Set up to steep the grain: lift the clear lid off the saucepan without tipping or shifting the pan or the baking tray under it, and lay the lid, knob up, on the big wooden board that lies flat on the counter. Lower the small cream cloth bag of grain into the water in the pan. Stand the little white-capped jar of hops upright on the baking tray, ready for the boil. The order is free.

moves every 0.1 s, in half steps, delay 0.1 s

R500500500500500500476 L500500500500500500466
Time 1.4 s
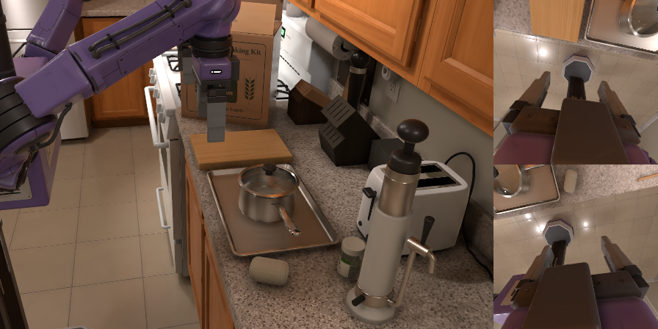C530 R488590441500600500524500403094e422570403 L464609558500600500524500403094e389557595

R511508501500500497500 L506504495499502498500
R529520505501500494500 L517508486499504496500
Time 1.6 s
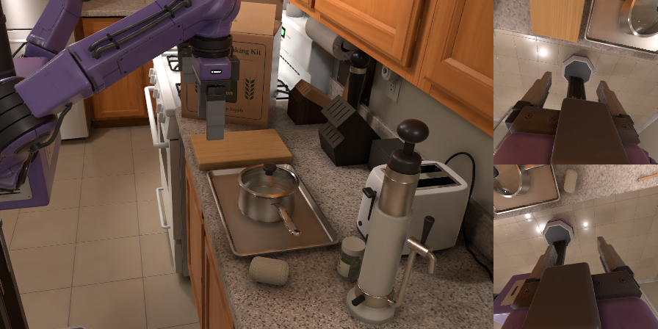C530 R488590441500600500524500403070e422570403 L464609558500600500524500403073e389557595

R555538508503500488500 L536516474499508493500
R581556513504500482500 L554522462501514489500
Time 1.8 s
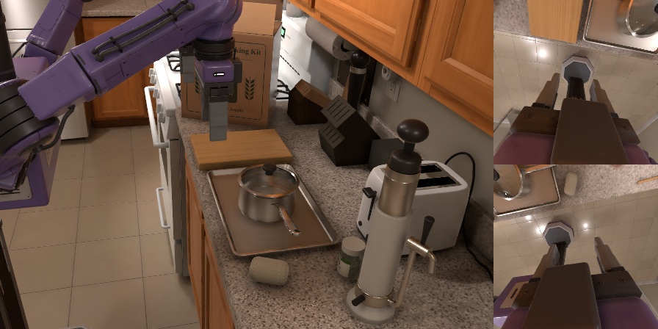C530 R492592442503600500524500403070e425572403 L466610556502600499522499403060e391557594

R599570516507502477500 L570530450500518484500
R610576518507502474500 L578534441500522480500
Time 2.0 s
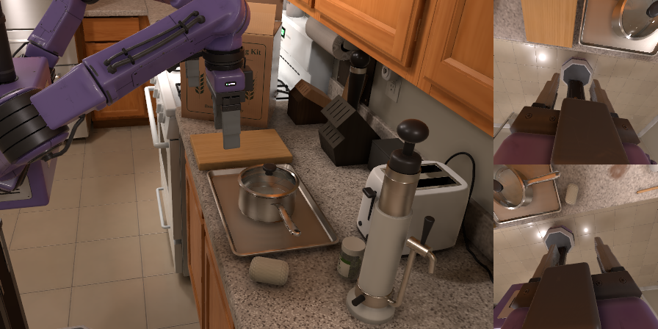C530 R500598443509600502524499403070e428576403 L472612552506600499517498402060e395558591

R613578518508502471500 L582536439498522478500e555528470
R614576520508502471500 L583534437498522478500e557532468
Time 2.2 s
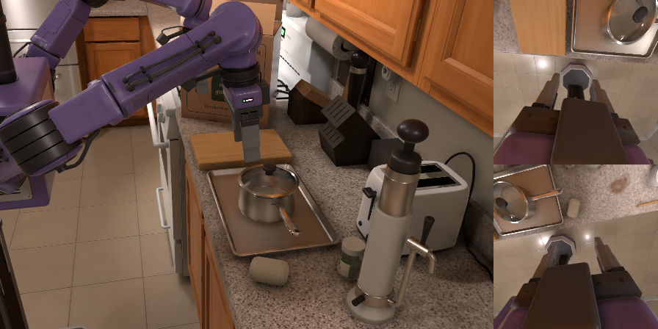C530 R510605444517598504523500403070e432580403 L479616547512599499511497401060e399561588

R613576521508502471500 L584534439498522478500
R613576521508500471500 L586536438498524478500
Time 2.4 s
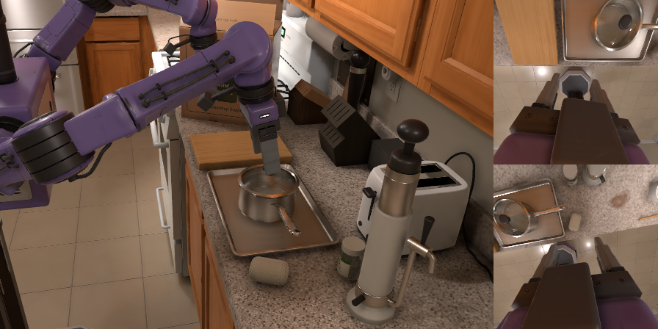C530 R520611446525597506523500403070e436583404 L486618542517598498504497400060e404564585

R612580519507500469500 L585538436498524478500
R612582519507500469500 L585538436500524477500
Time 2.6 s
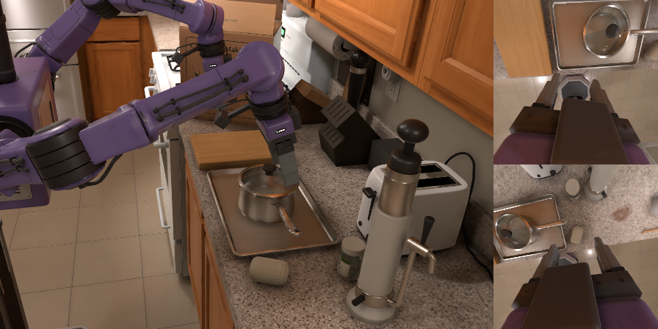C530 R527616447531595507523500403070e438585405 L492621538521598496498497400060e407565583

R602582519506500472500e547586514 L577538440498522478500
R590578518506500475500e545610513 L570536447500520480500
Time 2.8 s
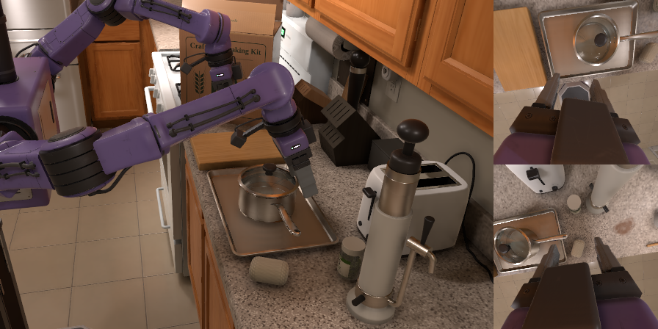C530 R537623449538592509523500403070e441589406 L499624532527596495491497400060e411568579

R581578513506502475500e543628512 L566538451498518481500
R580584511506502472500e534632517 L567542450500520480500
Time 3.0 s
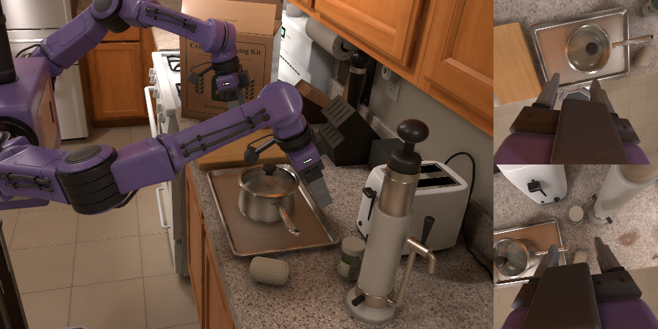C530 R546632451546588511523500403070e447603408 L506628527533594492484497401060e416574574

R579594510506502472500 L569548446500520480500
R576600509506502472500e519628534 L565550449500520480500
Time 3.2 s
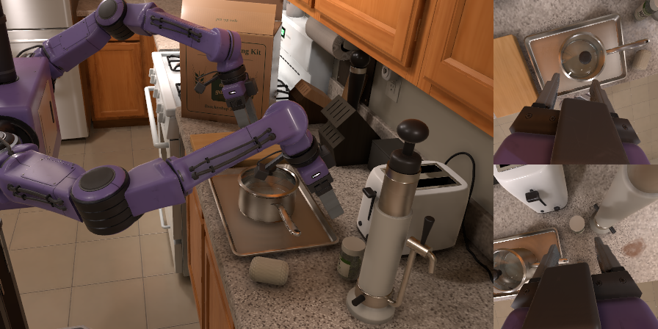C530 R552639452553584512522500403070e450614410 L512632522537592490478498402060e419578571

R570598509506502475500e512614539 L559548456499516483500
R553584506504502482500e508588537 L545540467499512488500
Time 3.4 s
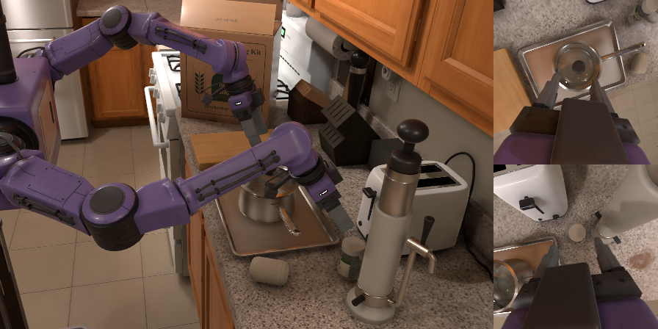C530 R559648453559580513522500402070e451624414 L517637518541590488473499404060e422583567

R537564504 L531530478
R521534504 L516516488
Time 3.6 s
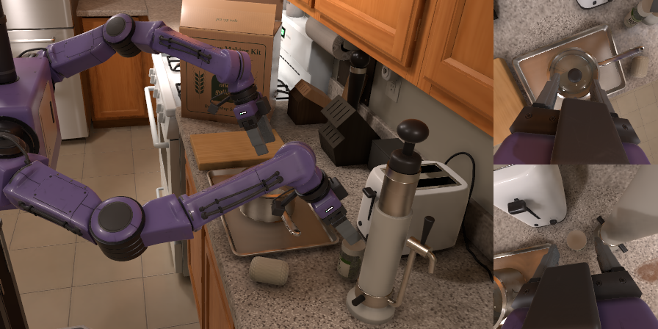C530 R563654453562577514521500402070e452629416 L521640516543589486470500405060e424587564

R507516502500500497500
R501502502
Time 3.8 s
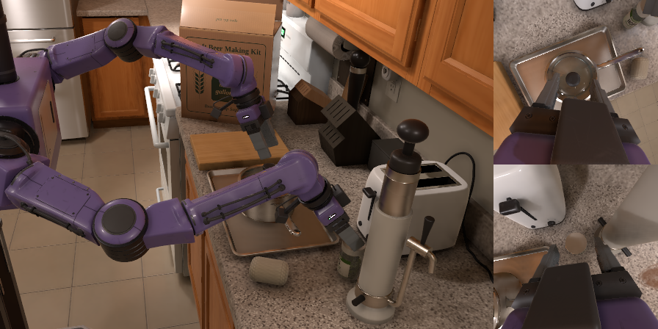C530 R564656453562577514521500402070e452630418 L522641515543589486470500405060e424588563

hold
hold
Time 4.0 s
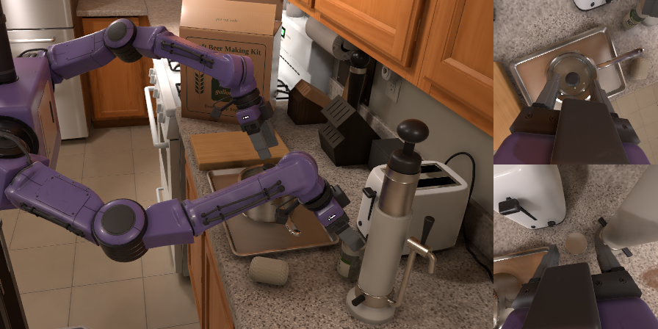C530 R564656453563577514521500402070e452630417 L522641515543589486470500405060e424588563

R506516501 L503512500
R511532504 L503526500
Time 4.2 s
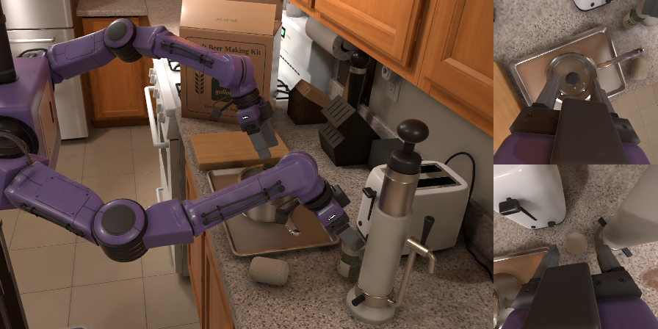C530 R564656453563577514521500402070e452630417 L522641515543589486470500405060e424588563

R518556506 L504544499
R525568509 L506554501
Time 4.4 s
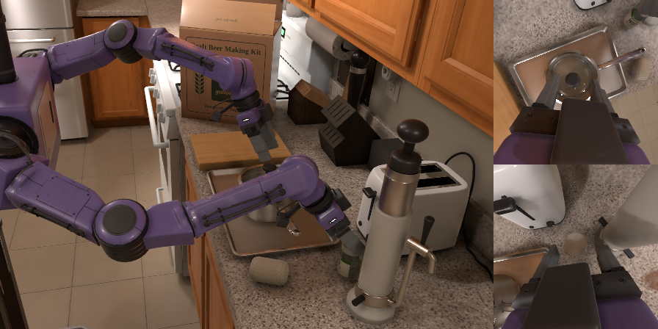C530 R565661454563577514521500402070e453631419 L522644515543589486470500405060e425589563

R523570507 L506554501
R519558505 L504544502
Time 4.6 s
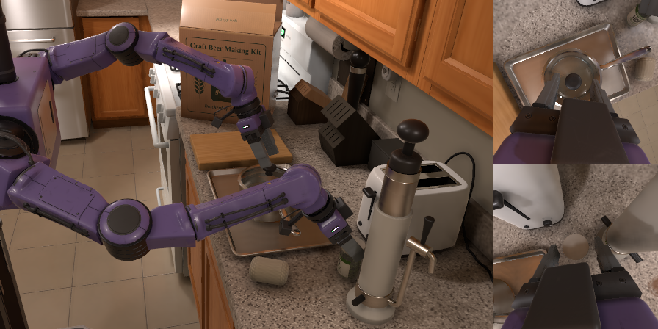C530 R567666454563577514521500402070e453632421 L522648515543589486470500405060e425590563

R514542505 L501532502
R510532503 L500524500e505516503
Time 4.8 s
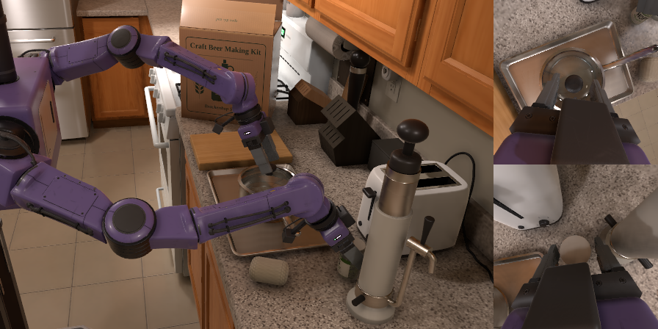C530 R569671455562577514521500402070e454634424 L523652515543589486470500405060e426592563

L500514500
hold
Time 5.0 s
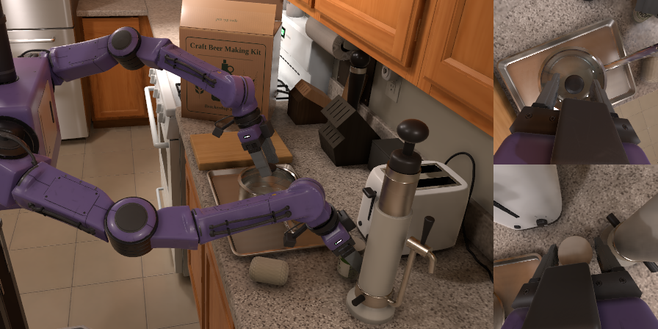C530 R570674455563577514521500402070e454635426 L523654515543589486470500405060e427594563

hold
R498500501500500500477 L500500500500500500460
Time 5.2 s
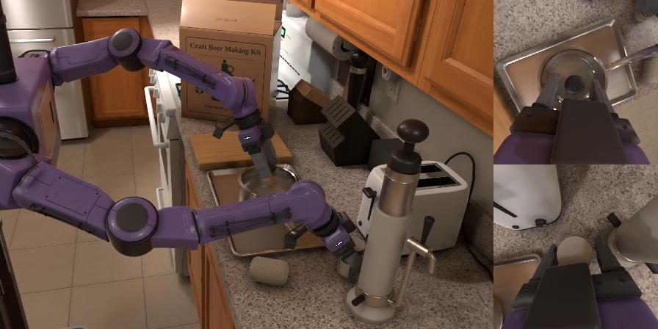C530 R570674455563577514521500402070e454635426 L523654515543589486470500405060e427594563

L497500500500500500460
L498500501500500500460
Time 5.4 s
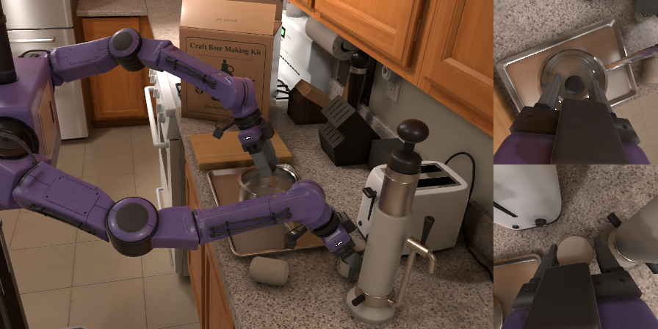C530 R570674455563577514521500402053e454635426 L523654515543589486470500405036e427594563

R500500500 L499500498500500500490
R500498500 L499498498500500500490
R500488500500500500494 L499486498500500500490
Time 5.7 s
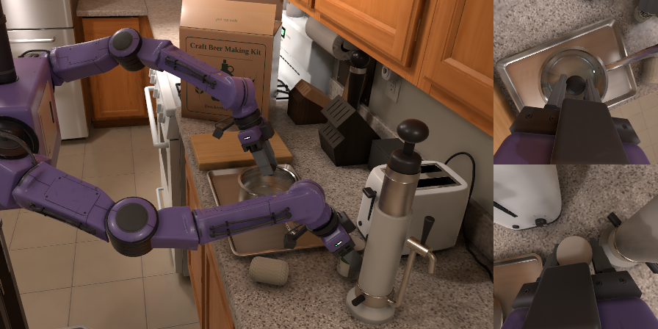C530 R570674455563577514521500402053e454635426 L523654515543589486470500405036e427594563

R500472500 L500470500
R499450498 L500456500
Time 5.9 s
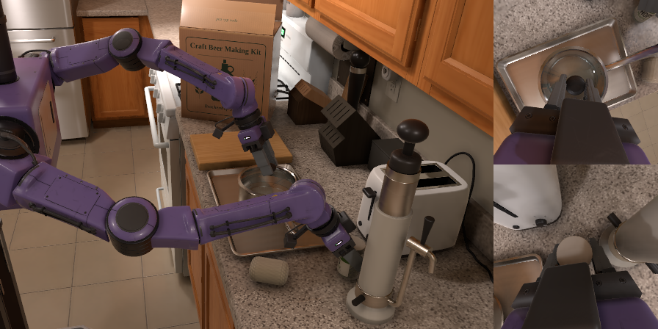C530 R570672455563577514521500402053e454634426 L523653515543589486470500405036e426593563

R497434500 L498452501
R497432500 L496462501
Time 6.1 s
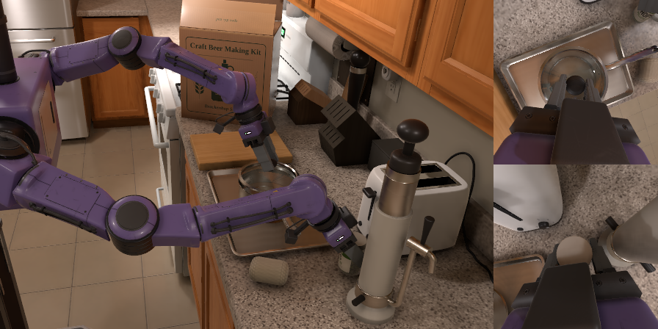C530 R570667455563577514521500402054e455632426 L523649515543589486470500405036e426592563

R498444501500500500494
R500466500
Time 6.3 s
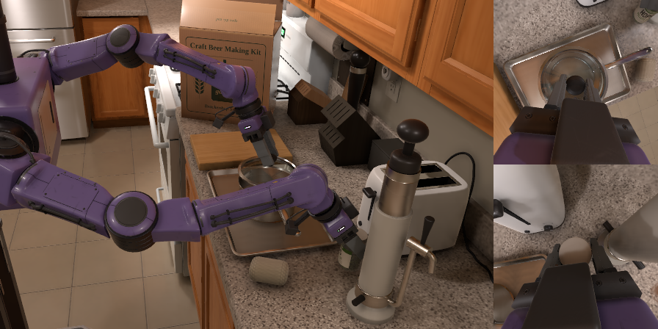C530 R570662455563577514521500402055e455630425 L523646515543589486470500405036e426591563

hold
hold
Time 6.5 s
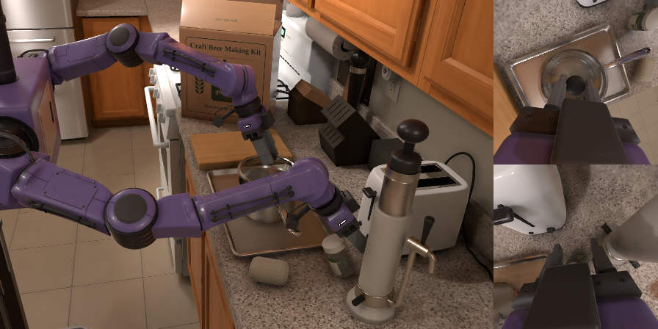C530 R570660455563577514521500402048e455629425 L523646515543589486470500405036e426591563

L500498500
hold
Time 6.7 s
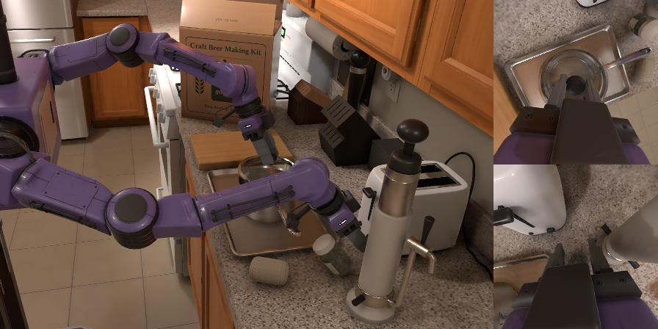C530 R570660455563577514521500402048e455629425 L523647515543589486470500405036e426591563

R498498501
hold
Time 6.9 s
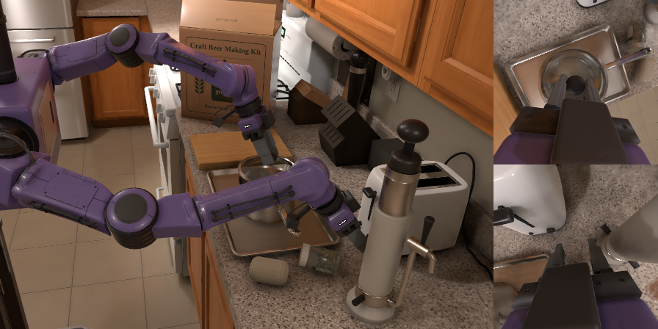C530 R570660455563577514521500402048e455629425 L523646515543589486470500405036e426591563

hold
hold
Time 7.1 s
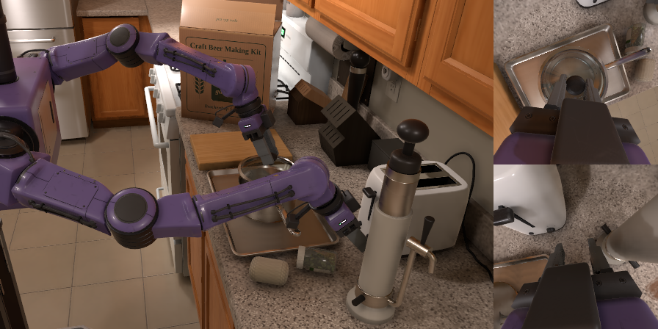C530 R570660455563577514521500402048e455629425 L523646515543589486470500405036e426591563

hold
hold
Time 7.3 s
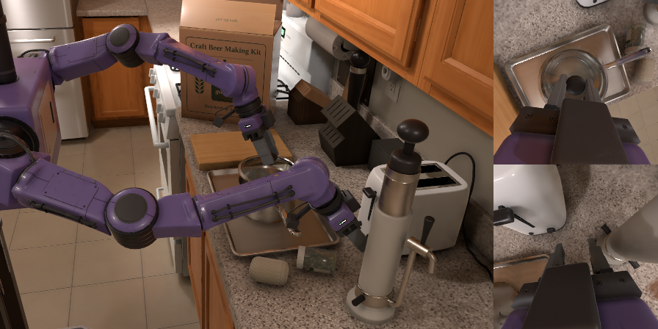C530 R570660455563577514521500402048e455629425 L523646515543589486470500405036e426591563

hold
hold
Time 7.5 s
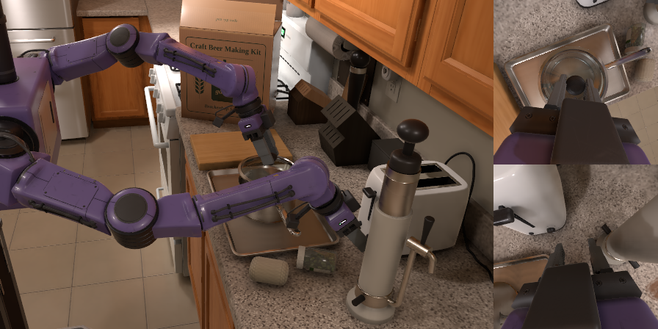C530 R570660455563577514521500402048e455629425 L523646515543589486470500405036e426591563

R493502501500502503527 L493498521500500500504
R486504501499504506500 L487498545
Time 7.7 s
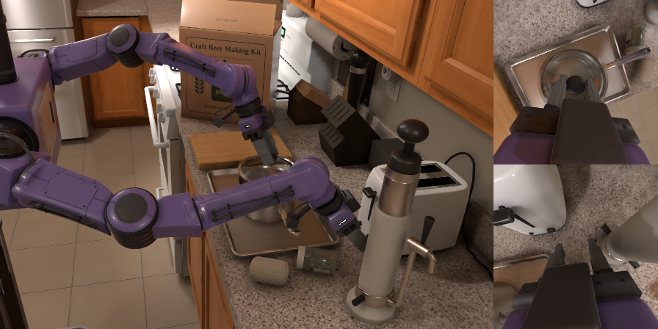C530 R570660455562577514521500402056e455629425 L523647516543589486470500405036e426591563

R478504502499508511500 L480498582500498500500
R471506505498510517500 L473500605
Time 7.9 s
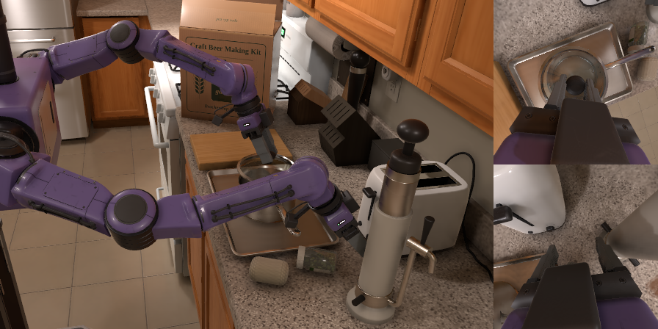C530 R568661455561579512519500402075e455629425 L522647521543589487470500404036e424588569

R467506506498512520500 L468500622500498500500
R459510506497514522500e503496508 L466502628500498500500e463472605
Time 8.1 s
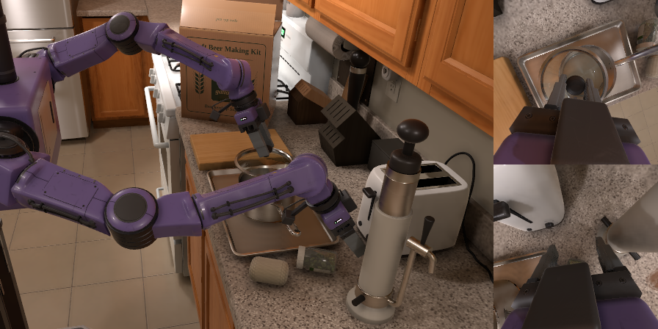C530 R566661455556582510516501401075e455628425 L519647531544589487471500404036e422584577

R458512505497514525500e503502513 L466500631
R455514505498514527500e505504516 L466502631500498500500
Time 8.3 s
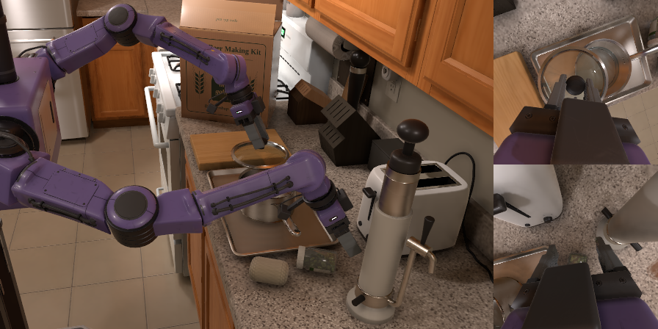C530 R563662456553585507513501401075e455628425 L517647540544589487471500404036e420583582

R458516505498514527500e504502518 L467502633
R458516505497516525500e505498516 L467502633501496502500
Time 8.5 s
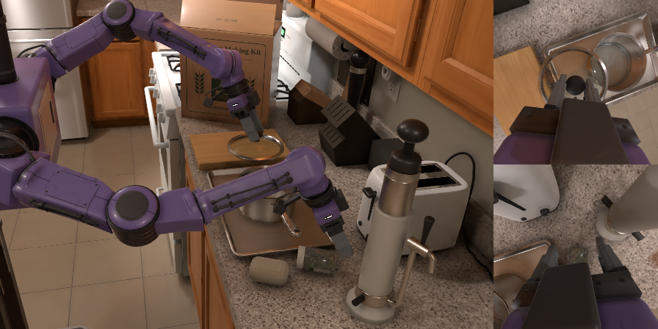C530 R558664456544590504507501400075e456629427 L513647554544589487472500404036e414581595

R465516504497514522500e502498516 L467502630
R471516505496512518500e504498515 L467502630
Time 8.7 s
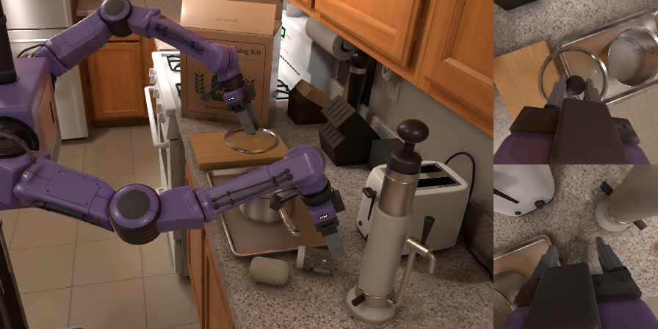C530 R555665457538593502503501400075e456628428 L511648565544589488473500404036e410581602

R478514502498508514500e503502513 L467510630500498500500
R484512502499506511500e500500510 L468524624500498500500
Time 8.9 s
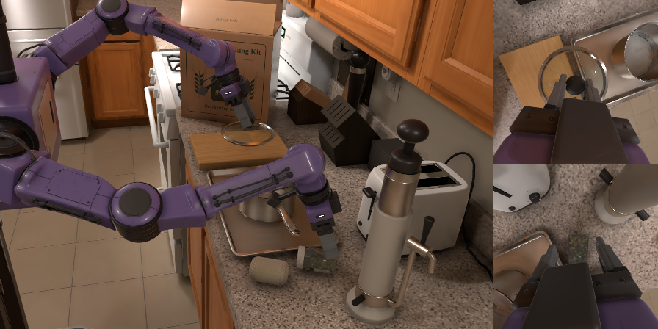C530 R554666457534594500500500400075e456628429 L509648574544589488473500404036e408581606

L471552606
L477576581501498502500
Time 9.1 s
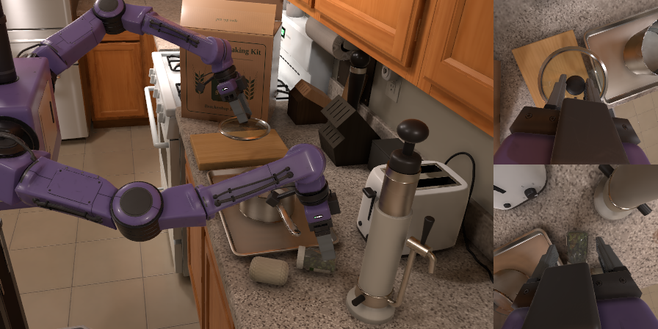C530 R552668457531595499499500400075e457628430 L505652587544589488474500403036e402584614

L487584548
L494574522500498500500
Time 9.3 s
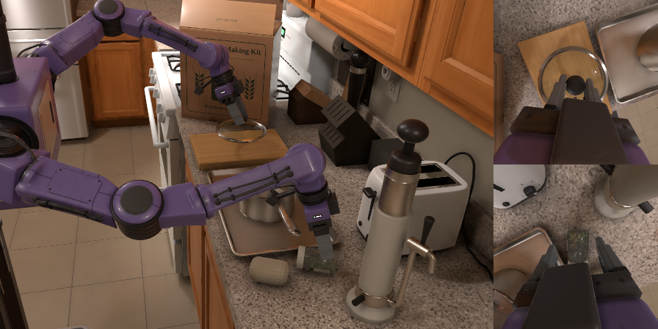C530 R552667457531595499498500400075e457628430 L504659592544589488475500403036e401587617

L498558504
L498540501
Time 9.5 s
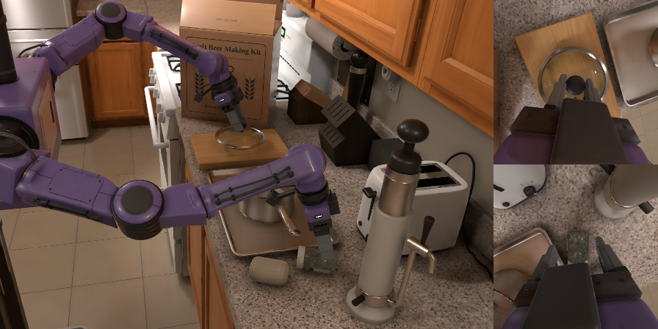C530 R552668457531595499498500400075e457628430 L504664593544589488475500403036e402588617

L497524500
hold
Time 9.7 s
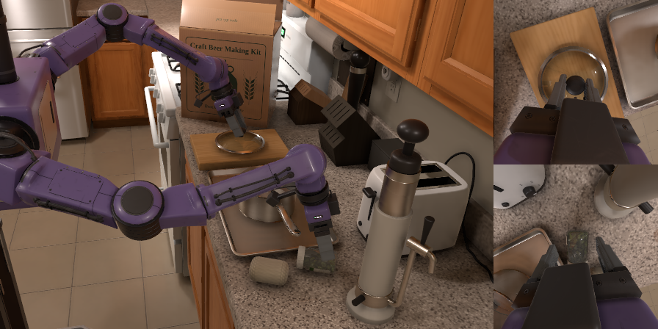C530 R552668457531595499498500400075e457628430 L504668593544589488475500403036e403590617

hold
hold
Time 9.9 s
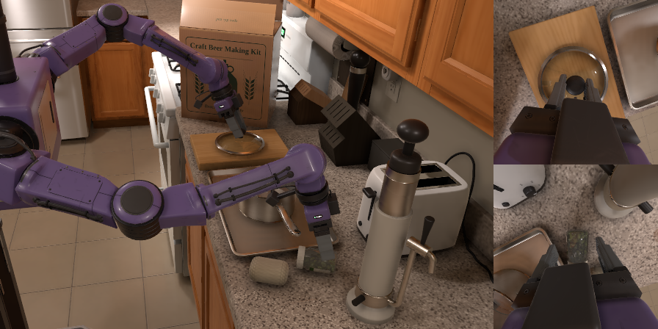C530 R552668457531595499498500400075e457628430 L504668593544589488475500403036e403590617

hold
R500514500 L500502500500500500524
R500528500
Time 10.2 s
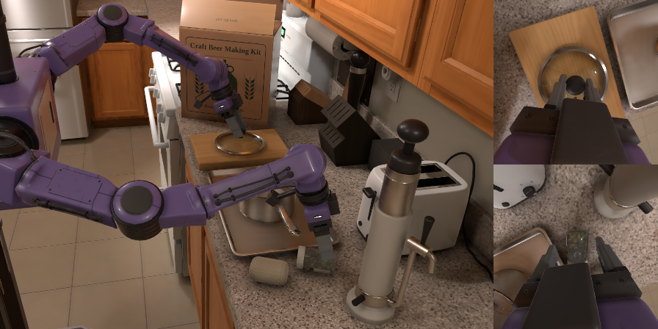C530 R552668457531595499498500400075e457628430 L504668593544589488475500403037e403590617

R500548500e495530507
R502556499e494538512
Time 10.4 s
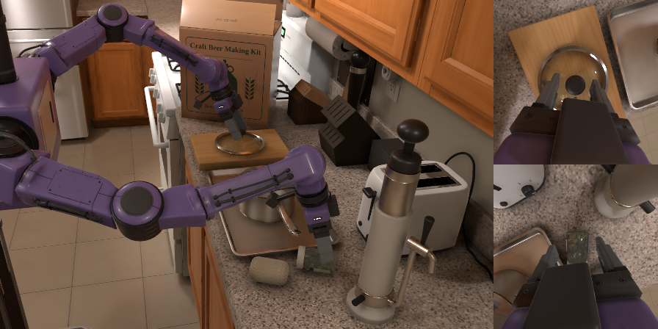C530 R552670457531595499498500400075e456630431 L504668593544589488475500403060e403590617

R500556497
R500546500
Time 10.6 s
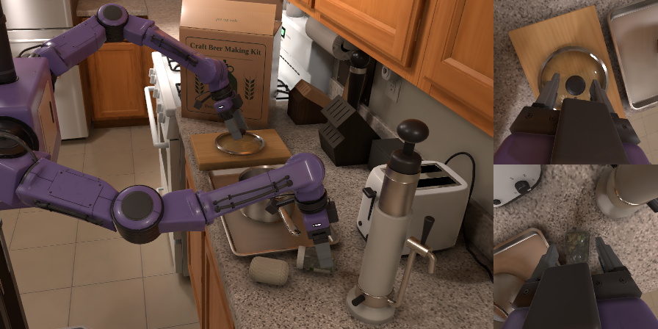C530 R552675457531595499498500400075e456634432 L504668593544589488475500403060e403590617

R500534500
R500526500
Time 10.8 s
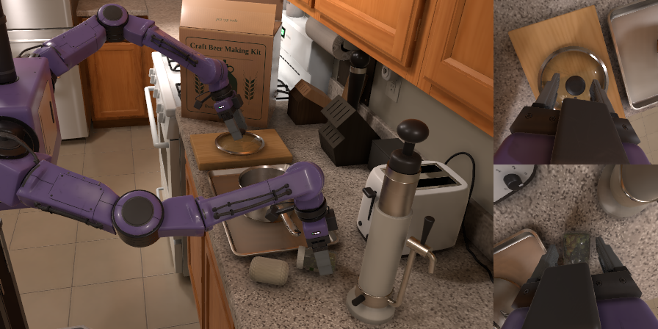C530 R552679457531595499498500400075e456635432 L504668593544589488475500403060e403590617

hold
R500508500
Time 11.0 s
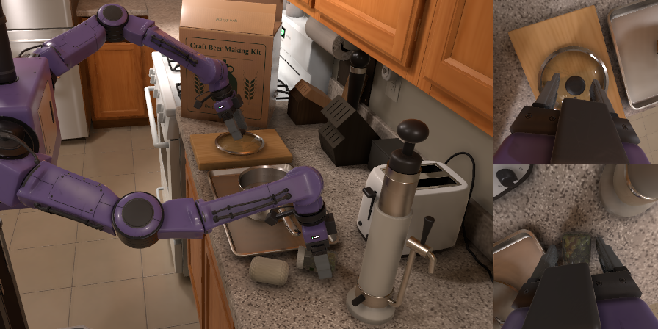C530 R552682457531595499498500400075e455636432 L504668593544589488475500403060e403590617

hold
R500500500500500500473
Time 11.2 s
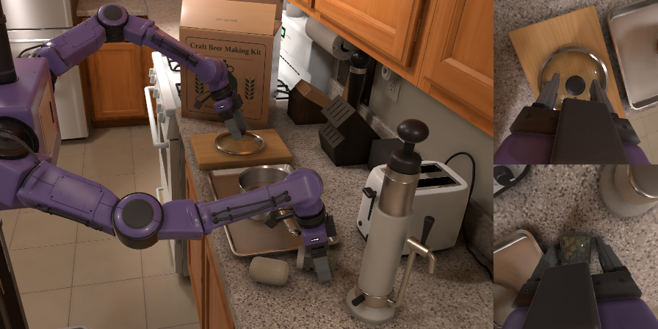C530 R552682457531595499498500400075e455636432 L504668593544589488475500403060e403590617

hold
hold
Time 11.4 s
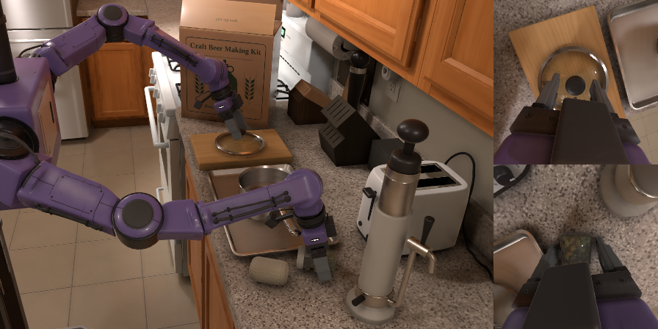C530 R552682457531595499498500400061e455636432 L504668593544589488475500403060e403590617

hold
L500498500
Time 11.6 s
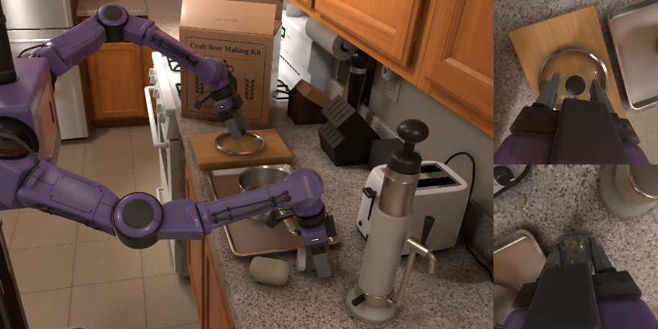C530 R552682457531595499498500400053e455636432 L504668593544589488475500403060e403590617

R501492494500500500493 L498486501
R501482489500500500504 L496470501
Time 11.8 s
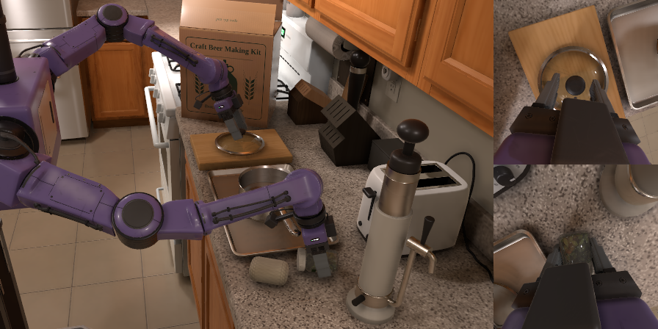C530 R552682457531595499498500400053e455636432 L504668593544589488475500403060e402590617

R504472476 L490446500e481482508
R506464465 L482424499500500500534e472474509
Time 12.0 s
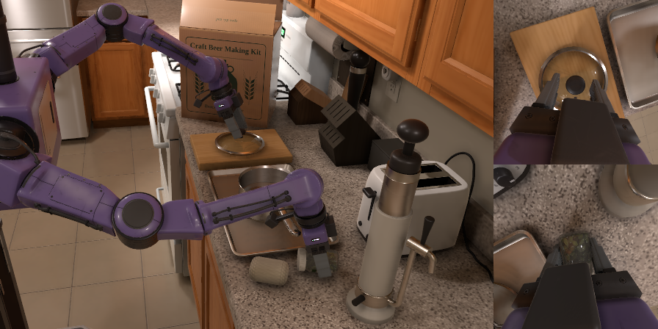C530 R553681456531595499499500400053e456635432 L503665593544589488475500403060e401589618

R508454458 L466408496e457464513
R508448461 L451404493e446458515
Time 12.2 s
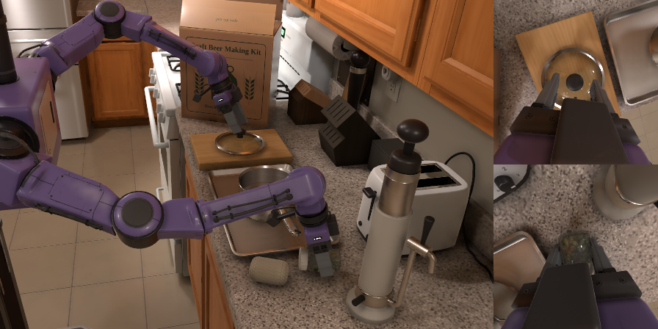C530 R553678453531595499498500400053e456633430 L502659593544589488475500403089e398586619

R505450471 L439412490e438458518
R501460482 L433424489501500502500e438466518
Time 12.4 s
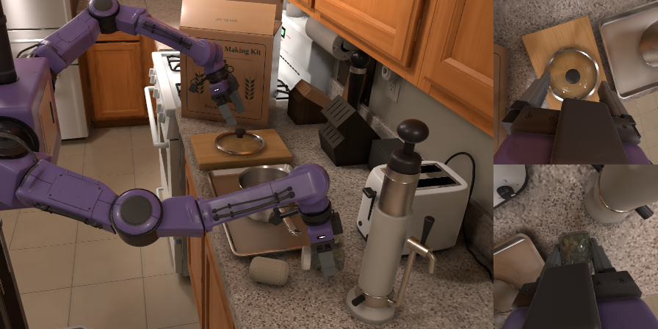C530 R554673449531595500498500400053e456631430 L498650592545589488475500403094e392582620

R500476490 L441442490
R500488497 L455460492
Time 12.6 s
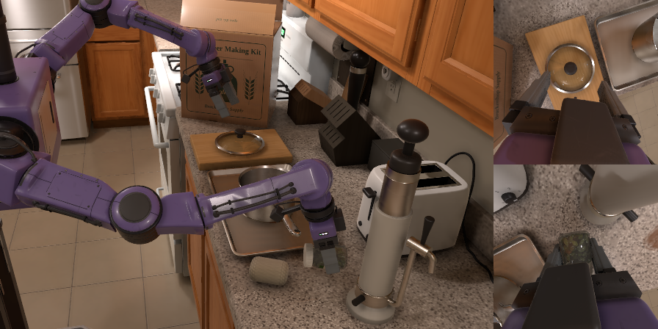C530 R554670448531595500498500400053e456629429 L492644591544589489475500403094e387579622

L475478494
hold
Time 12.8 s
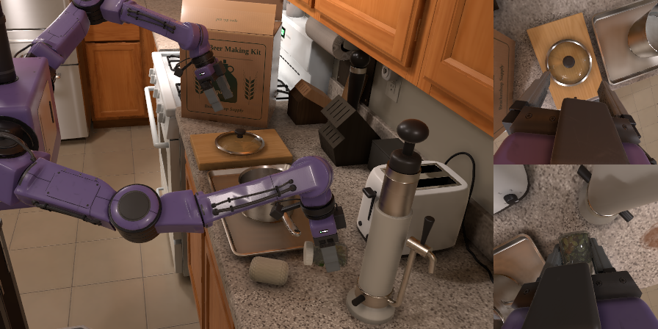C530 R554669447531595499498500400053e456629429 L488640591544589489475500403094e385578623

L497498500
hold
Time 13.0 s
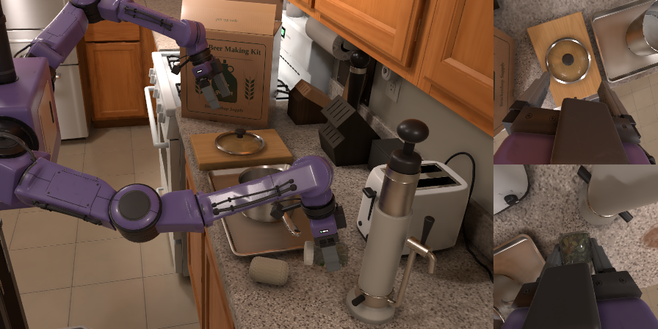C530 R554669448531595499498500400053e456629429 L487640591544589489475500403094e384578623

hold
hold
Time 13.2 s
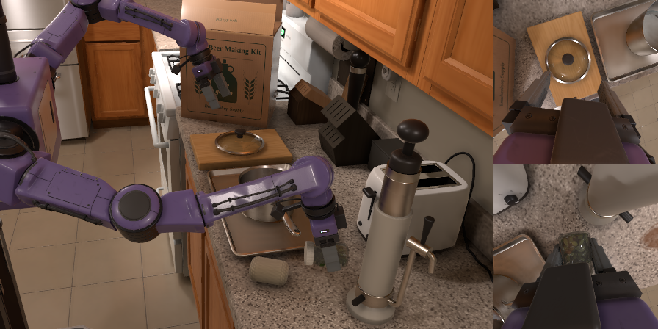C530 R554669448531595499498500400053e456629429 L487640591544589489475500403094e384578623

hold
hold
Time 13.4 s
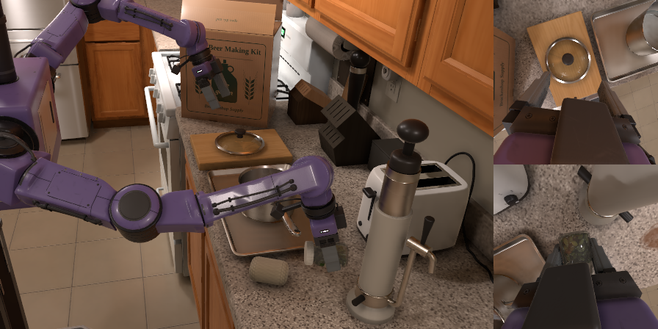C530 R554669448531595499498500400053e456629429 L487640591544589489475500403094e384578623

R489492499496486495500
R476486496490468490500e481526449
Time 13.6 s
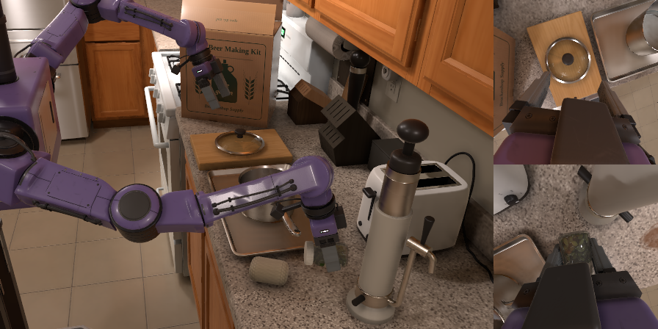C530 R554669448531595499499500400053e456630428 L487640591544589489475500403094e384578623

R460474491478438482500e461530411
R449468487467414475500e446518390
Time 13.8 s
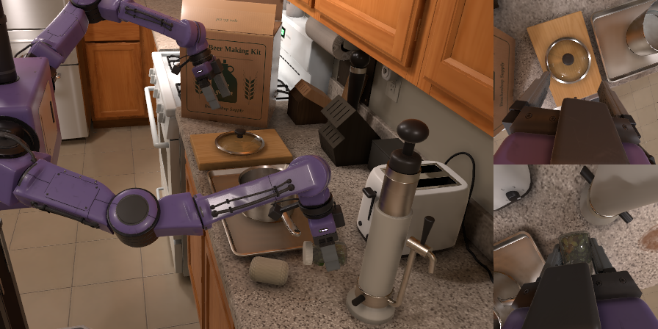C530 R552668447534594500509496401053e453633422 L487640591544589489475500403094e384578623

R439460487454394467500e434496374
R433462492444386465500e427482377
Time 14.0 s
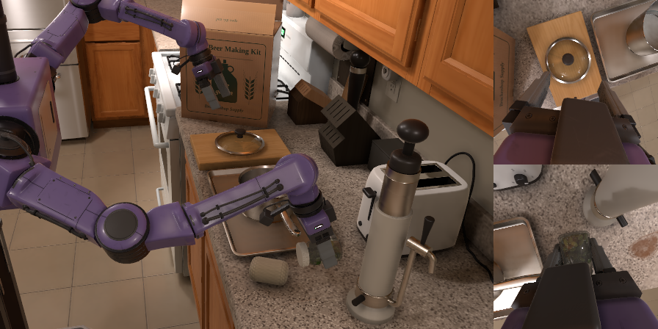C530 R548665446542591500534484407053e448633411 L487640591544589489475500403094e384578623

R429464500436384464500e424474390
R427468511430386463500
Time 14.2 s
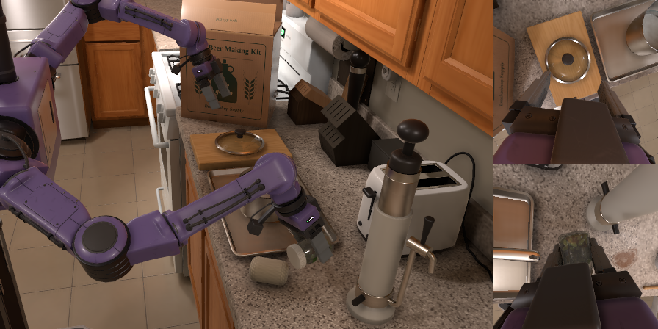C530 R542661445552585501559464428053e441631401 L487640590544589489475500403094e384578623

R431472526425390462500
R434480539421394460500
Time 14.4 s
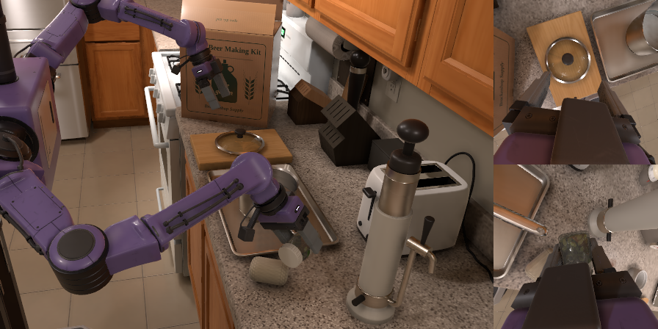C530 R538659446559581502571449451053e438630397 L487640591544589489475500403094e384578623

R442488553417398459500
R450494562413404457500
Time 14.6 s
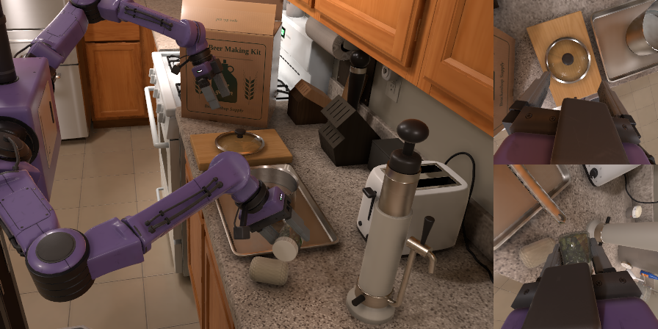C530 R531657450569572505572431499053e431627390 L487640591544589489475500403094e384578623

R457498569407410453500
R461502574403416451500
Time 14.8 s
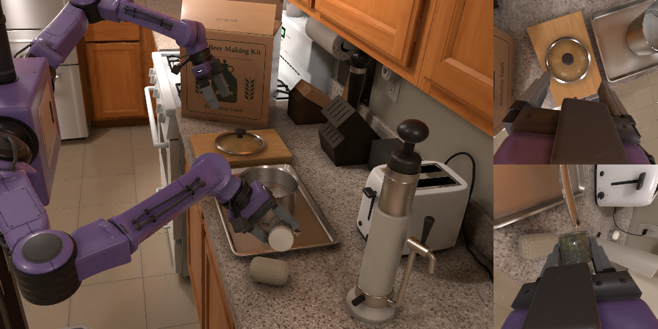C530 R526656455576564508558427537053e429626388 L487640591544589489475500403094e384578622

R464504574402422450500e498510501
R465508576399428449500e505518506
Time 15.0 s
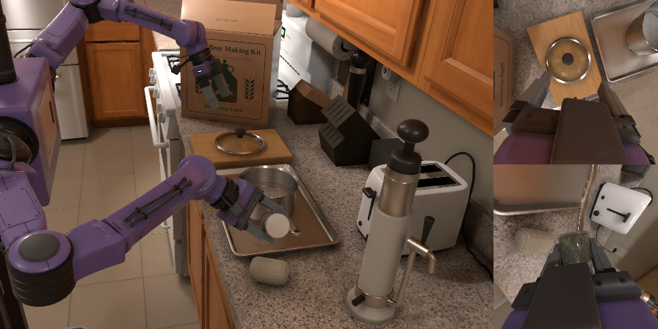C530 R523657461583555510534436569053e428626388 L487640591544589489475500403094e384578622

R466514573402438450500e511526514
R469522570409448452500
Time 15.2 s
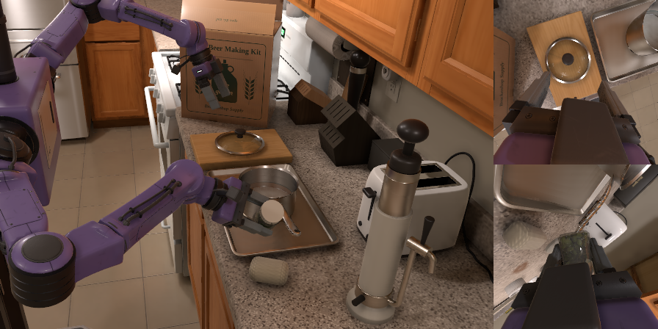C530 R521657466587548513515450586053e429627388 L487640591544589489475500403094e384578622

R475538563429462461500
R482552552451474473500
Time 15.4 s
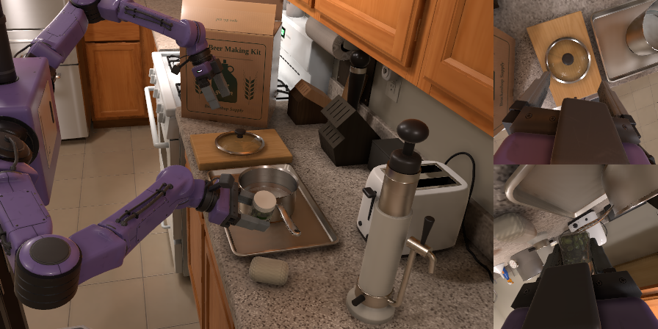C530 R518659472591538515494476597053e430629390 L487640591544589489475500403094e384578622

R490564536
R493566523489494493500
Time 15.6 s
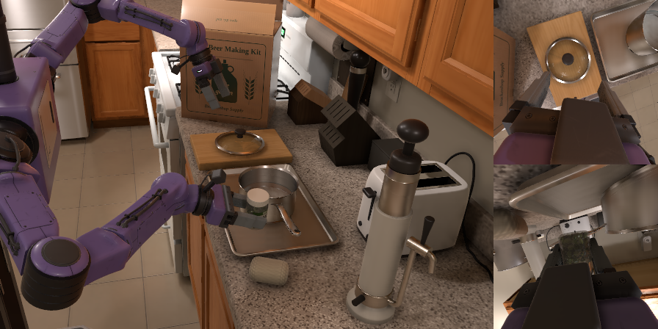C530 R516664478593532518482497598053e432634393 L487640591544589489475500403094e384578622

R496558511
R498546504
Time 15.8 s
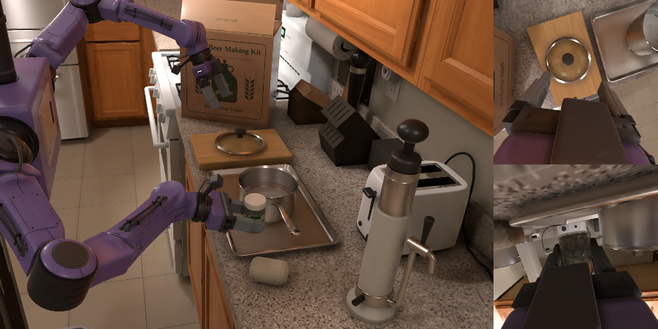C530 R516670480593531518481500598053e433636394 L487640591544589489475500403094e384578622

R500534500
R500526500
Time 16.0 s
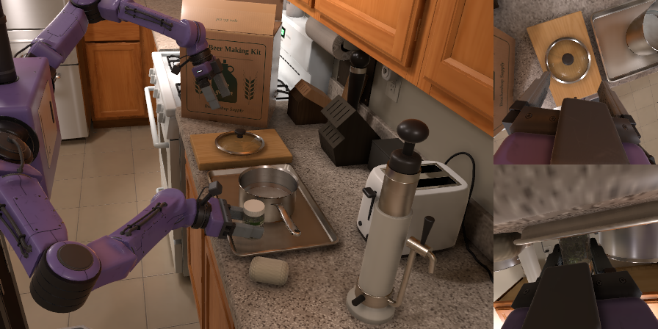C530 R516673480593530518481500598053e433637395 L487640591544589489475500403094e384578622

R500516500
hold
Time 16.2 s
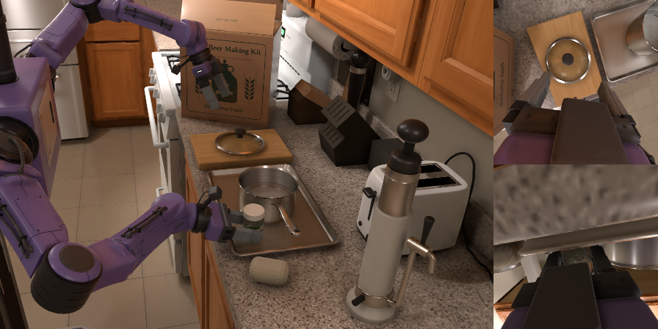C530 R516676480593530518481500598053e433638395 L487640591544589489475500403094e384578622

hold
hold
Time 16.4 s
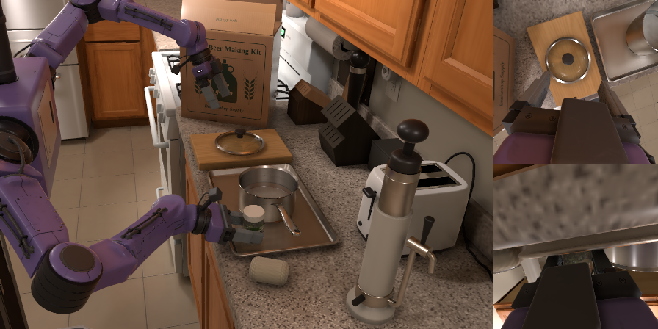C530 R516676480594530518481500598053e434638395 L487640591544589489475500403094e384578623

R499504498500500503517
hold
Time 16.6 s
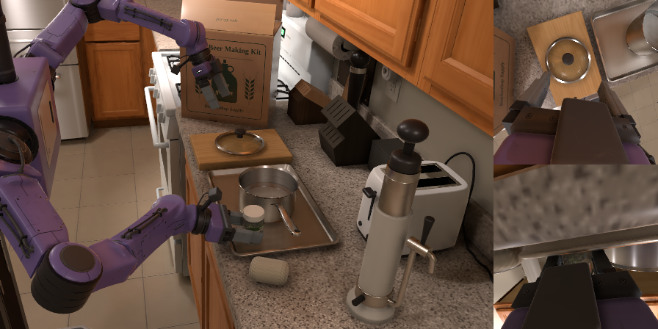C530 R516676480594530518481500598053e434638395 L487640591544589489475500403094e384578623

R500502500
hold
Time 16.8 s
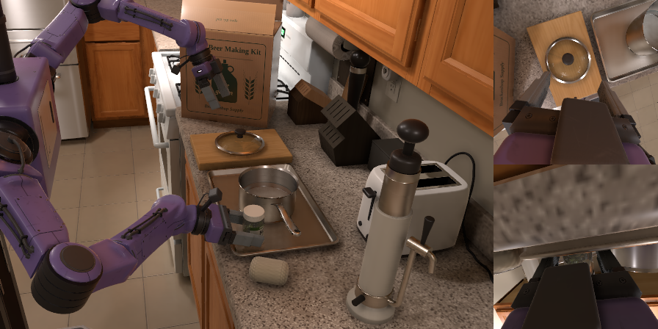C530 R516677480593531518481500598070e433638395 L487640591544589489475500403094e384578623

R498496501
R494482499
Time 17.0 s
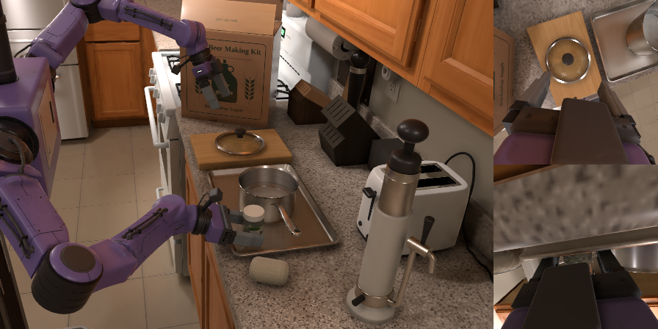C530 R516677480593531518481500598070e434638395 L487640591544589489475500403094e384578623

R490464497
R481438495501504507500
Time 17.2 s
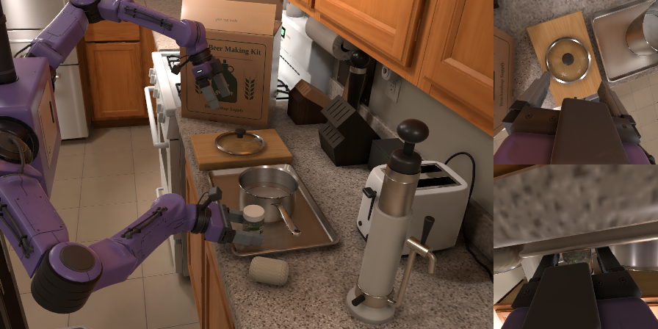C530 R515675480593531518480500598070e433637395 L487640591544589489475500403094e384578622

R473418491501506517508
R469408489502512534500e502454486
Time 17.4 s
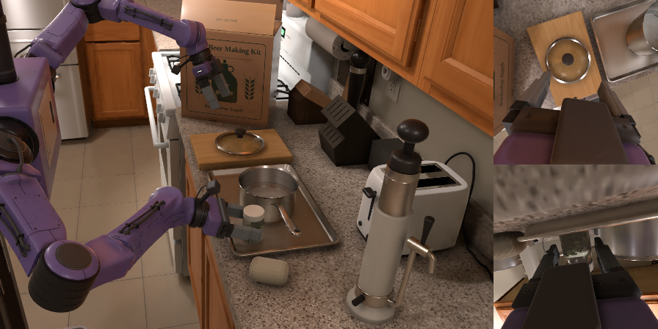C530 R513668480592534517482499598078e433633393 L487640591544589489475500403094e384578623

R469414483502516552500e510454497
R480430465502518564500
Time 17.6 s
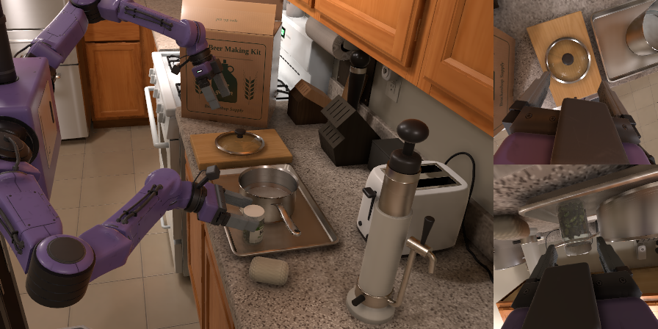C530 R510660478588546513487497599078e433629392 L487640591544589489475500403094e384578623

R493448442501520570500
R511470420501520573500
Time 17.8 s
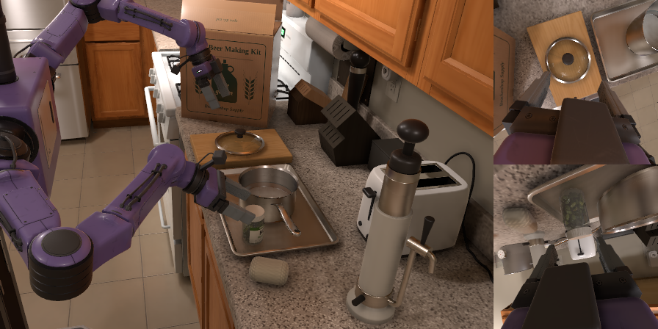C530 R509656476581558510492495600078e434627392 L487640591544589489475500403094e384578622

R522490412501520573500
R532512411503520572500
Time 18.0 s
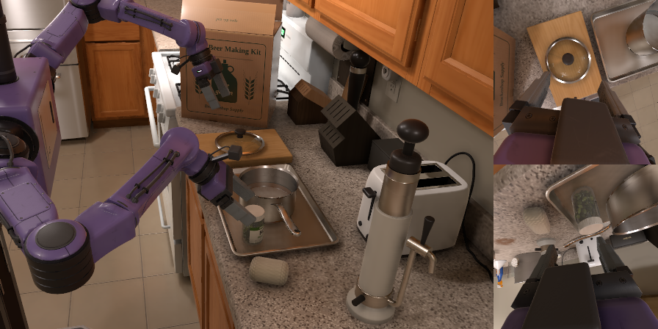C530 R511654467563578505501493600078e435622392 L487640591544589489475500403094e384578622

R534528417503520569500
R536540426502520567500
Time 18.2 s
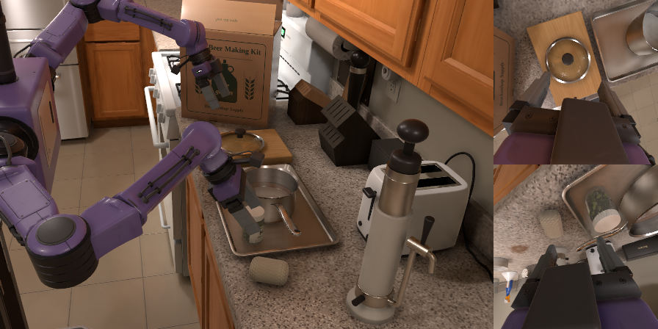C530 R513655461550587503506493600078e435621393 L487640590544589489475500403094e384578622

R533546436501518563500
R529542449502516552500
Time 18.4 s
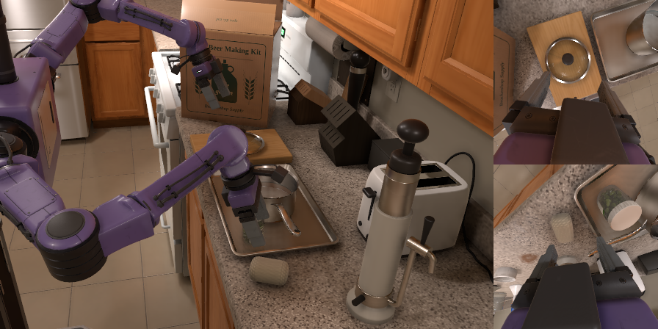C530 R517660453527596501515495599078e440620398 L487640591544589489475500403094e384578623

R523534464501512537500
R512520480500508520500
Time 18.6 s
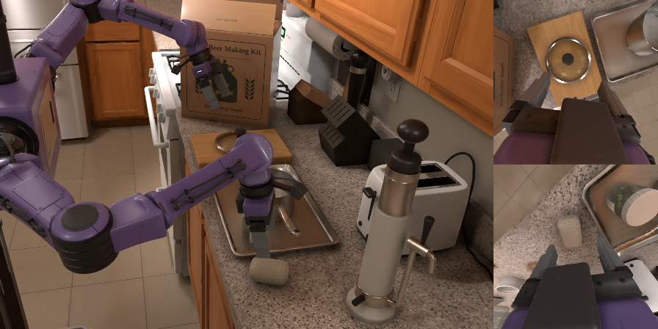C530 R519663450516599501519496598078e442620400 L487640591544589489475500403094e384578623

R505508491
hold
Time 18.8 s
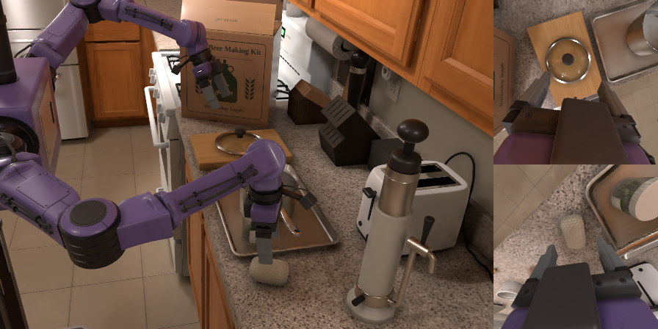C530 R520664449511599501521497598078e445620402 L487640591544589489475500403094e384578622

hold
hold
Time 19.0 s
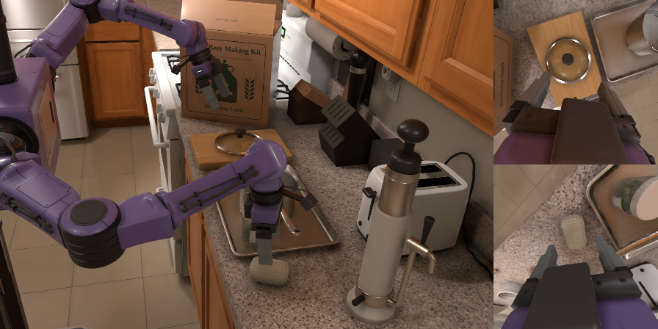C530 R520664448511599500521497598078e445620402 L487640591544589489475500403094e384578622

R502516499
R502534499e502520503
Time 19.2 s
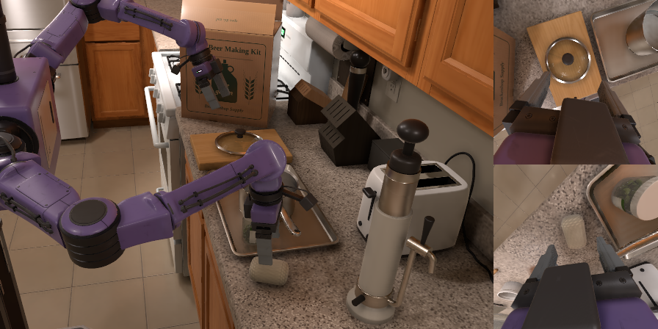C530 R520664448511599500521497598078e444620402 L487640591544589489475500403094e384578622

R502558499
R503570500
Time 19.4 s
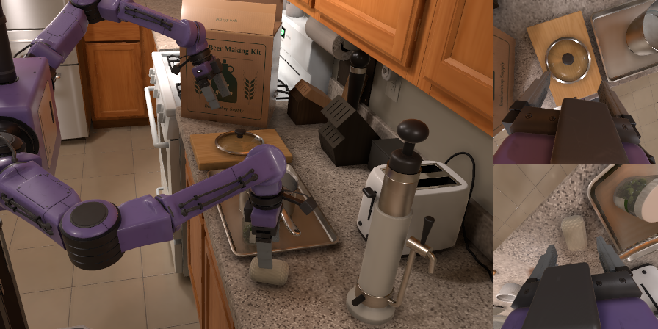C530 R520669448511599500521498598078e444622403 L487640591544589489475500403094e384578622

R503568500500500500500
R503558500
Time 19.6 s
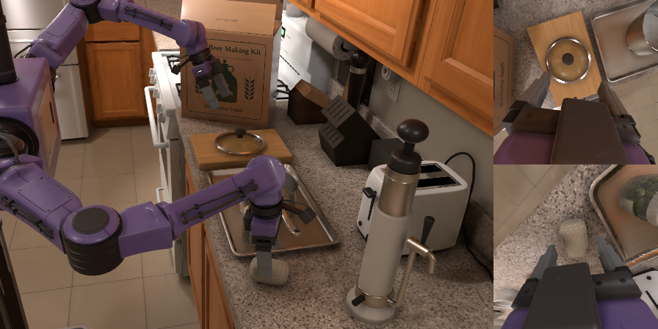C530 R521675448511599500521498598078e444625403 L487640591544589489475500403094e384578622

R502544499
R500534500
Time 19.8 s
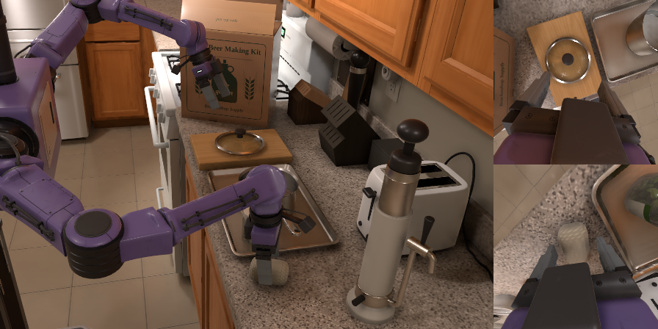C530 R521680448510599500521498598078e444626403 L487640591544589489475500403094e384578622

hold
hold
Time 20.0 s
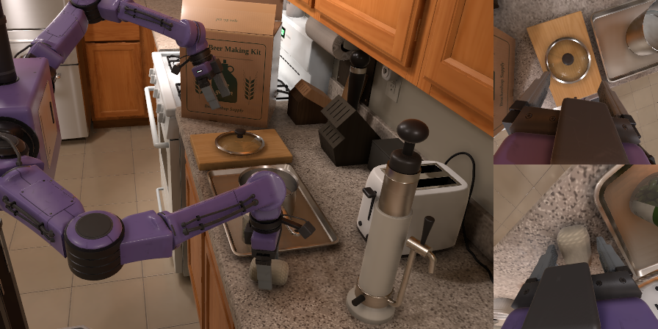C530 R521682448511599500521498598078e444627403 L487640591544589489475500403094e384578622

R500502500
R500500500500500500460
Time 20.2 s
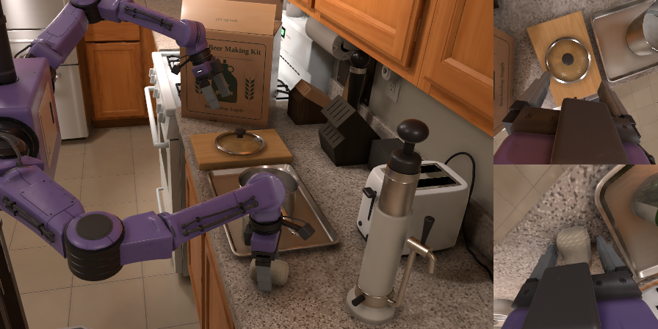C530 R521682448511599500521498598078e444627403 L487640591544589489475500403094e384578622

R500500500500500500460
R500500500500500500475
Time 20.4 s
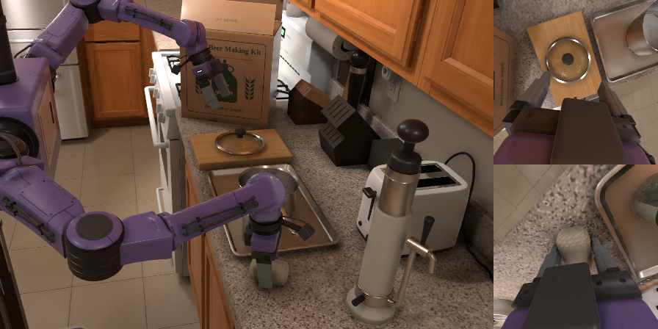C530 R521682448511599500521498598040e444627403 L487640591544589489475500403094e384578622

hold
R500498500
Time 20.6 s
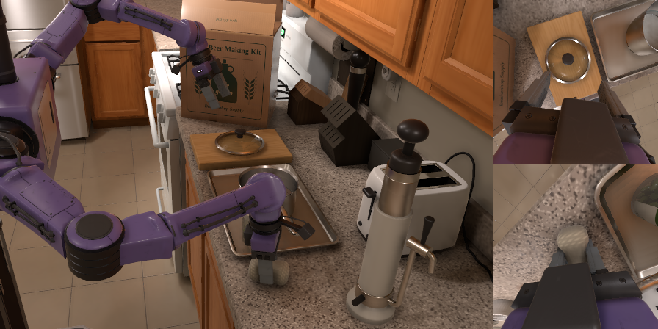C530 R521682448511599500521498598038e444627403 L487640591544589489475500403094e384578622

R500486500
R500470500
R500444500
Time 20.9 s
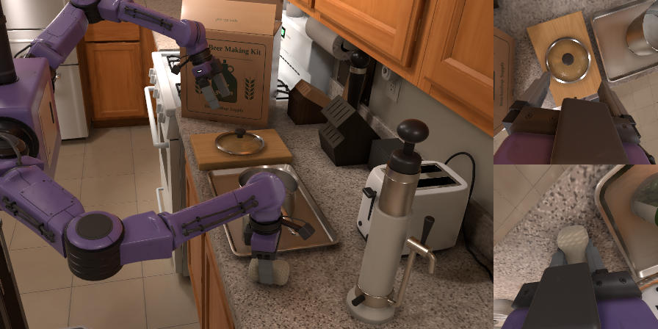C530 R521681448511599500521498598038e444626403 L487640591544589489475500403094e384578622

R500422500
R498404501
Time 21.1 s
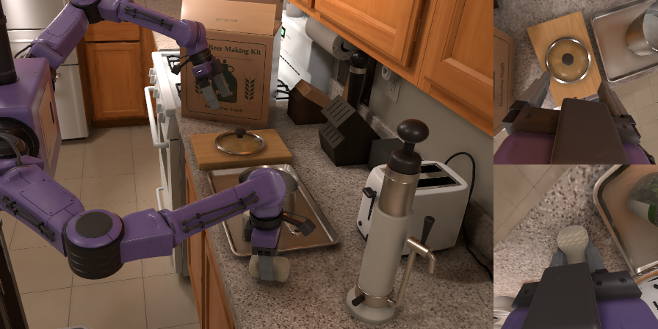C530 R521678448511599500521498598038e444625403 L487640591544589489475500403094e384578622

R497398500
R497412500
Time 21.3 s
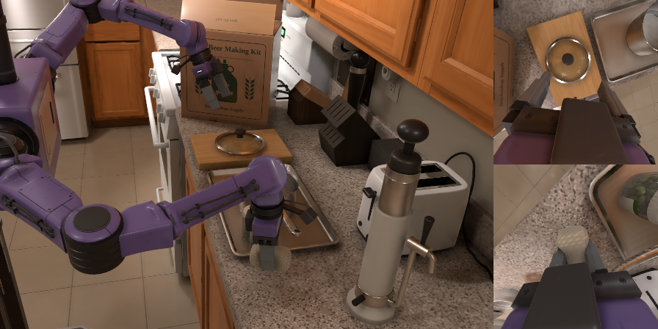C530 R521668448511599500521497598037e445620403 L487640591544589489475500403094e384578622

R500434500
R500464500
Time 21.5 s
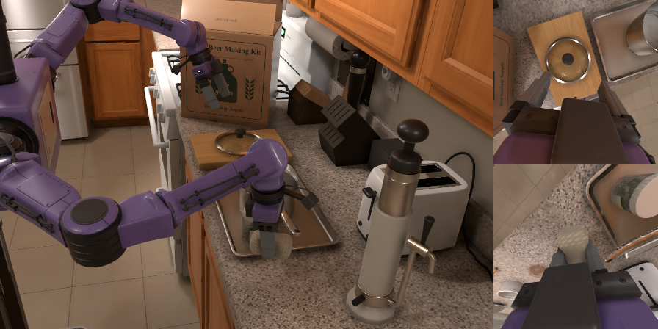C530 R521660448511599500521497598037e445618403 L487640591544589489475500403094e384578622

hold
R500496500
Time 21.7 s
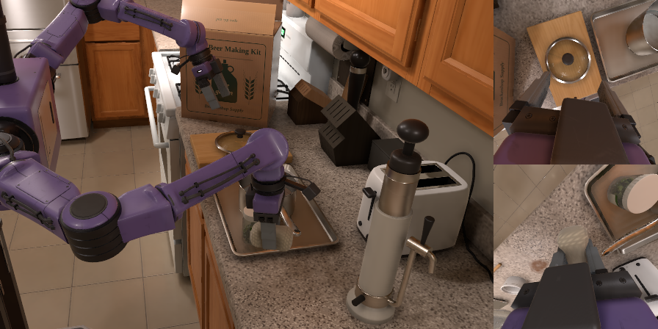C530 R521657448511599500521497598037e445617403 L487640591544589489475500403094e384578622

hold
hold
R499496518500500500497
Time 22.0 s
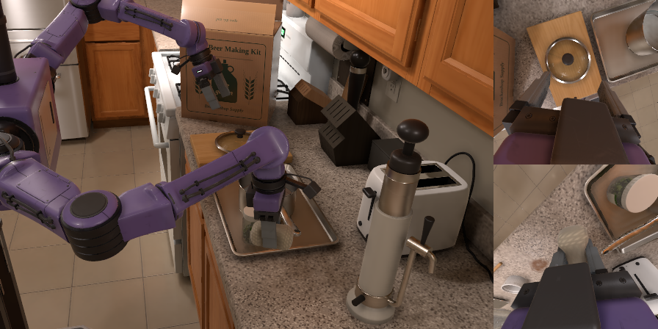C530 R521657448511599500521498598037e445617403 L487640591544589489475500403094e384578622

R501494543e517506525 Le500498500
R502490574501500502500
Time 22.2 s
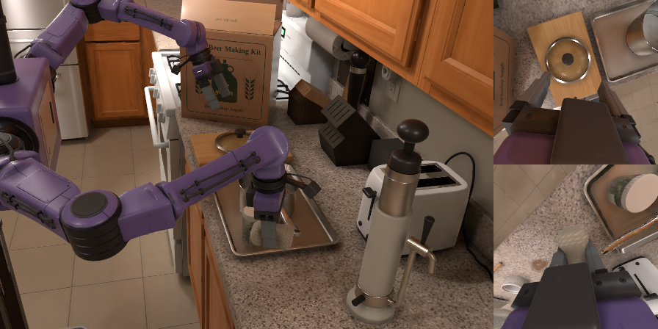C530 R521657450511599500521498598036e446617405 L487640590544589489475500403094e384578622

R502488600
R502488616500500503500
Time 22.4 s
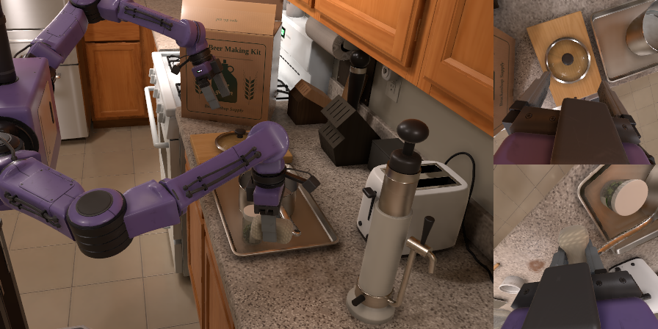C530 R521656454510599500521497598036e448617407 L487640590544589489475500403094e384578622

R502490626500500503500
R502492628
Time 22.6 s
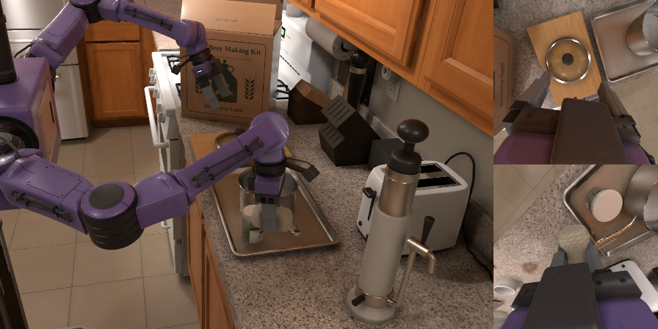C530 R521655466509600500521498598036e453616416 L487640591544589489475500403094e384578622

R502496628502500503500
R502498628
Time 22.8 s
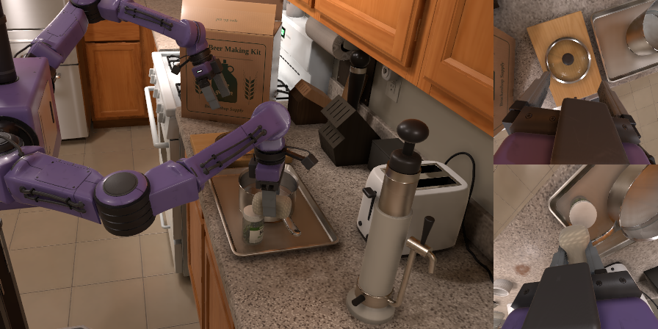C530 R521655475508600500521498598036e455616420 L487640591544589489475500403094e384578622

R502500628502500503500
R500500630
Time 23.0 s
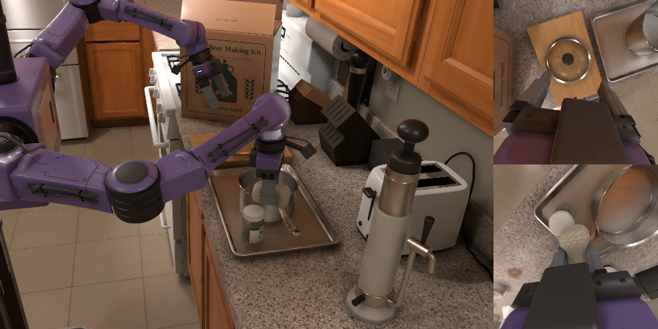C530 R522655486507600501521498598036e457615429 L487640591544589489475500403094e384578622

R500504627501500502500
R502528616501500502500
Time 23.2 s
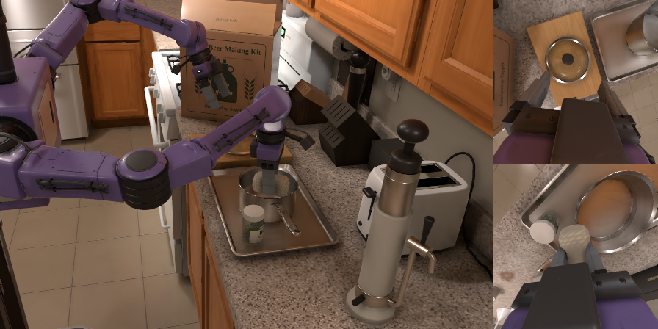C530 R522655500506600501522497598036e460614443 L487640591544589489475500403094e384578622

R501556596
R501586563501500502497
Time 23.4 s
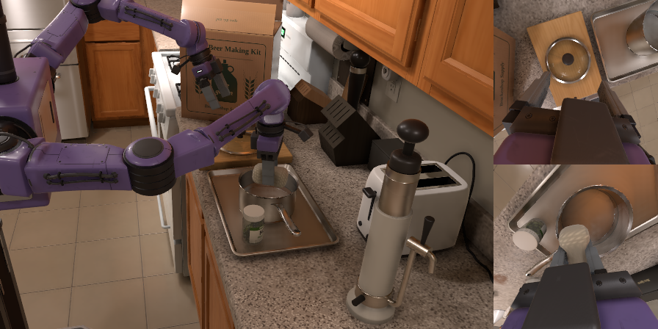C530 R522657510505600501522498598036e460615453 L487640591544589489475500403094e384578622

R501602530e493562531
R501594507503500500500e497556505
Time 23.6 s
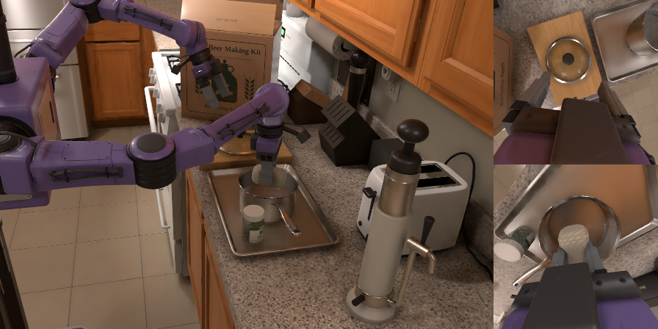C530 R522665515505600501521498598034e459619457 L487640591544589489475500403094e384578622

R500576500e496546498
R500554497
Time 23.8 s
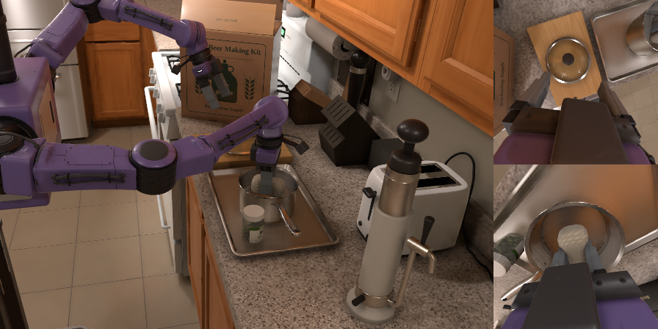C530 R522673516504600502522497598034e459624457 L487640591544589489475500403094e384578622

R499540498
hold
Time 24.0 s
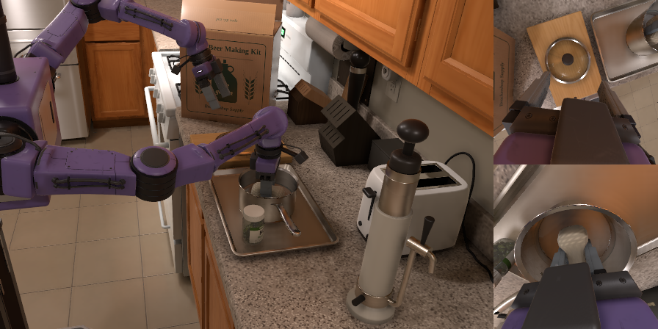C530 R522677516505600502521497598034e459625457 L487640590544589489475500403094e384578622

R500510500
hold
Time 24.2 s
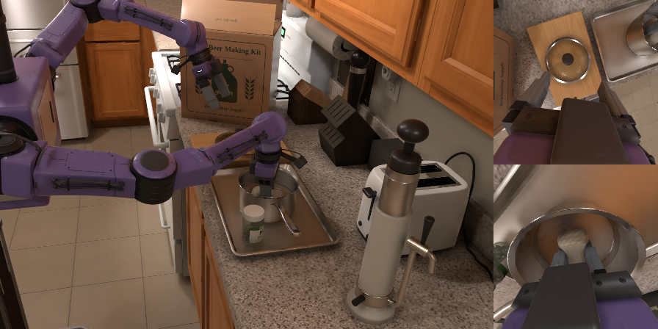C530 R522679516505600502522497598034e458626457 L487640591544589489475500403094e384578622

hold
hold
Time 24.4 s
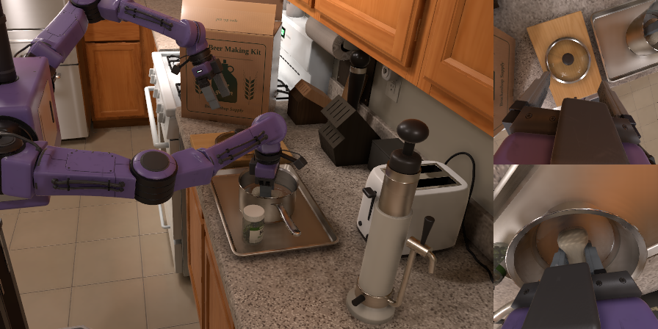C530 R522680516505600503522496598034e458626457 L487640591544589489475500403094e384578622

R500500500500500500532
hold
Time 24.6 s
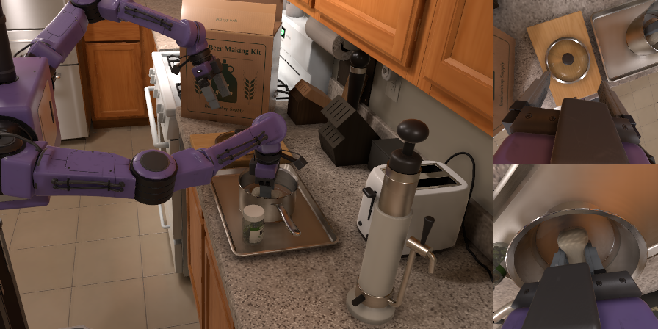C530 R522680516505600503522496598034e458626457 L487640591544589489475500403094e384578622

hold
hold
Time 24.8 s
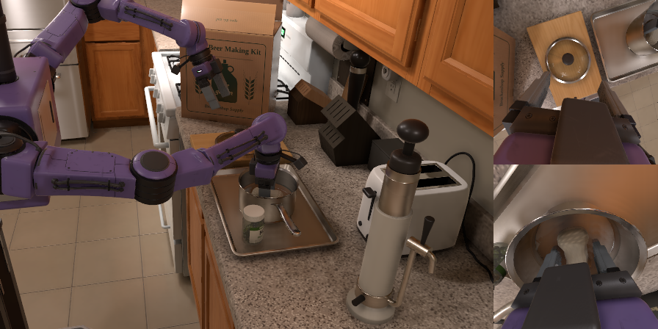C530 R522680516505600503522497598066e458626457 L487640591544589489475500403094e384578622

R500498500
R500484500
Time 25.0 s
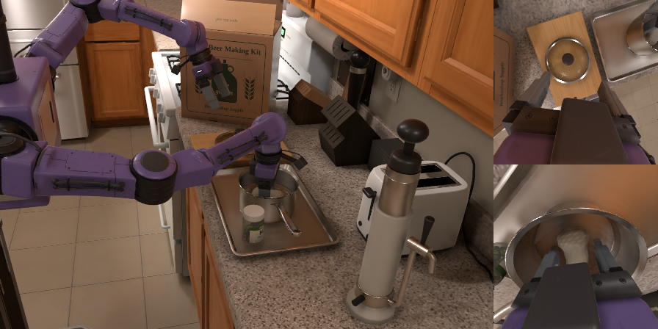C530 R522680516505600503522496598066e458626457 L487640591544589489475500403094e384578622

R500464500
R500434500
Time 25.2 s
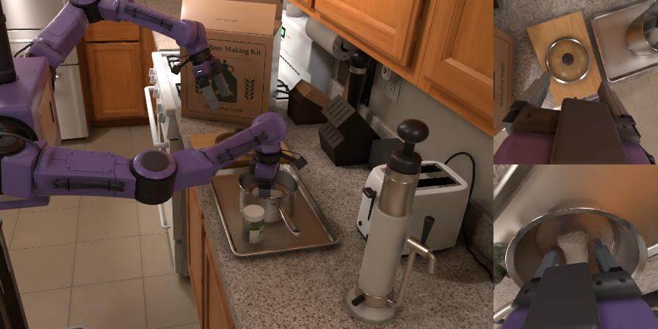C530 R522678516505600503521496598066e459625457 L487640591544589489475500403094e384578622

R499408498
R499386498
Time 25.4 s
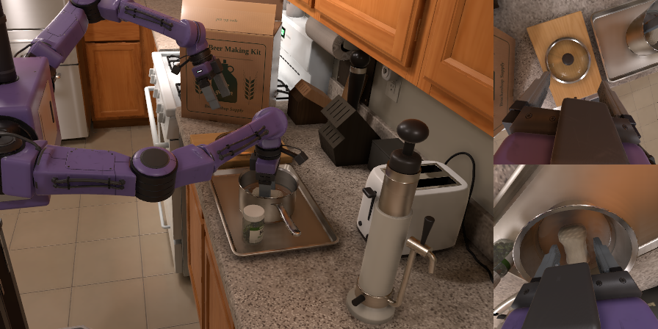C530 R522673516505600503521496598066e459622456 L487640591544589489475500403094e384578622

R492378496500500500528
R469384486
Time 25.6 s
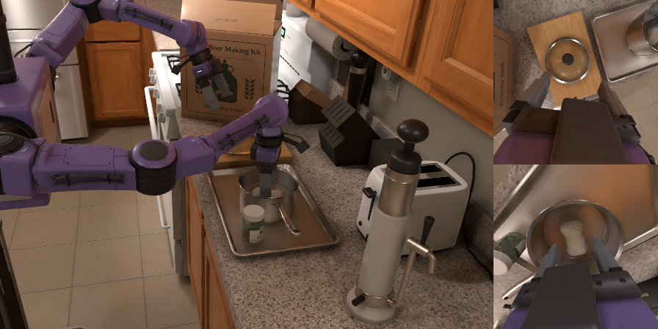C530 R522663515505600503522496598066e459616456 L487640591544589489475500403094e384578622

R442398472
R418426457
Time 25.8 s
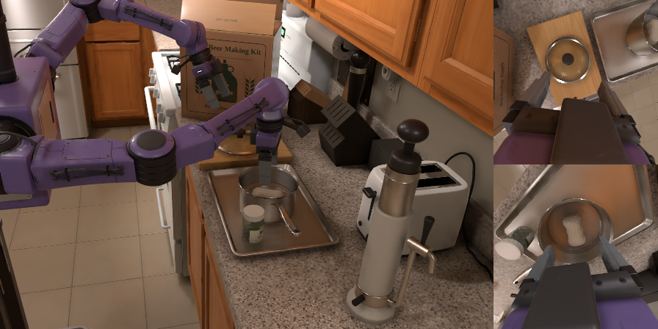C530 R520653515505600503521496598094e460612451 L487640591544589489475500403094e384578622

R408452450
R417474456e495508420
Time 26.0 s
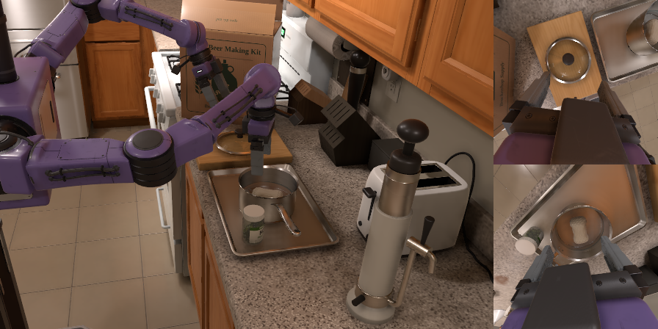C530 R512646511506600503521496598094e459610442 L487640591544589489475500403094e384578623

R436486467e493508439
R462494481e497506470
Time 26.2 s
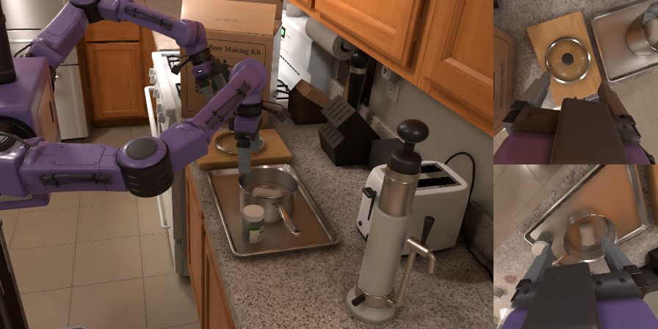C530 R505644507506600503521496598094e459611436 L487640590544589489475500403094e384578622

hold
hold
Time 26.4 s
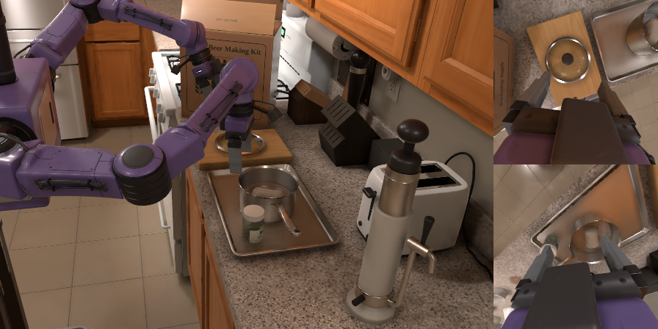C530 R502643506505600503521496598094e459612434 L487640591544589489475500403094e384579622

hold
hold
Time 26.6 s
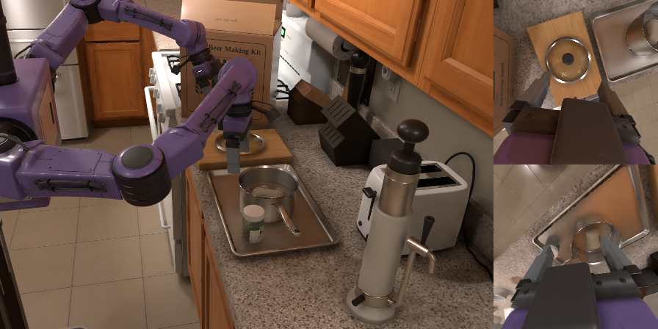C530 R502643505505600503521496598094e459612434 L487640591544589489475500403094e384579622

hold
hold
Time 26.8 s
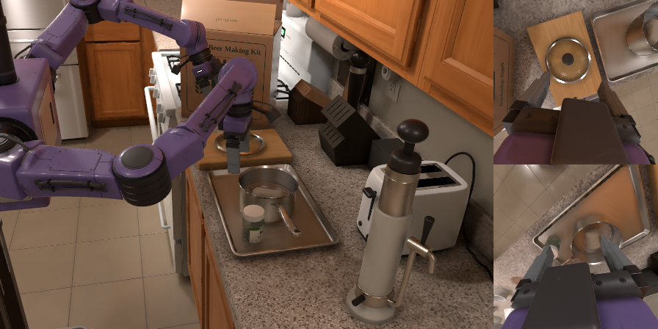C530 R502643505505600503522496598094e459612434 L487640591544589489475500403094e384579622

hold
hold
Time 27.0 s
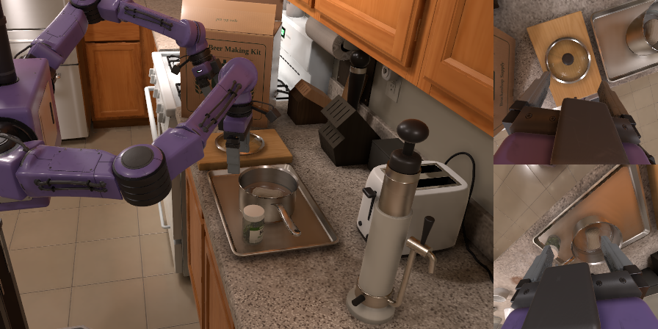C530 R502643505505600503522496598094e459612434 L487640591544589489475500403094e384579622

hold
hold
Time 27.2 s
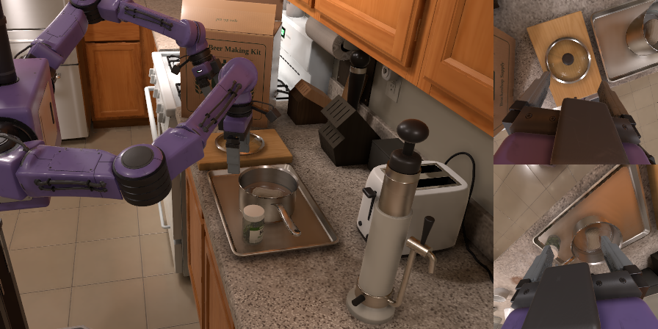C530 R502643505505600503522496598094e459612434 L487640591544589489475500403094e384579622

hold
hold
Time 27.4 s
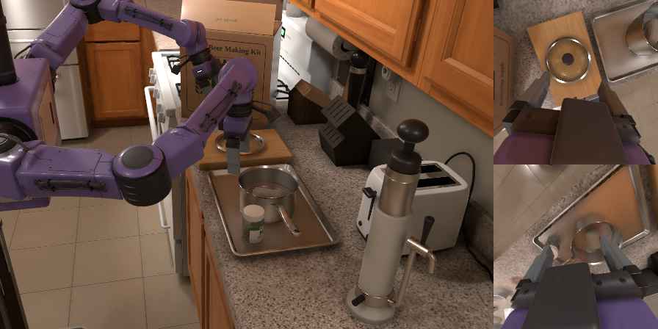C530 R502643505505600503522496598094e459612434 L487640591544589489475500403094e384579622

hold
hold
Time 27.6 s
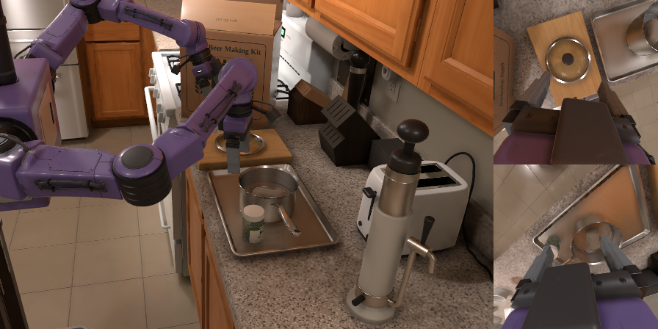C530 R502643505505600503521496598094e459612434 L487640591544589489475500403094e384579622

hold
hold
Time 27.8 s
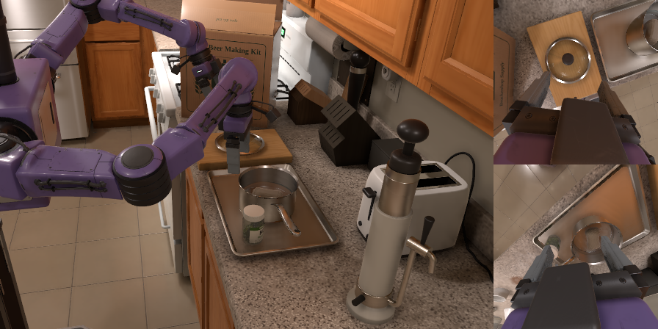C530 R502643505505600503521496598094e459612434 L487640591544589489475500403094e384579622

done
